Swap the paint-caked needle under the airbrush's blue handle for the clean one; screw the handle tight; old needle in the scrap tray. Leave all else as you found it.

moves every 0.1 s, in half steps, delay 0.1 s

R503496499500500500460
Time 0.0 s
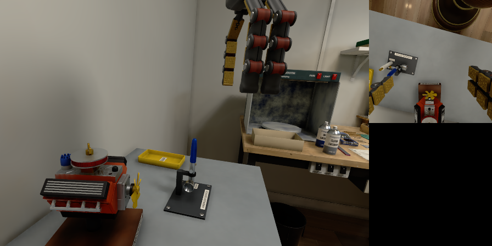C514 R522504329501600500505500400132e593377277

R498504510500510500460
R491516527500524500460
R483534552500534500500
R476548575502538501460
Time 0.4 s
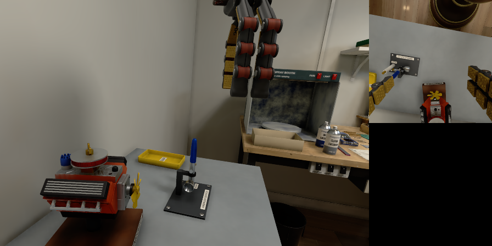C514 R520508334501600499491500400125e588379282

R473556588502540501460
R471558592501540503460
R472556590501538503460
R473554586503538503460
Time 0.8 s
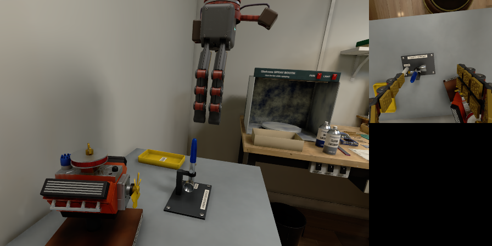C514 R514520352501600499464499407090e577388296

R478542569504538502460
R487530549502538501460
R493514527502530501464
hold
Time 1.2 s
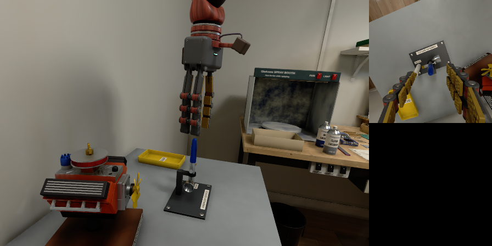C514 R510528363501600499442499418053e571395305

hold
hold
R501496498
hold
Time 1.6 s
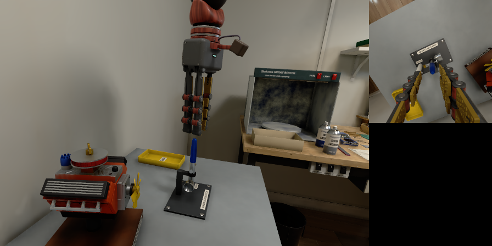C514 R510528364500600500441500419035e571395305

hold
R503494497
R503492497
hold
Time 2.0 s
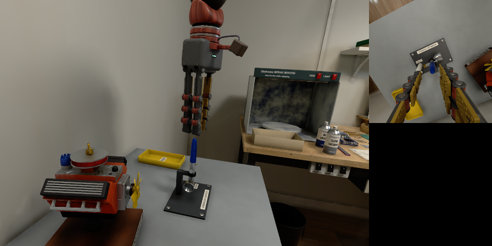C514 R510527364500600500441500419035e571395305

hold
hold
R499518497500516500490
R497540497500530500486
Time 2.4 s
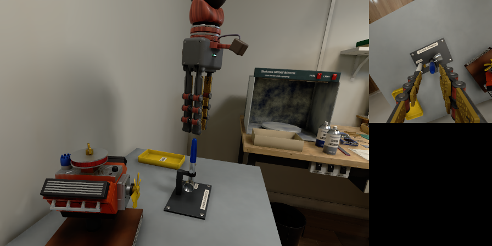C514 R510528364500600500438500421035e570396305

R496562494500538500500
R495566496500538500500
R500556496500538500500
R502538496500536500500
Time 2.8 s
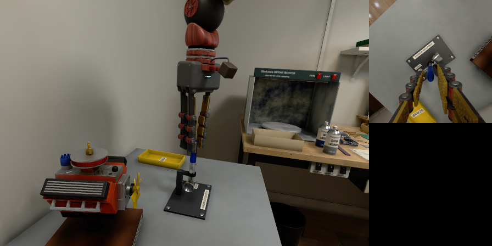C514 R509541363501600500420500440021e565402309

R503516497502522501500
hold
hold
R503496499499500502478
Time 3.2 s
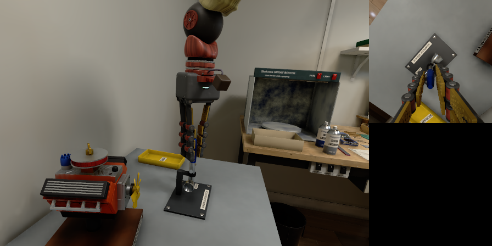C514 R509544363501600500414501449021e565403309

R501498498
hold
hold
hold
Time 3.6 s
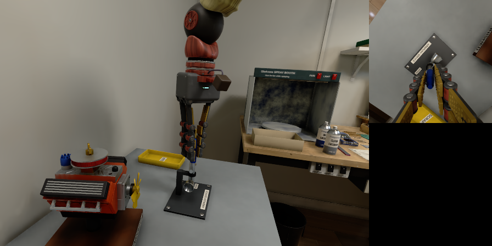C514 R509544363500600500414500449013e565403310

R502496496
hold
R502496496500500500500
hold
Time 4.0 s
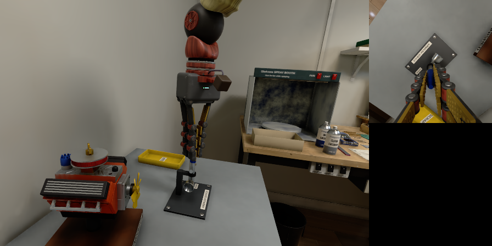C514 R509544363500600500414500449012e565403310

hold
R502496496500456500500
R502496496500412500500
R502496496500386500500
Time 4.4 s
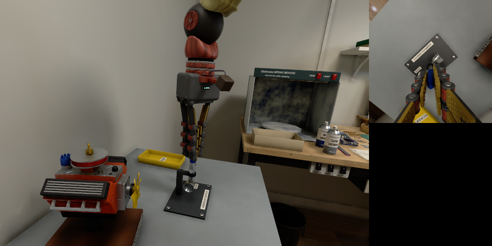C514 R509544363500600500432500427012e565403310

R502496496500384500500
R502496496500384500500
R502496496500384500500
R502496496500384500500
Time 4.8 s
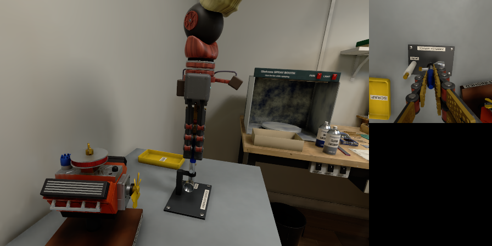C514 R509544363500600500504500400012e565403310

R503496497500382500500
R503496497500382500500
R503496497500384500500
R503496497500386500500
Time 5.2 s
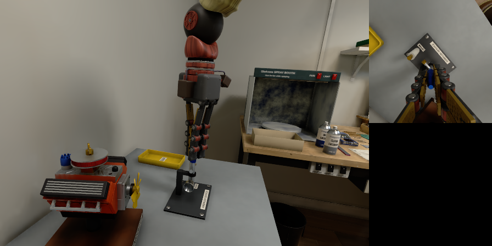C514 R509544363500600500576500435012e565403310

R503496497500386500500
R503496497502384501500
R503496497502384501500
R503496499500386500500
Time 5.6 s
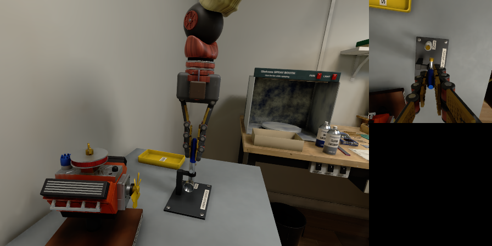C514 R509544363500600500600500509012e565403310

R503496499500392500510
R503496499502430501500
R503494499502470501500
hold
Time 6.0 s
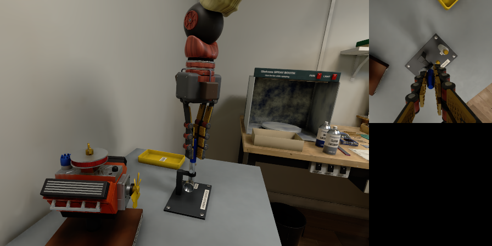C514 R509544363500600500582500557018e565403309

hold
hold
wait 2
R501496498500544500500
R501496498500588500500
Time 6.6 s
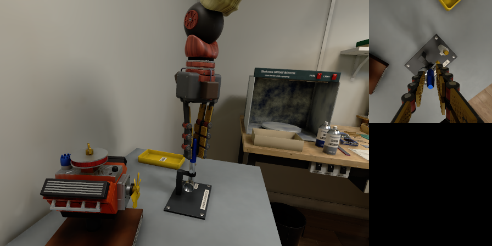C514 R509544363500600500583500555022e565403309

R503496499500610500500
R503498499500610500500
R503496499500612500500
R502496496500612500500
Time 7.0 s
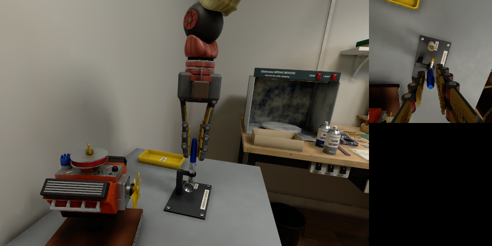C514 R509544363501600500599499484022e565403310

R502496496500612500500
R503498499500612500500
R503496499500612500500
R503496499500612500500
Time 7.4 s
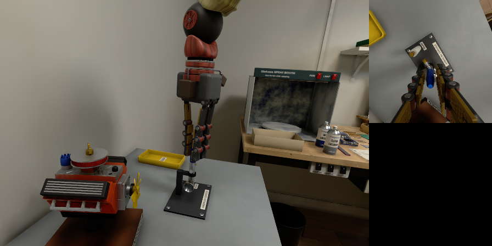C514 R509544363501600500558499419022e565403310

R501496498500612500500
R501496498502612501500
R503496499502612501500
R503496497500612500500
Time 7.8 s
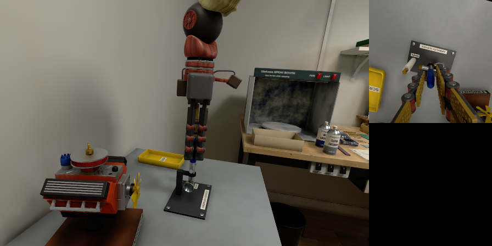C514 R509544363501600500484500401022e565403309

R503496497499612502500
R503496499499612502500
R503496499500612500500
R503496499500612500500
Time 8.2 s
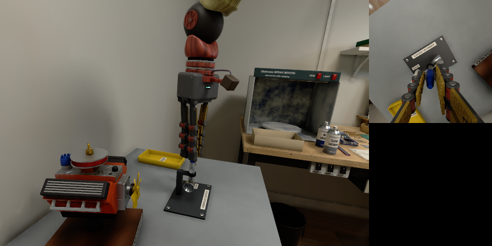C514 R509544363500600500419500441022e565403309

R502496496500612500500
R502496496500612500500
R501496498500612500500
R503498499499612502500
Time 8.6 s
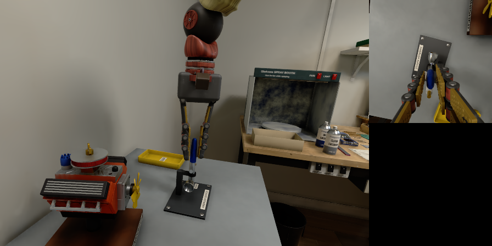C514 R509544363501600500401501515022e565403309

R503498499499612502500
R503496497500612500500
R501494498500612500500
R502496496500612500500
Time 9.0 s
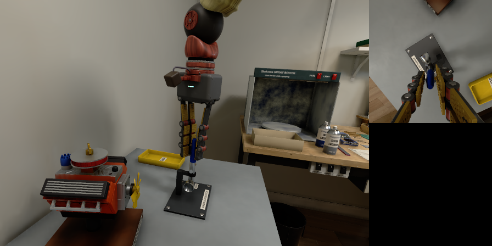C514 R509544363501600500440501580022e565403309

R503496499500612500500
R503498499500610500478
R503496499502610501500
R503496497500598500500
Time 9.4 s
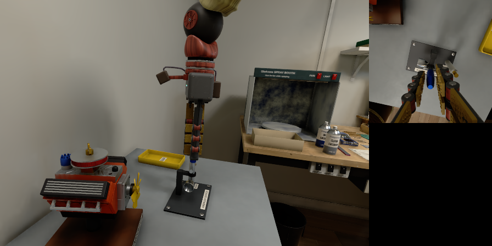C514 R509544363500600500513500599022e565404309

R502496496500524500500
R501496498500440500500
R501496498502390501500
R503496499500380500500
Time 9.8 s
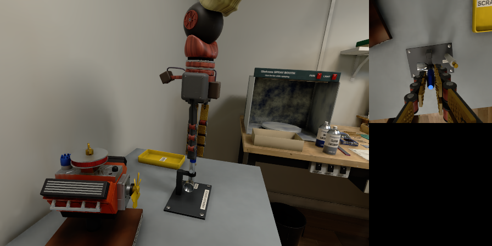C514 R509544363500600500514500599013e565403309

R503496499500380500500
R503496499500380500500
R503496499502380501500
R501496498502380501500
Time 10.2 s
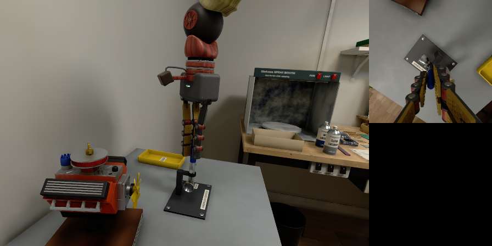C514 R509544363501600500436501577012e565403309

R500496500500380500500
R500496500500380500500
R501496498500380500500
R501496498502380501500
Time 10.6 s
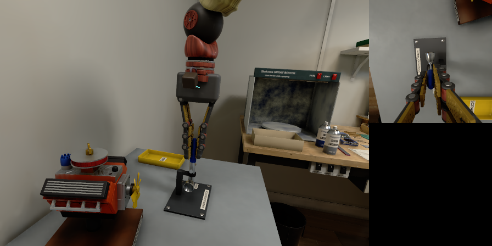C514 R509544363501600500400501504012e565404309

R501496498502380501500
R501496498500380500500
R501496498500380500500
R501496498500380500500
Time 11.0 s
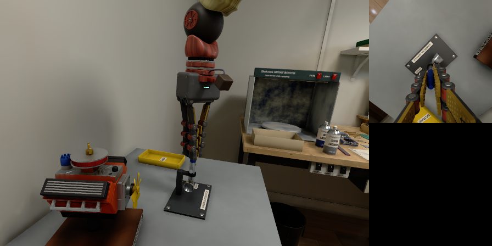C514 R509544363501600500430500428012e565404309

R501496498500380500500
R501496498500380500500
R502496496500380500500
R502496496500380500500
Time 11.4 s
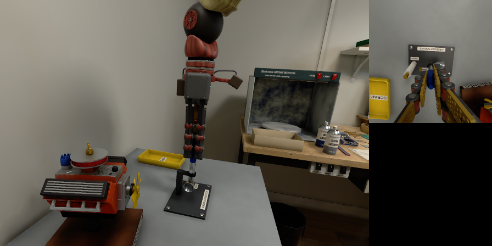C514 R509544363501600500506500400012e565404309

R502498496500380500500
R502498496500380500500
R502498496500380500500
R502498496500380500500
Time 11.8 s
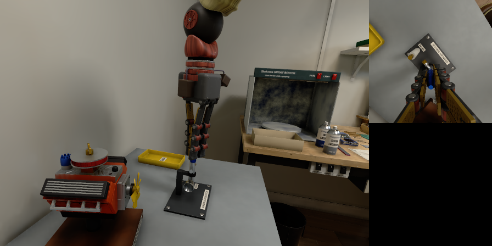C514 R509544363500600500578500438012e565404309

R502498496500380500500
R503498497500380500500
R503498497500380500500
R503498497500386500510
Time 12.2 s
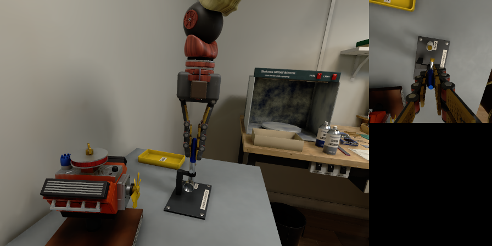C514 R509544363500600500599500516012e565404309

R503498499500426500500
R501496498500470500500
hold
hold
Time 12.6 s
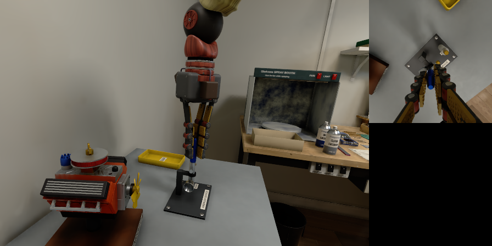C514 R509544363501600500583500556019e565404309

hold
R503496499
hold
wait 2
R501496498500546500500
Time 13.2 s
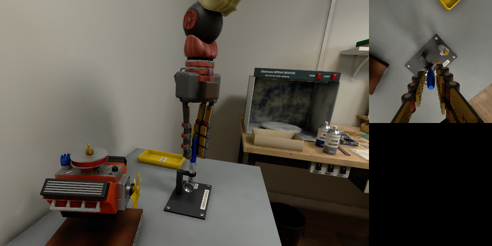C514 R509544363501600500583500556022e565404309

R501496498500592500500
R503496499500618500500
R503496499500620500500
R503496499502620501500
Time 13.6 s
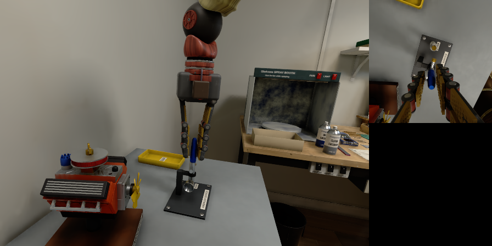C514 R509544363501600499599499488022e565404309

R501496498502620501500
R502496496500620500500
R503496497500620500500
R503496499500620500500
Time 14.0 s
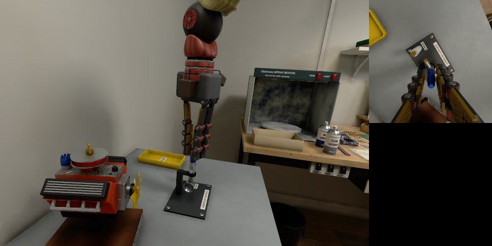C514 R509544363501600500558500418022e565404309

R503496499499620502500
R501496498499620502500
R503496499500618500500
R503496499500618500500
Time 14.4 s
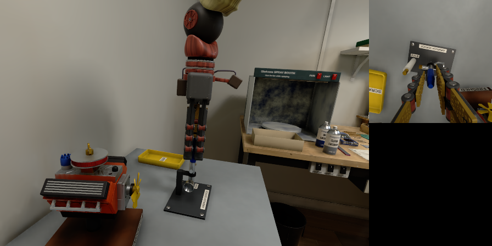C514 R509544363500600500478500402022e565404309

R503496499500620500500
R502496496500620500500
R502496496500620500500
R501496498500620500500
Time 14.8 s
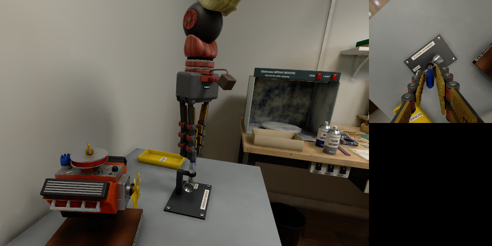C514 R509544363501600500413501450022e565404309

R503496499499620502500
R503496499499620502500
R503496497500620500500
R503496499500620500500
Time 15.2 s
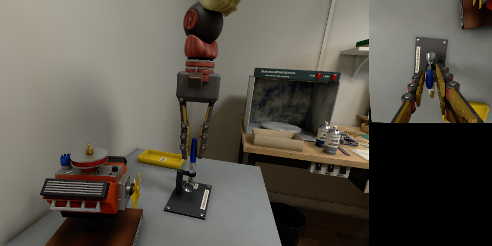C514 R509544363500600500405500531022e565404309

R501498498500620500500
R503496499500620500500
R503496497500620500500
R503496499500620500500
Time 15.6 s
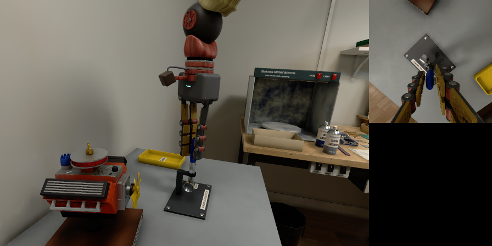C514 R509544363501600500460501591022e565404309

R501496498500620500478
R501496498502620501500
R501496498502604501500
R503496497500526500500
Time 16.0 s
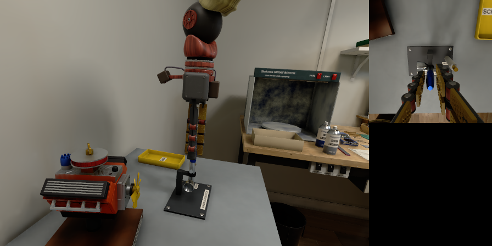C514 R509544363500600500538500593017e565404309

R503496497500440500500
R503496499500392500500
R503496499500380500500
R503496499500380500500
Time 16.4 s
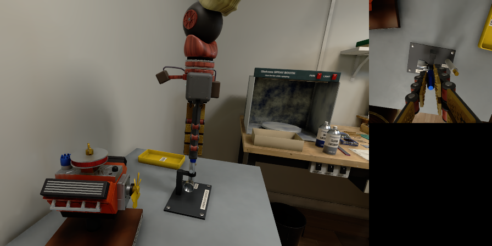C514 R509544363501600500482500598013e565404309

R502496501500380500500
R502496501500380500500
R502496501502380501500
R502496501502380501500
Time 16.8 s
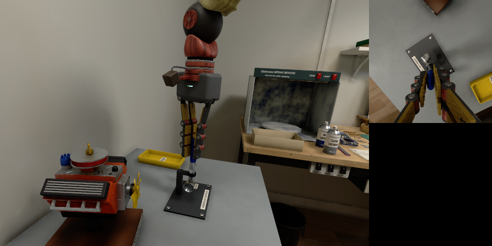C514 R509544363501600500415501553012e565404309

R499496502500380500500
R499496502500380500500
R499496502502380501500
R499496502502380501500
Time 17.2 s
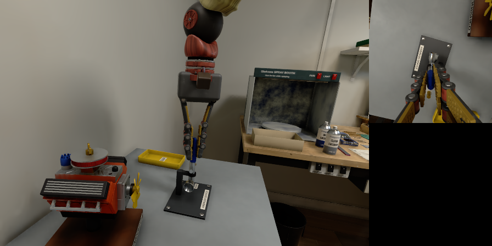C514 R509544363501600500404501472012e565404309

R498496499502380501500
R498496499502380501500
R498496499500380500500
R499496497500380500500
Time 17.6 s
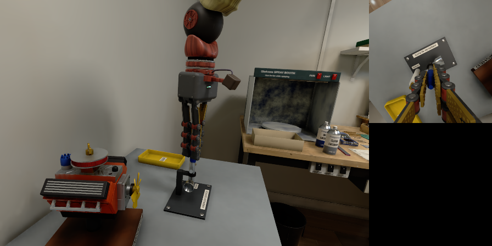C514 R509544363501600500456500410012e565404309

R499496497499380502500
R499498497499380502500
R499498497499380502500
R499498497502380501500
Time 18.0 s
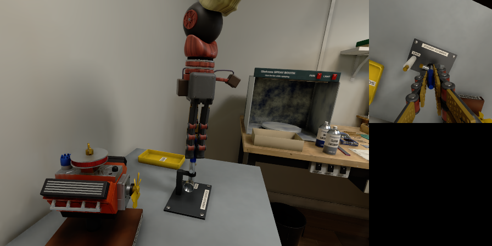C514 R509544363501600500537499407012e565404309

R499498497502380501500
R501498498499380502500
R501498498499380502500
R501498498500380500500
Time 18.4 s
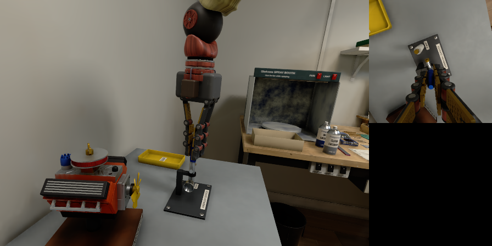C514 R509544363500600500594500465012e565404309

R501498498500380500500
R501498498500380500500
R501498498500388500510
R501496498500426500500
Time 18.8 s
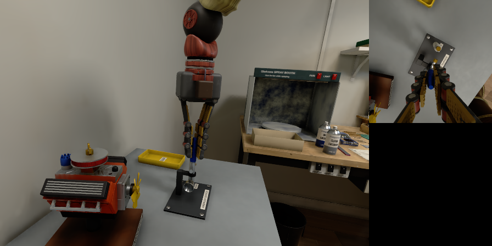C514 R509544363501600500589500545012e565404309

R501496498500468500500
hold
hold
hold
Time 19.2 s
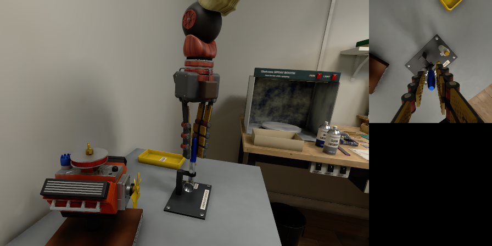C514 R509544363501600500582500557022e565404309

hold
R503496499
hold
hold
Re493496506
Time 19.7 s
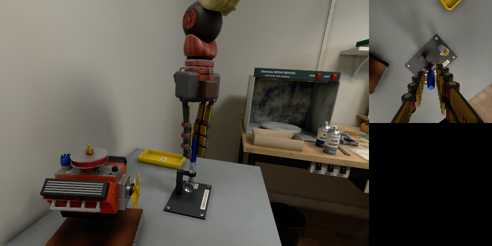C514 R509544363501600500582500557022e565404309

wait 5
R503496497
hold
hold
hold
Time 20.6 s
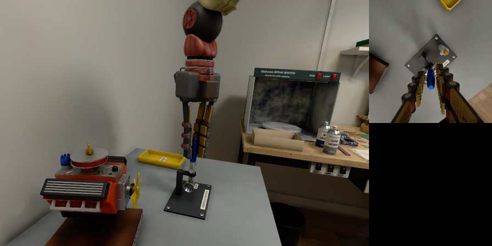C514 R509543363501600500582500557022e565403309

R503496499502544501500
R503496499502588501500
R503496497499610502500
R502496496499610502500
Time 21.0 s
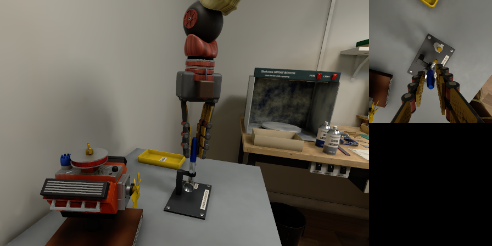C514 R509543363500600500599500513022e565403309

R503498499500612500500
R503498499500612500500
R501496498500612500500
R501496498500612500500
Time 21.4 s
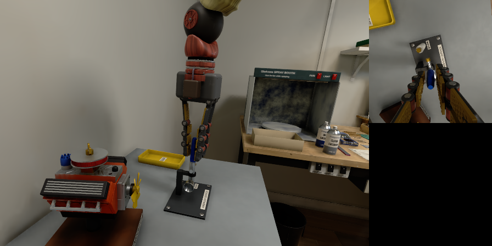C514 R509544363500600500580500439022e565403309

R503496499500612500500
R503496497500612500500
R503496497500612500500
R502496496500612500500
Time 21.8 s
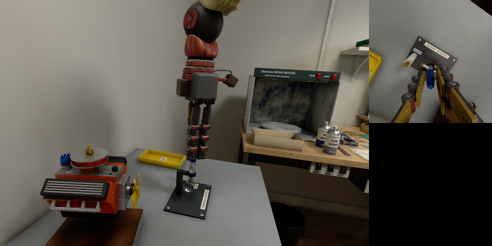C514 R509543363501600500514500401022e565403309

R503496499500612500500
R503496499499612502500
R503496499499612502500
R503496499500612500500
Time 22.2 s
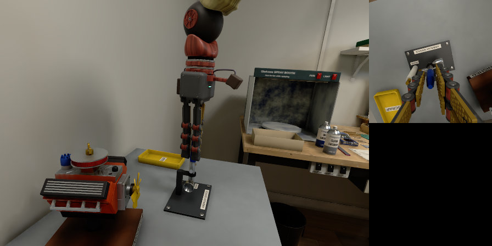C514 R509544363500600500440500420022e565403309

R501496498500612500500
R501496498500612500500
R502496496500612500500
R503496499500612500500
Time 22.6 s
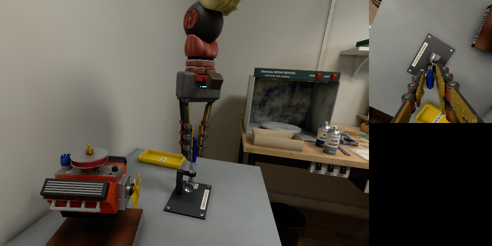C514 R509543363500600500401500485022e565403309

R503496497500612500500
R503496499500612500500
R501496498500612500500
R501498498500612500478
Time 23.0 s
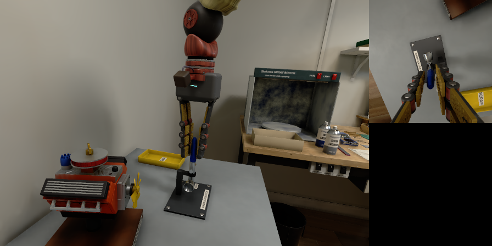C514 R509543363501600500420501559022e565404309

R503496497502612501500
R503496497502604501500
R503496499499568502500
R501496498499526502500
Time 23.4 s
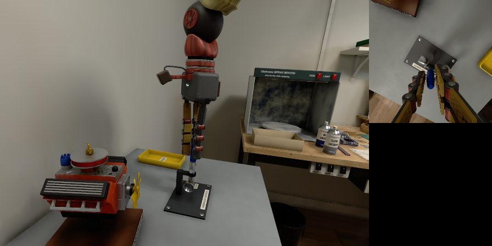C514 R509544363500600500474500597014e565403309

R503492499500490500500
R501490498502464501500
R503488499500430500500
R503488499500402500500
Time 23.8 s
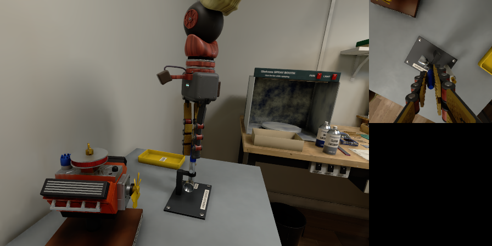C514 R509544363500600500453501588012e565403309

R503488499502386501500
R501488498502382501500
R501488498500382500500
R501488498500382500500
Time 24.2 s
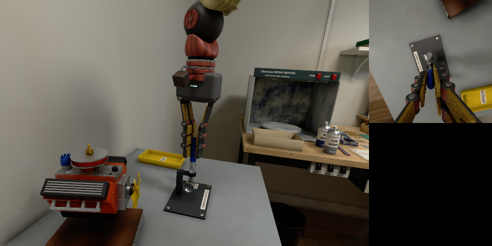C514 R509544363501600500404501527012e565403309

R501488498502382501500
R501488498502382501500
R501488498500382500500
R501490498500382500500
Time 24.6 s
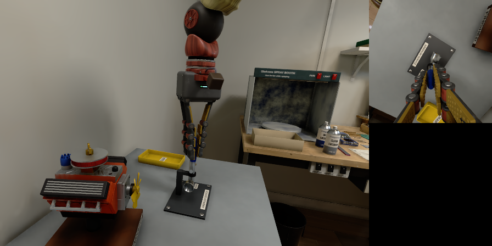C514 R509543363501600500414500448012e566403309

R501490498500382500500
R501490498500382500500
R501490498500382500500
R502490496500382500500
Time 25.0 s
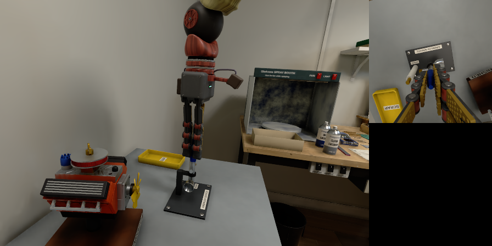C514 R509543363501600500480500402012e566403309

R502490496500382500500
R502490496500382500500
R502490496500382500500
R502490496500382500500
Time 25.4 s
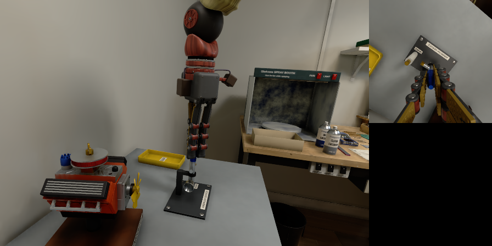C514 R509543363500600500558500419012e566403309

R502490496500382500500
R502490496500382500500
R502490496500382500500
R503490497500382500500
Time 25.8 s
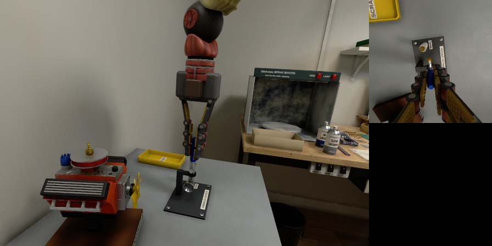C514 R509543363500600500599500487012e566403309

R503490497500382500500
R503490497500390500500
R503492497500428500500
R503500497500470500500
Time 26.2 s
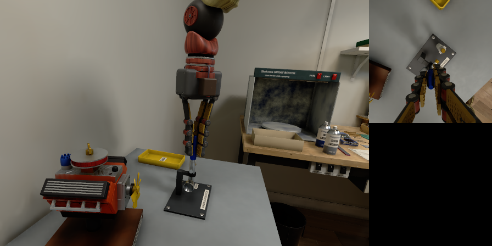C514 R509542363500600500584500555012e566403309

hold
hold
hold
R503468497
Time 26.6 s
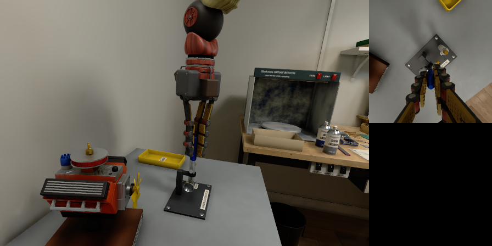C514 R509543363500600500582500557012e566403309

R504442495
R516430493
R535446488500502500500
R562476484500506500500
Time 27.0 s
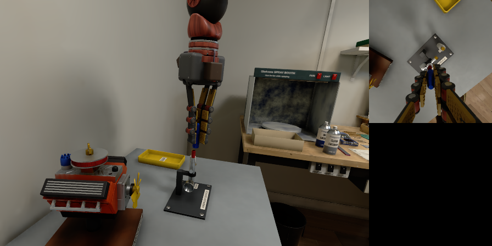C514 R512532362500600500583500556012e571397304

R584508480498510499500
R586546479498510499500
R572568482501506498500
R548592487501504498500
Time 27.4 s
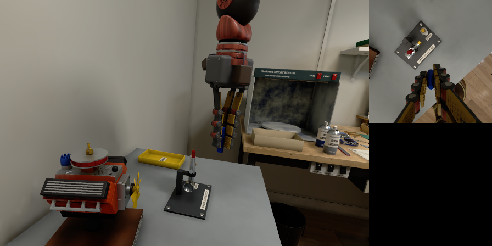C514 R527539359500600500586500551012e577395304

R525602493
R510604497
R503598499
R503576497
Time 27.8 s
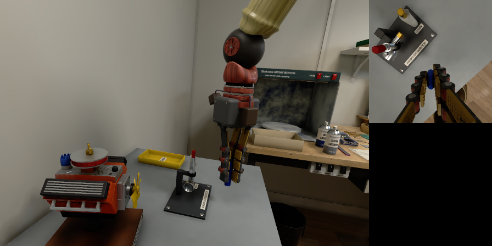C514 R530560358501600499586500551012e571406312

R503552497
R503526499
R503516499502500501513
R501506498
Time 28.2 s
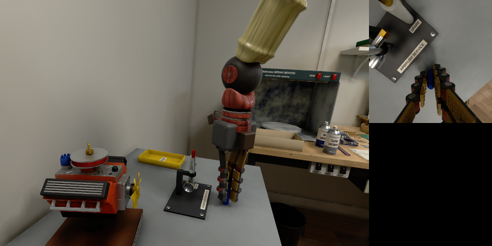C514 R531569358500600500586500551012e568411315

hold
Re487502512
hold
hold
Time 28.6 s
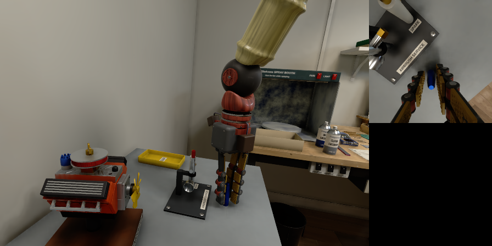C514 R531570358501600500586499551025e567411316

hold
R503496499
hold
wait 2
R501474498
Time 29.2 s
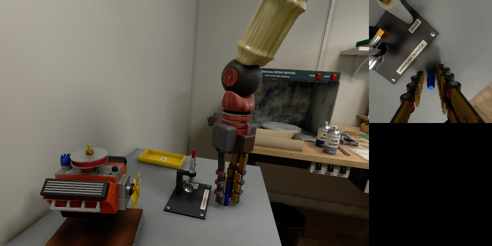C514 R531570358500600500586500551025e567411316

R501450498
R501426498
R504424495498502499500
R503432499500516500500
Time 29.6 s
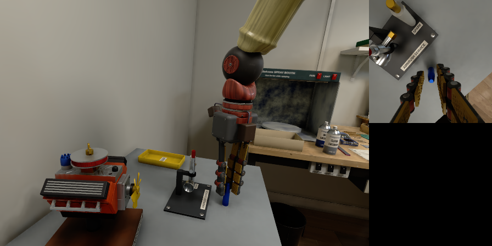C514 R531560358500600501586500551025e571403311

R500446500500530500500
R501456498498536499500
R499454497498538499500
R498454499500538500500
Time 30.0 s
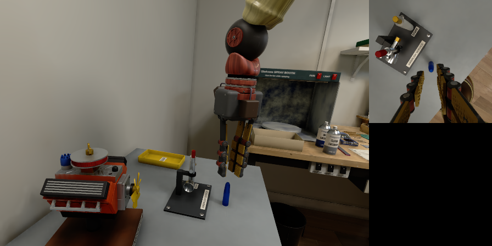C514 R530549358500600500594500533025e575398307

R494454500500538500500
R489458500500538500500
R482460501500538500500
R474466505500536500500
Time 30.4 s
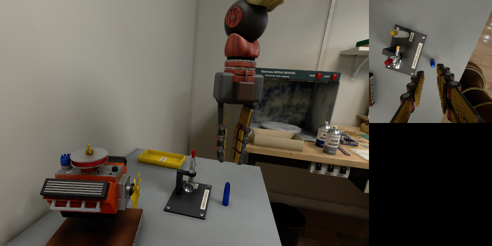C514 R528541358500600500600500506025e576395304

R468470504500536500500
R466478504500538500500
R464482505499538502500
R461490506499538502500
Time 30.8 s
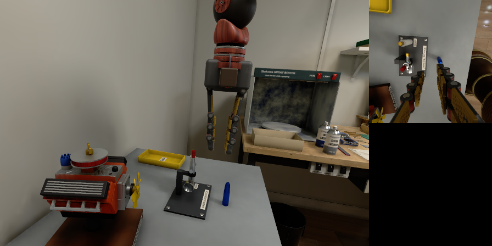C514 R522536359501600500598499480025e574395304

R460492508500538500500
R461498506500536500500
R462502504500534500500
R466516504501526503500
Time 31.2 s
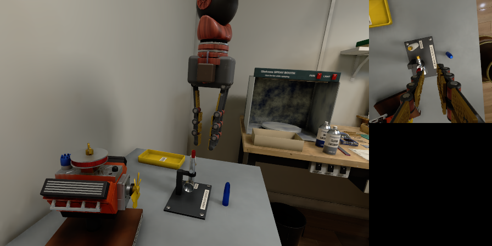C514 R513536361501600500589499455025e569398306

R472530504501516503500
R487538501
R496532500
R503518499
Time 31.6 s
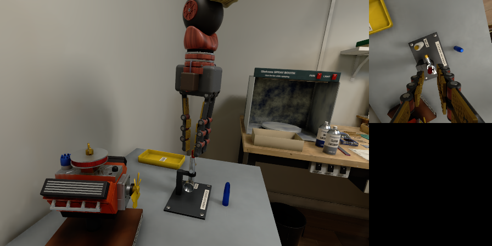C514 R508542362500600500584500446025e565403308

hold
R503496497
hold
hold
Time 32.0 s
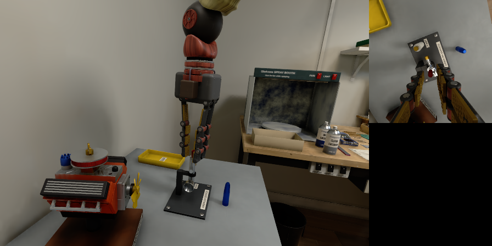C514 R508544362500600500585500447025e565403309

R501498498500500500483
hold
R503496499
hold
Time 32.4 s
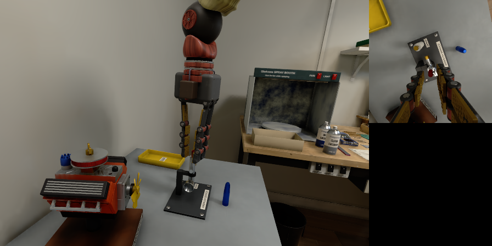C514 R508544362500600500585500447024e565403309

hold
hold
hold
hold
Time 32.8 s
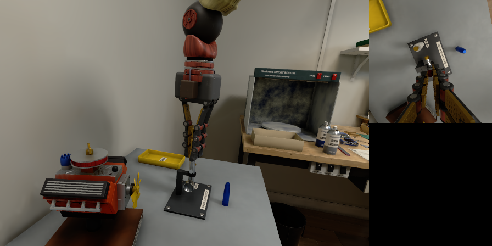C514 R508544362500600500585500447008e565403309

R502488496
R502472496
R501446498
R503424499
R503412499
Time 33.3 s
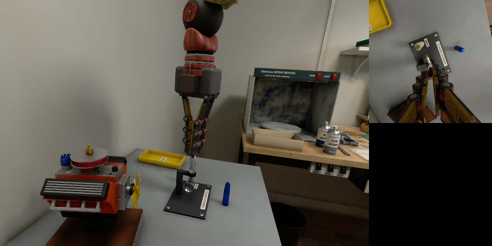C514 R508537362500600500585500447008e568399306

R503408499
R498416504500508500500
R491424518500524504500
R480450537500536506500
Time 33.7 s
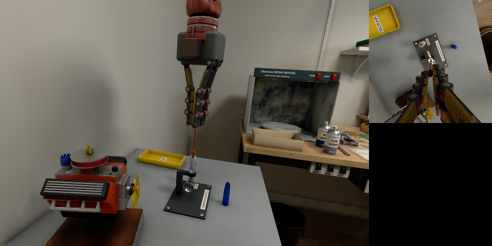C514 R508520363499600501583501444008e573393302

R469480561501540509500
R464508572501540509500
R460516577501540509500
R460514577501540509500
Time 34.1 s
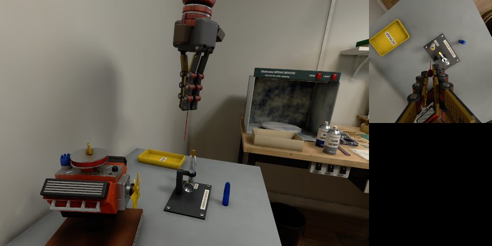C514 R501518375494600501564505423008e569398309

R461514575501540509500
R464516574500542511500
R461516575500542511500
R460518577497540512500
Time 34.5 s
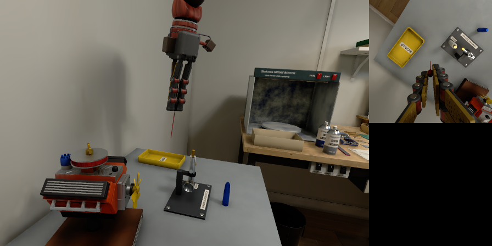C514 R493521391489599503539507408008e563408319

R460518577497540512500
R463522576497540512500
R465532570498540510500
R470548559497540512500
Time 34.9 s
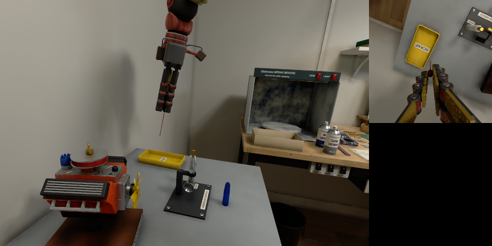C514 R484526406484599504511506401008e559421329

R477564545497540512500
R486566529497540512500
R495556513495540513500
R498536504495532511500
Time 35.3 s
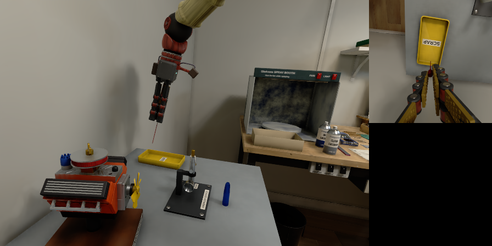C514 R480539415478597506483502401008e556431335

R503516499
hold
hold
R502510496
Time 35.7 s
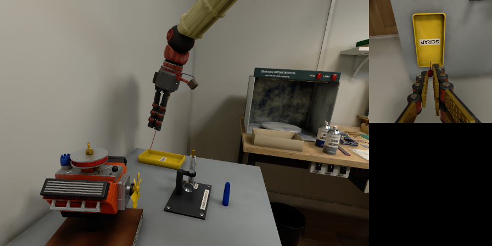C514 R479543416475597507473500404008e557431335

R499524497
R499536497
R501534498
R525532491499500493500
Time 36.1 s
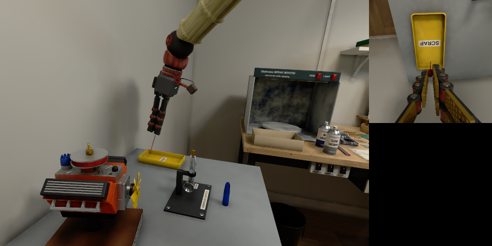C514 R479548416476597507473500404008e555435337

R550532484497500486500
R562540480496500479497
R558554480494500478500
R547564487494500478500
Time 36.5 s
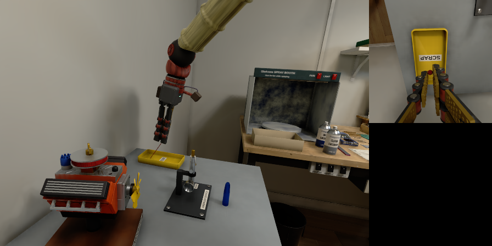C514 R488556413486599505473501404008e555438337

R536564491495502481500
R525552493496502483500
R514534493496500488514
R507514494499500493500
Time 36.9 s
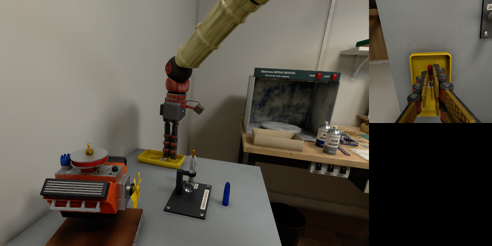C514 R494569411498600501472500404008e552446340

hold
hold
hold
hold
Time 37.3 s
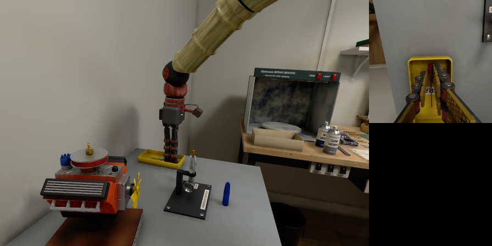C514 R494570411500600500472500404019e552447340

hold
hold
R503474499
R503454499500498500500
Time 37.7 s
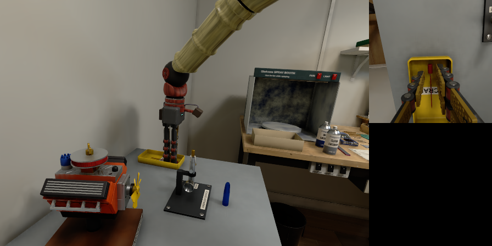C514 R494570411500600500472500404022e552447340

R501438498500488500503
R504442495500476500500
R502444494500466500500
R505446493500462500500
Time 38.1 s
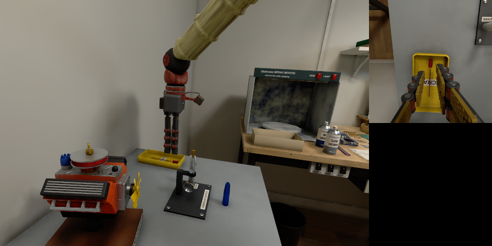C514 R495558411500600500486500401023e554439338

R505448489500462500500
R509448484500462500500
R510450480500462500500
R512452477500462500500
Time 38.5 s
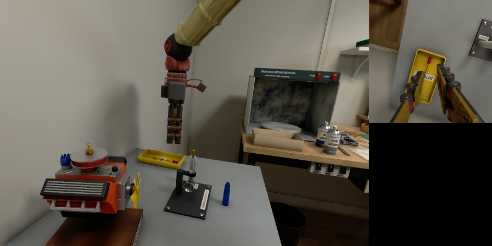C514 R496549408500600501513501401025e556431335

R512456470499462497500
R514460467499462497500
R517464464500462500500
R520468463500462500500
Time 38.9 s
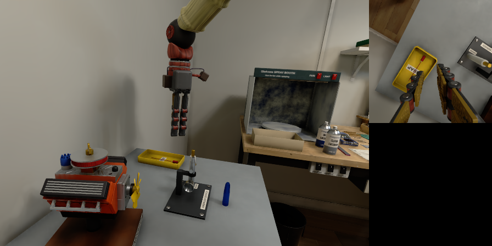C514 R498541402500600500539500408025e558423330

R519472458500462500500
R518476456498462499500
R519480454498462499500
R521484454500462500500
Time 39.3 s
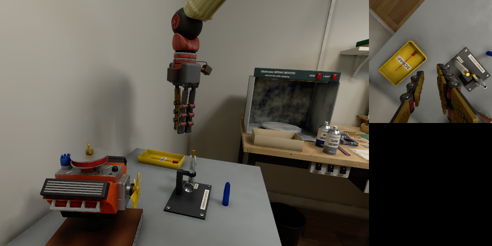C514 R501537394500600500562500422025e561415324

R521488453500462500500
R521488453500462500500
R521490453498462499500
R521494453499462497500
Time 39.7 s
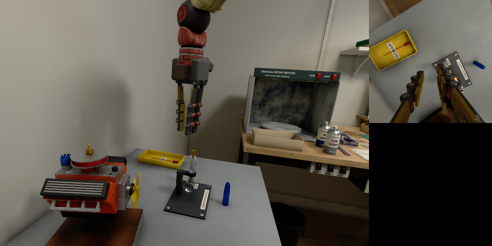C514 R505535385500600500581500441025e564408319

R521502453500468500500
R519516454500476500500
R517540464
R509556478
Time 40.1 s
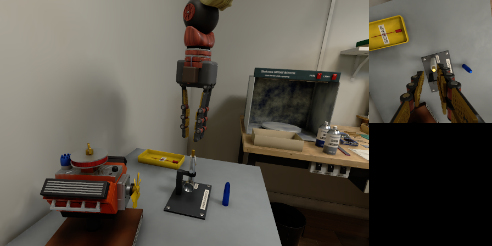C514 R509539376500600501590500456025e566405315

R506558490
R502544496500500500500
R503520499
hold
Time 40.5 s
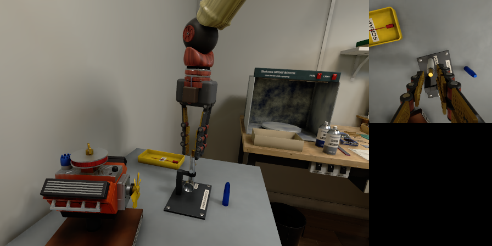C514 R509549375501600500590499456025e563410317

hold
R503496497
hold
R501498498500500500482
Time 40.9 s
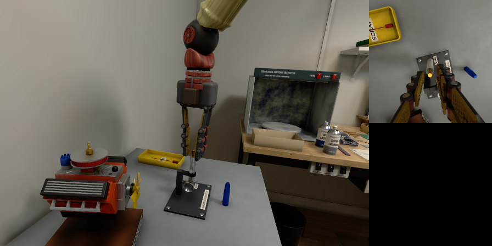C514 R509549375501600500590500456025e563410317

hold
hold
hold
hold
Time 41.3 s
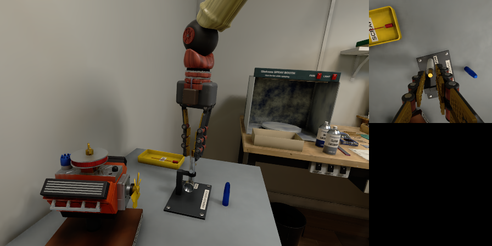C514 R509549375501600500590500456013e563410317

hold
hold
hold
R503486499500500500497
R503470499
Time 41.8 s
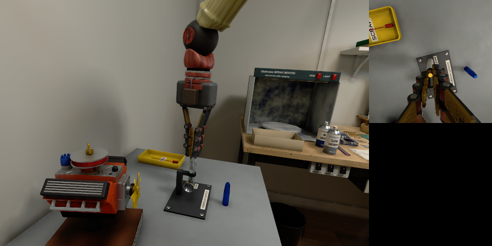C514 R509549375501600500590499456008e563410317

R503448499
R503426497
R502412496
R501406498
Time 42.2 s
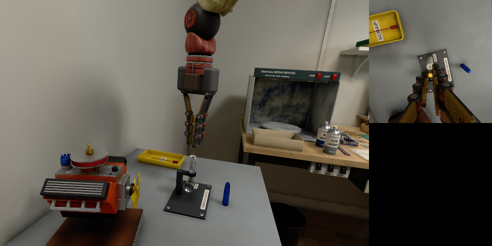C514 R509536375500600500590500456007e567403313

R500412494
R501416487
R499432470
R500454448
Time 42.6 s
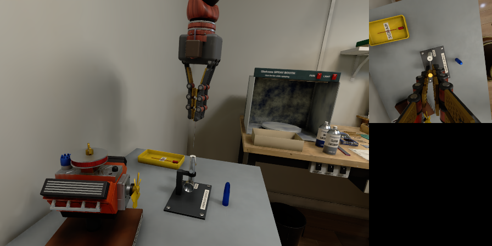C514 R509520373500600500590500456007e571396307

R500480437
R498498445
R501512466
R502520484
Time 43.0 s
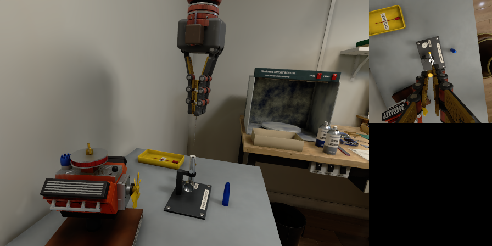C514 R509519362501600501590500456007e573393301

R502516494
hold
hold
hold
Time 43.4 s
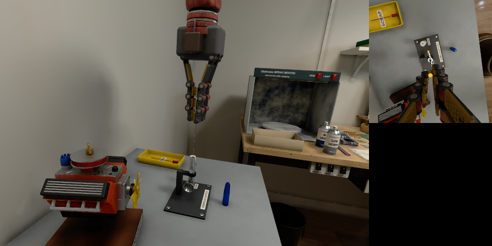C514 R508521362501600500590499456007e572393302

hold
R503500499
R504504502
R504512500
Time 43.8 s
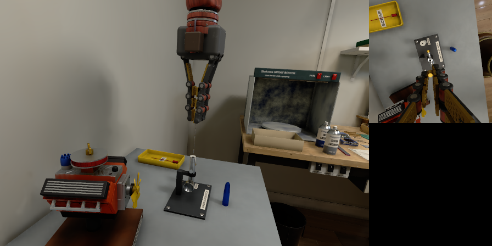C514 R509522362501600500590499456007e572394302

R503520499
R503538497
R501552498
R501566498
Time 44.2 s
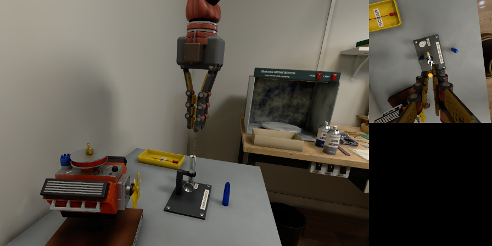C514 R509530362501600500590499456007e569397304

R501568498
R502556496
R502540496
R501522498
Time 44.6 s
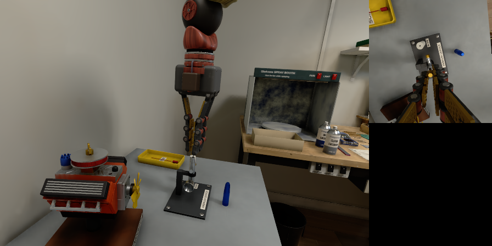C514 R508542362501600500590499456007e565402308

R503514497
R503506499
hold
hold
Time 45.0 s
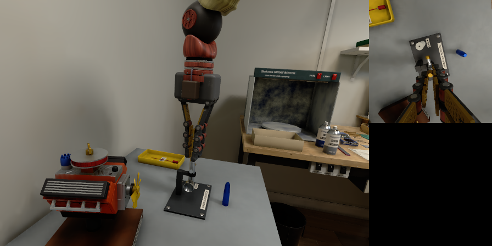C514 R508544362501600500590499456007e565403309

R503498499500500500510
hold
hold
hold
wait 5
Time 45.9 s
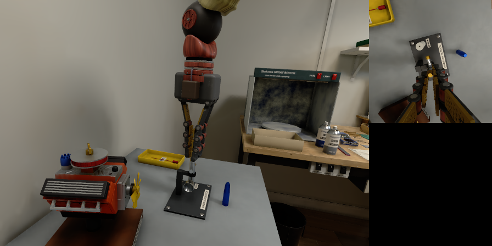C514 R509544362501600500590499456011e564404309

hold
R502482496502498501512
R502460496502496501500
R512446496500488500519
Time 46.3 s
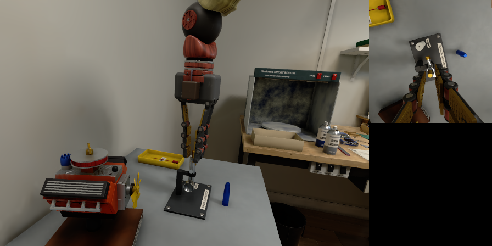C514 R508543362501600501590500457024e566402307

R533452492500474500500
R563478489500462500500
R591510483500458500500
R596546483498458499500
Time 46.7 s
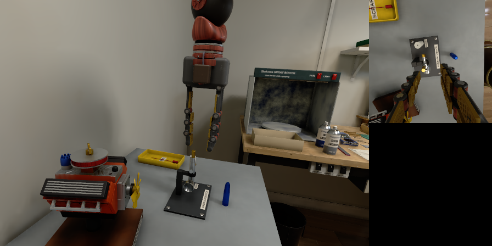C514 R517536360500600501597500476040e573396304

R580574485498458499500
R549582490501458498500
R524568495501458498500
R505538498502468501500
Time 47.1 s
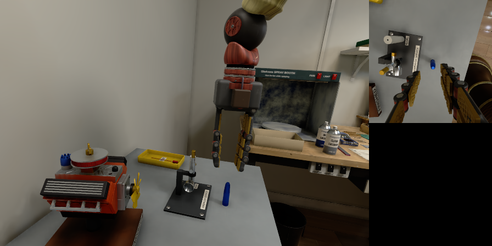C514 R530551358500600500600500505040e574401309

R503514497500484500500
hold
R503494499
Re493496506
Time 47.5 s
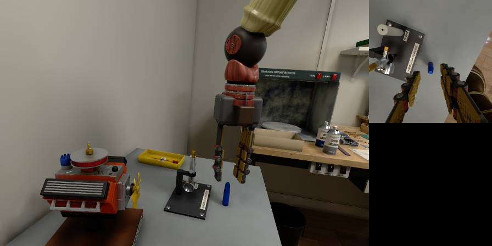C514 R531554358500600500599500516040e573402310

hold
hold
R501516498502486501486
R503534499502472501482
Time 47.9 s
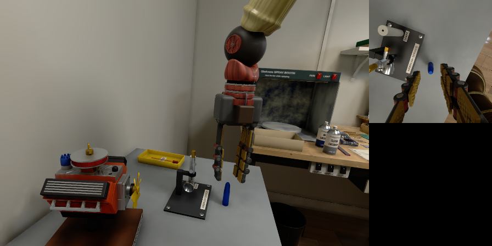C514 R531554358500600500599500516040e572402310

R503556497500464500500
R503560499500464500500
R503552499500464500500
R503534499502468501500
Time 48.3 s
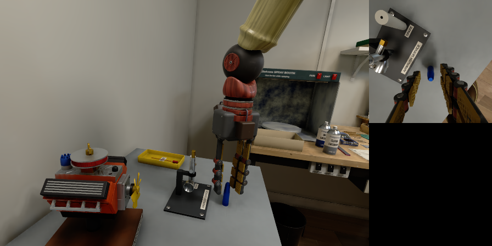C514 R531566358501600500592499540034e568409315

R503514499502480501500
hold
R501496498
R501498498500500500478
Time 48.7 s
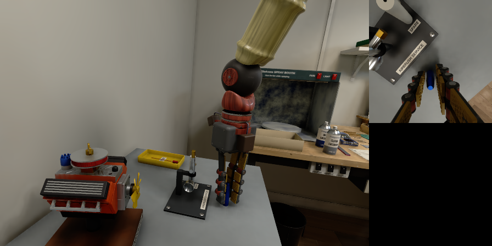C514 R531569358500600501586499551022e567411316

hold
hold
hold
hold
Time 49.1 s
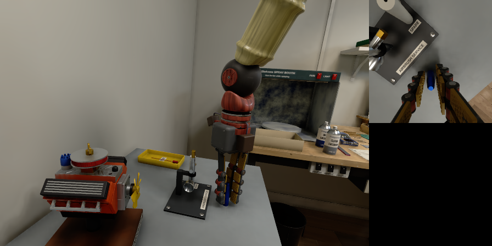C514 R531570358501600500586499551021e567411316

hold
hold
hold
hold
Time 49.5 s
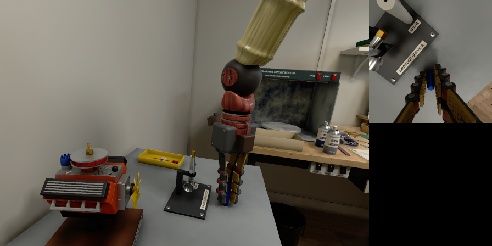C514 R531569358501600500586499551013e567411316

hold
hold
hold
R503472497500498500500
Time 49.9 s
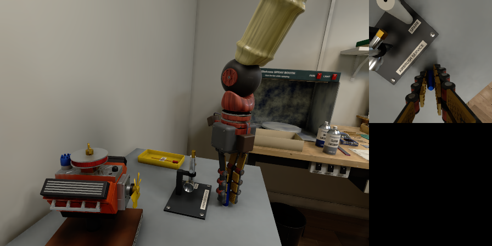C514 R531569358501600500586499551012e567411316

R503444497500496500500
R503408499
R502390496500496500500
R490378503500496500500
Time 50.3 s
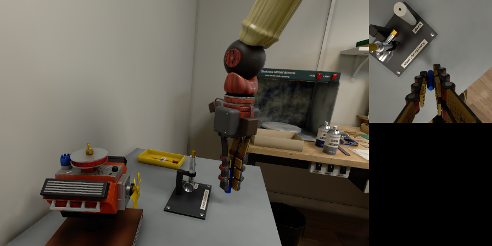C514 R531554358500600501585499553012e573401310

R477382504498496499500
R450398512498496499500
R426420517498496499500
R417452518498496499500
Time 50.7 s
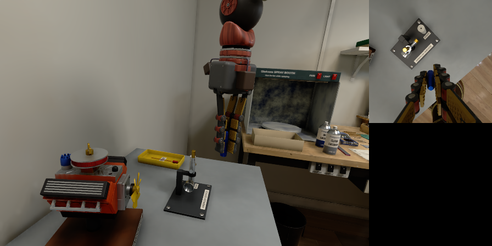C514 R522534360500600501583499555012e575394304

R424476517500496500500
R448498511
R470510505
R488518502
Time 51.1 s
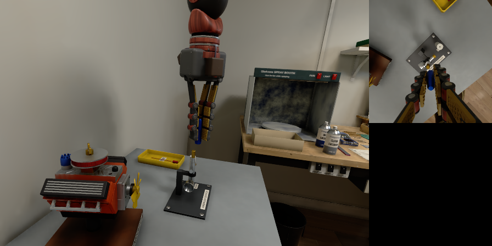C514 R510533363501600500582499557012e569398306

R496518498
R501512498
hold
hold
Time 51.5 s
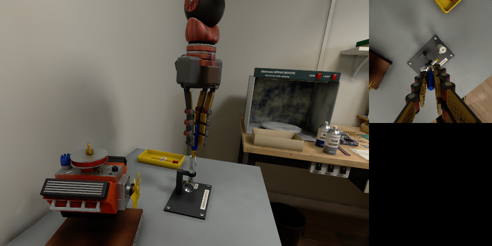C514 R509536363500600501582499557012e567399307

hold
R501498498
R500502500
R500506500
R503506499
hold
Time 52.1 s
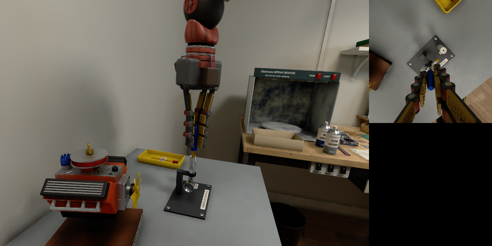C514 R509538364501600500582499557012e567400308

R503498497
hold
hold
R501512498
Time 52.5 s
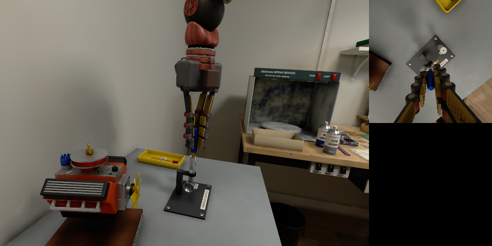C514 R509538363500600501582499557012e567400307

R503524499
R503528497
R503516499500502500500
R503508497499516502500
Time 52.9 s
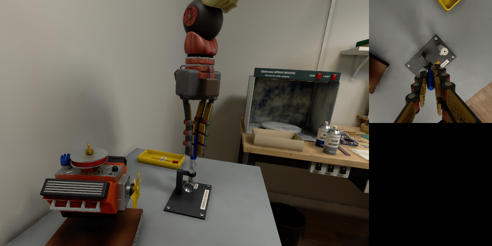C514 R509543363501600500583499556012e565403309

R503502497499536502500
R503500497502568501500
R503498497500598500500
R503498497500614500500
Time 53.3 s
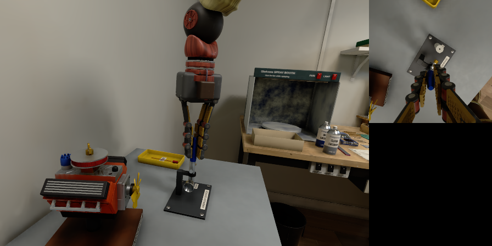C514 R509544363500600501599500516012e565403309

R503498497499616502500
R502498496499616502500
R502498496499618502500
R502498496499618502500
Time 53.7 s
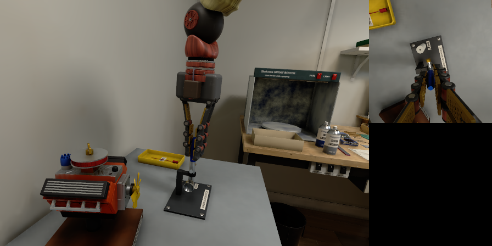C514 R509544363500600501580500439012e565403309

R502498496499618502500
R502498496499618502500
R501498498499618502500
R499498497499618502500
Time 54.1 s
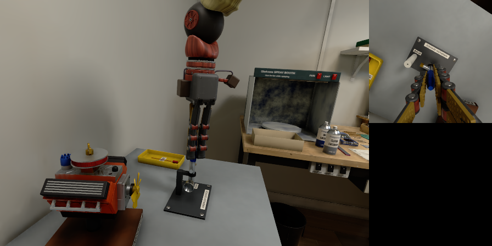C514 R509544363500600500510500400012e565403309

R499498497499618502500
R499498497499616502500
R499498497499616502500
R499498497501618503500
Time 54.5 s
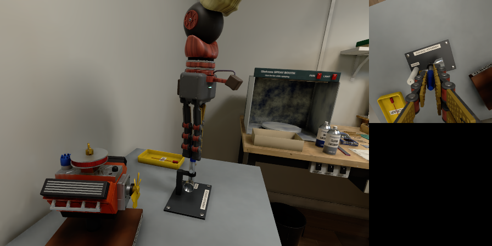C514 R509544363501600500434501425012e565403309

R500498500501618503500
R500498500501618503500
R500496500501618503500
R500496500501618503500
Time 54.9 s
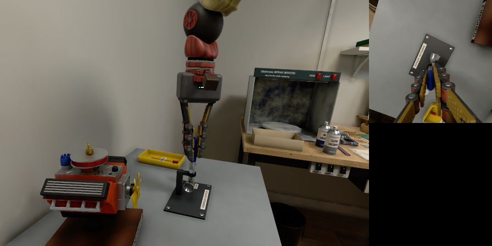C514 R509544363501600500400501497012e565404309

R500496500501616503500
R500496500501616503500
R500496500501618503500
R502496501501618503500
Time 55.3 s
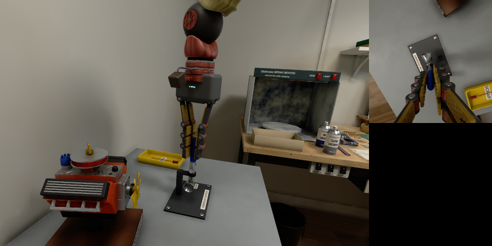C514 R509544363501600500429501571012e565404309

R502496501502618501500
R502496501502618501500
R503496499502618501500
R503496499502618501500
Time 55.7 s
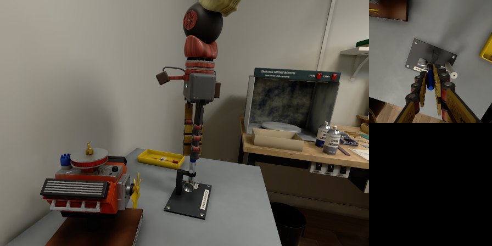C514 R509544363500600500504500600012e565404309

R503496499502610501510
R503496499500572500500
R503496499500530500500
hold
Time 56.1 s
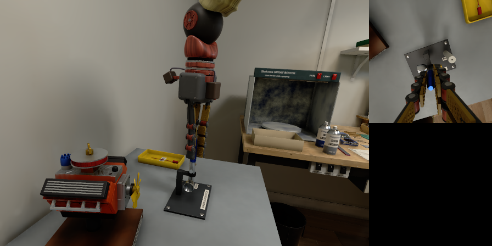C514 R509544363500600500554500584014e565404310

hold
hold
hold
hold
R503496497502454501500
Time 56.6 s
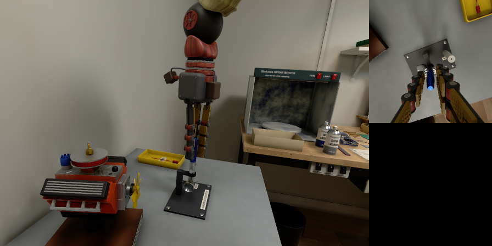C514 R509544363501600500553500585022e565404309

R503496497502406501500
R503496497500382500500
R501496498501380498500
R500496500501380498500
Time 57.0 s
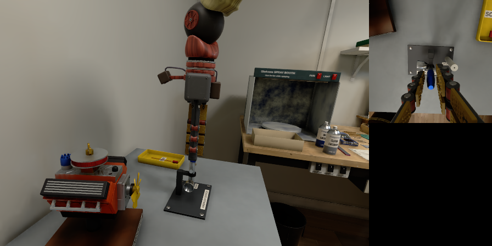C514 R509544363500600500495500600022e565403309

R501496498500380500500
R503496499500380500500
R505496498500380500500
R503496497500380500500
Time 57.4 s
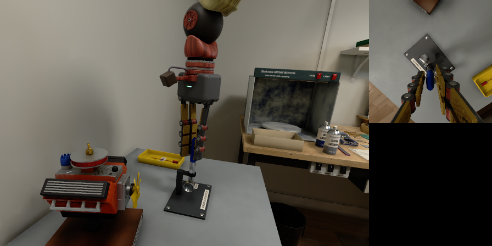C514 R509544363500600501422500563022e565403309

R503496499500380500500
R501496498501380498500
R503496499501380498500
R501496498500380500500
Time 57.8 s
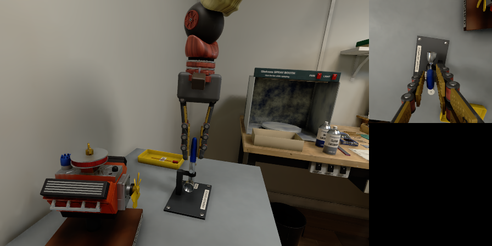C514 R509544363500600500401501485022e565404309

R503496499500380500500
R503496499500380500500
R503496497501380498500
R501496498500382500500
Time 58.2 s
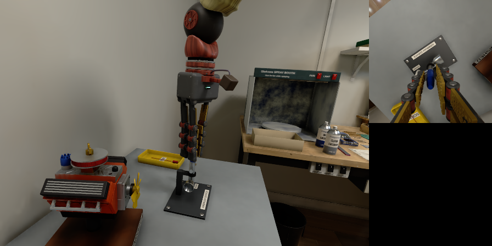C514 R509544363500600500445500416022e565404309

R501496498500380500500
R503496499500380500500
R503496499502380501500
R503496499502380501500
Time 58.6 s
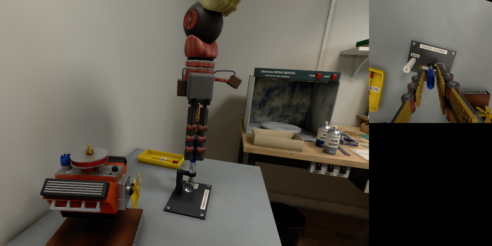C514 R509544363501600500525500403022e565404309

R502496496500380500500
R502496496501380498500
R501498498501380498500
R503496499500380500500
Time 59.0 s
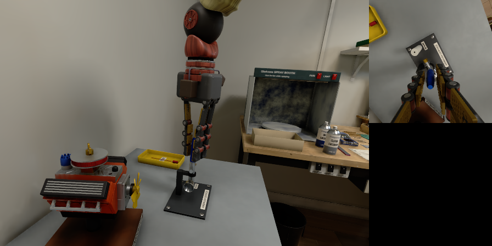C514 R509544363501600500589500454022e565404309

R503496499500380500477
R503496499500380500500
R503496497500396500500
R501496498500474500500
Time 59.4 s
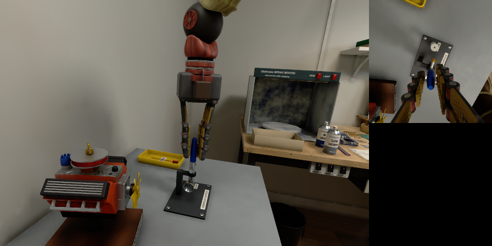C514 R509544363501600500594499534022e565404309

R501496498501560503500
R503496499501608503500
R503496497500618500500
R503496499500620500500
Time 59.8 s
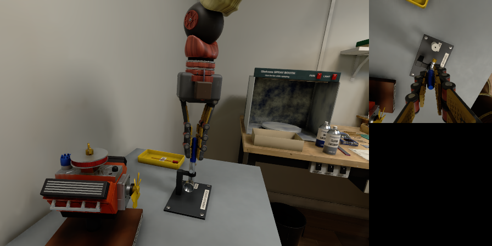C514 R509544363500600501600500497012e565404309

R503496499500620500500
R503496497499620502500
R503496497499620502500
R502496496499620502500
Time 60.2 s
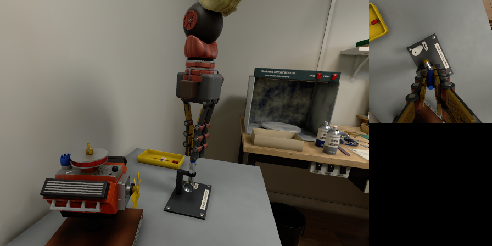C514 R509544363500600500565500424012e565404309

R502496496500620500500
R502494496499620502500
R502494496499620502500
R501494498499620502500
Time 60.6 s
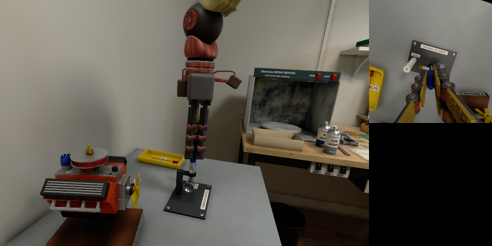C514 R509544363500600500487500401012e565404309

R501494498499620502500
R501494498499620502500
R501494498501620503500
R501494498501620503500
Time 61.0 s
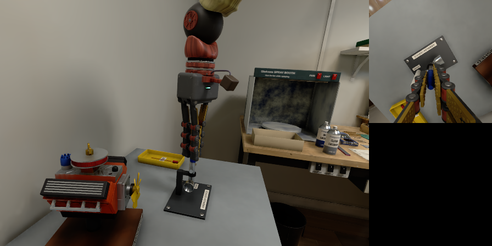C514 R509544363501600500418501443012e565404309

R501494498501620503500
R501494498499620502500
R501494498499620502500
R501494498501620503500
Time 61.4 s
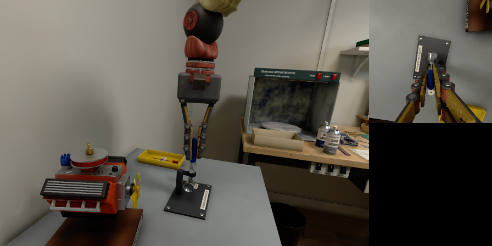C514 R509544363501600500403501523012e565404309

R501494498501620503500
R500494500501620503500
R500494500502620501500
R500494500502620501500
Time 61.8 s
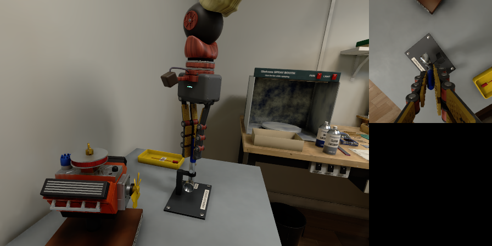C514 R509544363501600500452501588012e565404309

R500494500501620503500
R502494501501620503500
R503494499502614501510
R503496499502574501500
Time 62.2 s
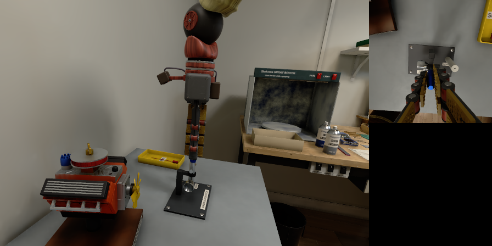C514 R509544363500600500533500594012e565404309

R503496499502530501500
hold
hold
R503498499500500500500
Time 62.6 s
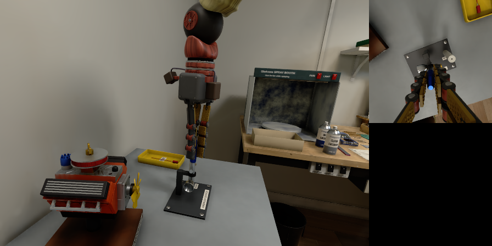C514 R509544363500600500553500585018e565404309

R502498496
hold
hold
hold
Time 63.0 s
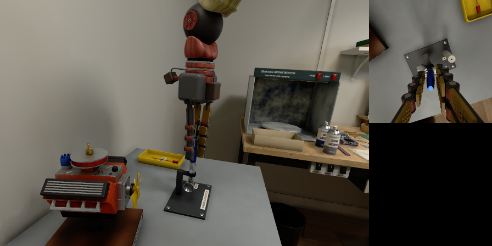C514 R509544363500600500553500585022e565404309

R503496499500454500500
R503496499500408500500
R503496499500382500500
R503496499502380501500
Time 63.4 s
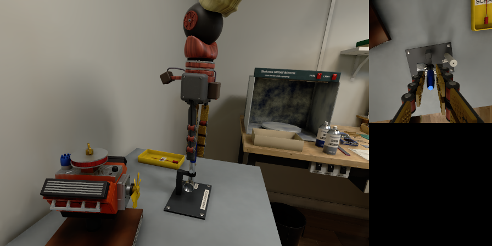C514 R509544363500600500516500599022e565404309

R503496499502380501500
R502496496500380500500
R502498496501380498500
R503498499501380498500
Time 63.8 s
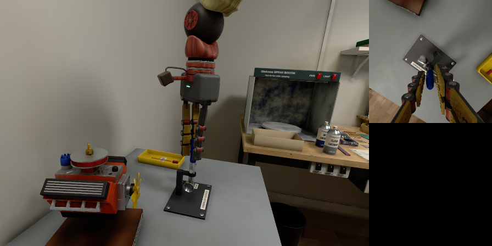C514 R509544363500600500438500578022e565404309

R503496499500380500500
R503496499500380500500
R503496499500380500500
R503496497501380498500
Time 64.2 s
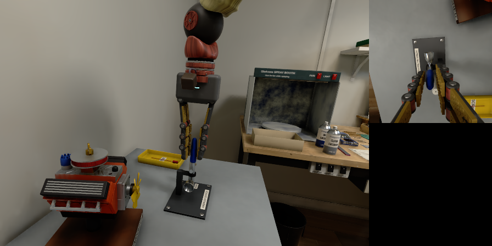C514 R509544363500600500400500506022e565404309

R502496496501380498500
R501496498500380500500
R503496499500380500500
R503496499500380500500
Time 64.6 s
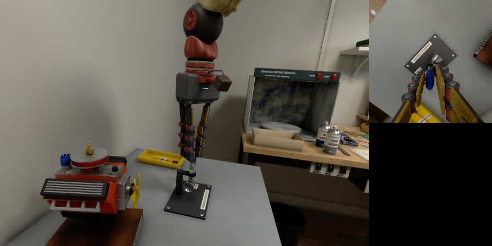C514 R509544363500600500429500430022e565404309

R503496499500380500500
R501496498500380500500
R501496498503380499500
R502496496503380499500
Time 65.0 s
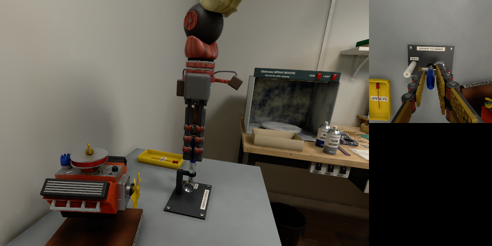C514 R509544363500600500504500400022e565404309

R503496497500380500500
R503496499500380500500
R503498499500380500500
R503498499500380500500
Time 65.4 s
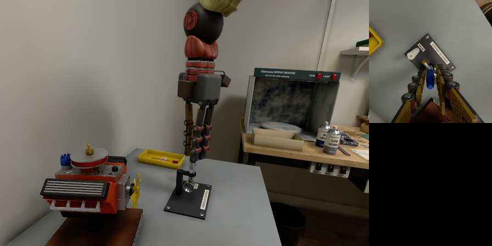C514 R509544363500600500577500436022e565404309

R503496497500382500500
R501496498500382500478
R501496498502380501500
R503496499502394501500
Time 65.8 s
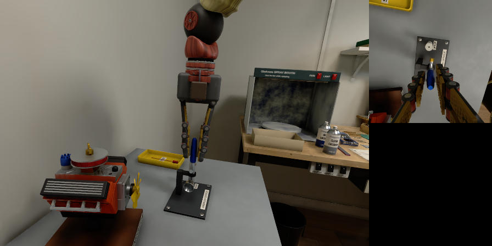C514 R509544363500600500599500514022e565404309

R503496499500472500500
R503496497500558500500
R501496498500610500500
R503496499500620500500
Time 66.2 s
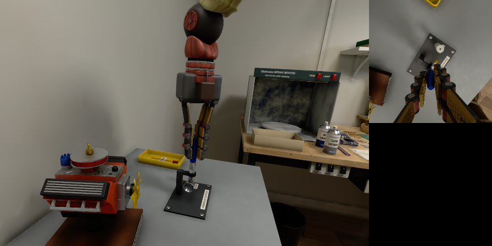C514 R509544363500600500598500517013e565404309

R503496499500620500500
R503496497500620500500
R502496496500620500500
R502496496499620502500
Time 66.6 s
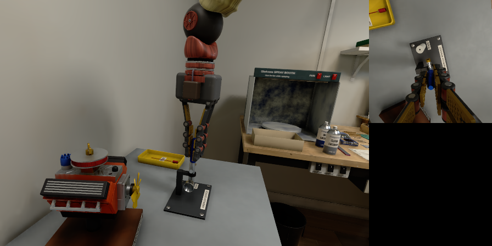C514 R509544363501600500579500438012e565404309

R502496496499620502500
R502496496499620502500
R502496496499620502500
R501496498499620502500
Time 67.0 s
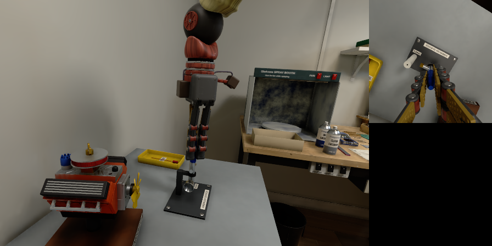C514 R509544363501600500507500400012e565404309

R501496498499620502500
R501496498499620502500
R501496498501620503500
R499496497501620503500
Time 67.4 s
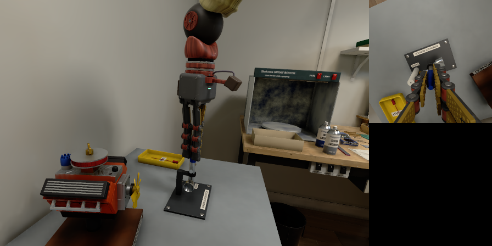C514 R509544363501600500431501428012e565404309

R499496497501620503500
R501494498499620502500
R501494498499620502500
R501494498501620503500
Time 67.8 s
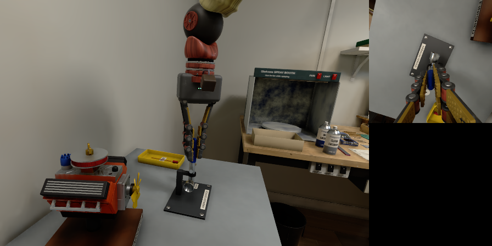C514 R509544363501600500400501503012e565404309

R501494498501620503500
R500494500501620503500
R500494500502620501500
R500494500502620501500
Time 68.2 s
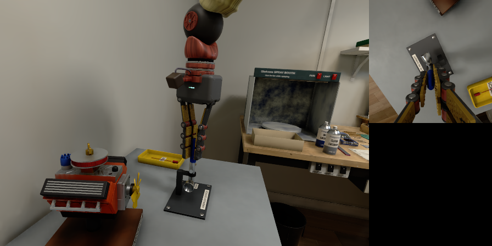C514 R509544363501600500435501576012e565404309

R500494500501620503500
R500494500501620503500
R502494501502620501500
R503494499502612501510
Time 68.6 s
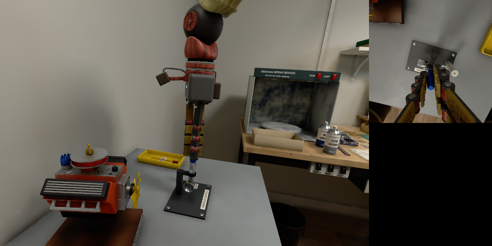C514 R509544363500600500513500599012e565404309

R503496499502574501500
R503496499502532501500
hold
hold
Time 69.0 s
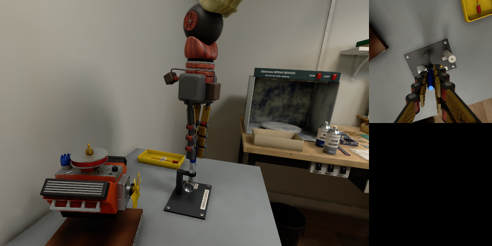C514 R509544363500600500554500584015e565404309

hold
hold
hold
R503496499500458500500
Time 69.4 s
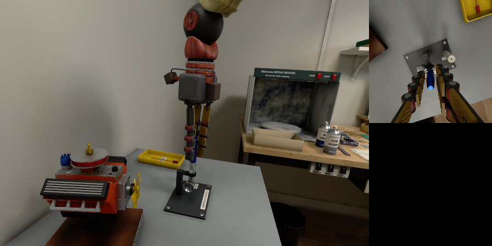C514 R509544363500600501554499584022e565404309

R503496499500418500500
R501496498500396500500
R501496498500394500500
R502496496500394500500
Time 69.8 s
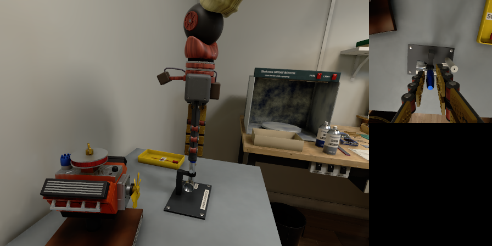C514 R509544363500600500493500600022e565404309

R503496497500394500500
R503496497501394498500
R503496499501394498500
R503496499500394500500
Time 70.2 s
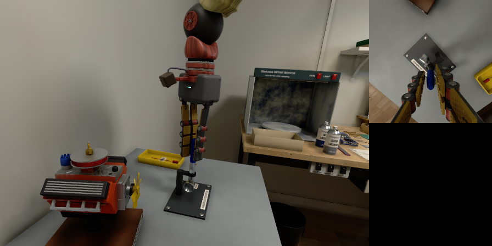C514 R509544363501600500428500569022e565404309

R503498499500394500500
R503496499500394500500
R501496498500394500500
R501496498500394500500
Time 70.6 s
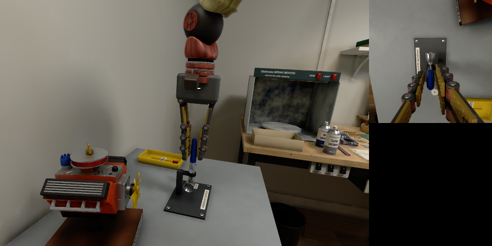C514 R509544363500600500400500502022e565404309

R503498499500394500478
R503496499500394500500
R503496499500406500500
R501496498500474500500
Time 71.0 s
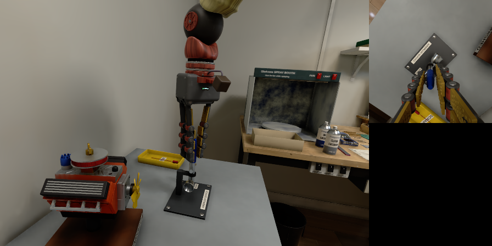C514 R509544363500600500423500436022e565404309

R503496497500550500500
R503496497502594501500
R502496496502602501500
R501496498500602500500
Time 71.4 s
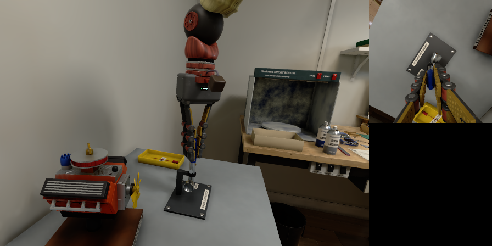C514 R509545363500600501402501479012e565404309

R501496498499602502500
R501496498499602502500
R501496498499602502500
R501496498499602502500
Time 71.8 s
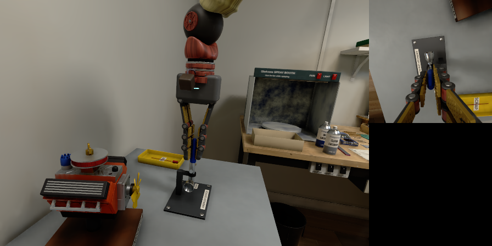C514 R509545363501600500412501548012e565404309

R501496498501602503500
R501496498501602503500
R500496500501596503500
R500496500499564502500
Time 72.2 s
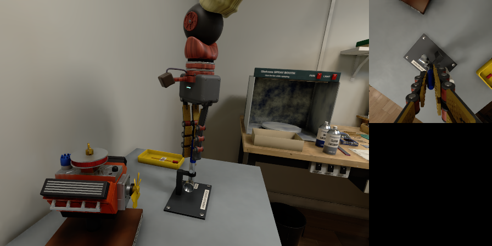C514 R509545363501600500464500593012e565404309

hold
R500496500502506501500
hold
hold
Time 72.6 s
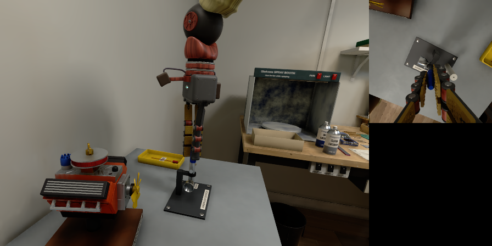C514 R509545363501600500475500597012e565405309

hold
R500496500502544501500
R500496500502580501500
R502496501501568503500
R503496499501530503500
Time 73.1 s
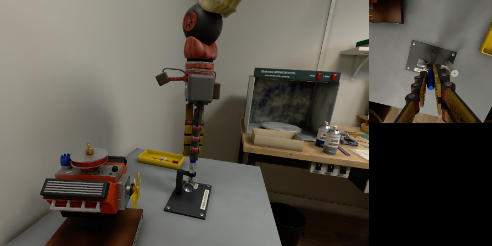C514 R509545363501600500508500600012e565405309

hold
hold
R503494499500500500510
hold
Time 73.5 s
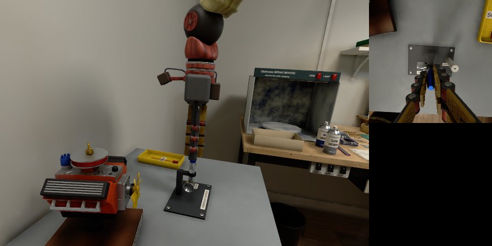C514 R509545363500600500514500599012e565404309

hold
Re485496509
hold
hold
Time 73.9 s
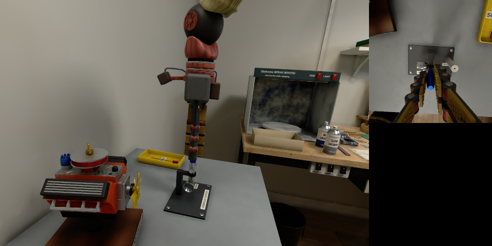C514 R509544363500600500514500599021e565404310

R501494498500500500528
R502474496
R503448497
R503414497
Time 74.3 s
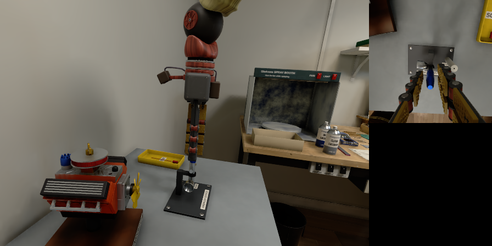C514 R509542363500600500514500599036e566401308

R509392493500500500539
R522392477
R543408457
R561436441
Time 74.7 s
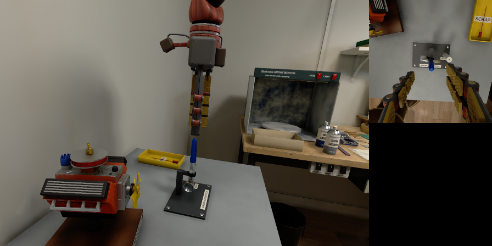C514 R512523361500600500514500599072e576391299

R570458434
R561478441
R542484461
R521494480
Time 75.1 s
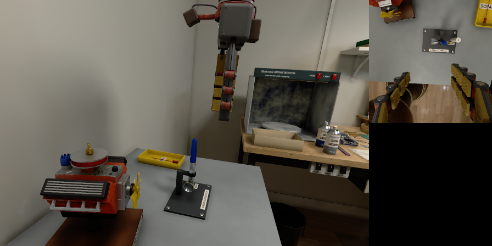C514 R524515349499600501514499599079e586383289

hold
hold
hold
hold
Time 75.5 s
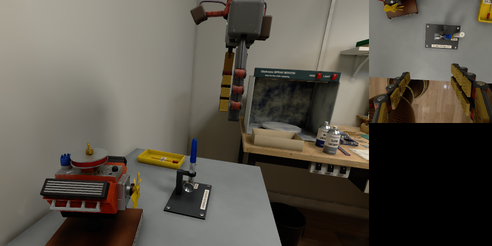C514 R525515348500600500514500599079e586383289

hold
hold
hold
hold
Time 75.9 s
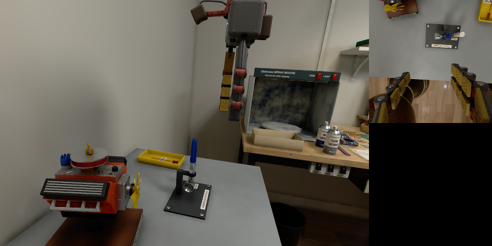C514 R525515348500600500514500599079e586383289

hold
hold
hold
hold
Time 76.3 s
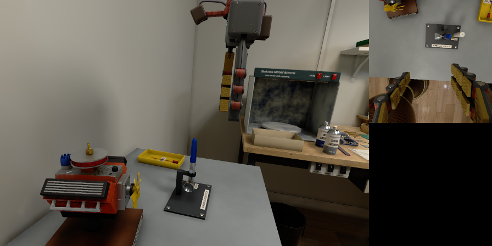C514 R525515348500600500514500599079e586383289

hold
hold
hold
hold
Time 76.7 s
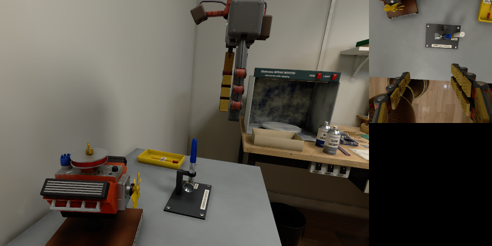C514 R525515348500600500514500599079e586383289

done
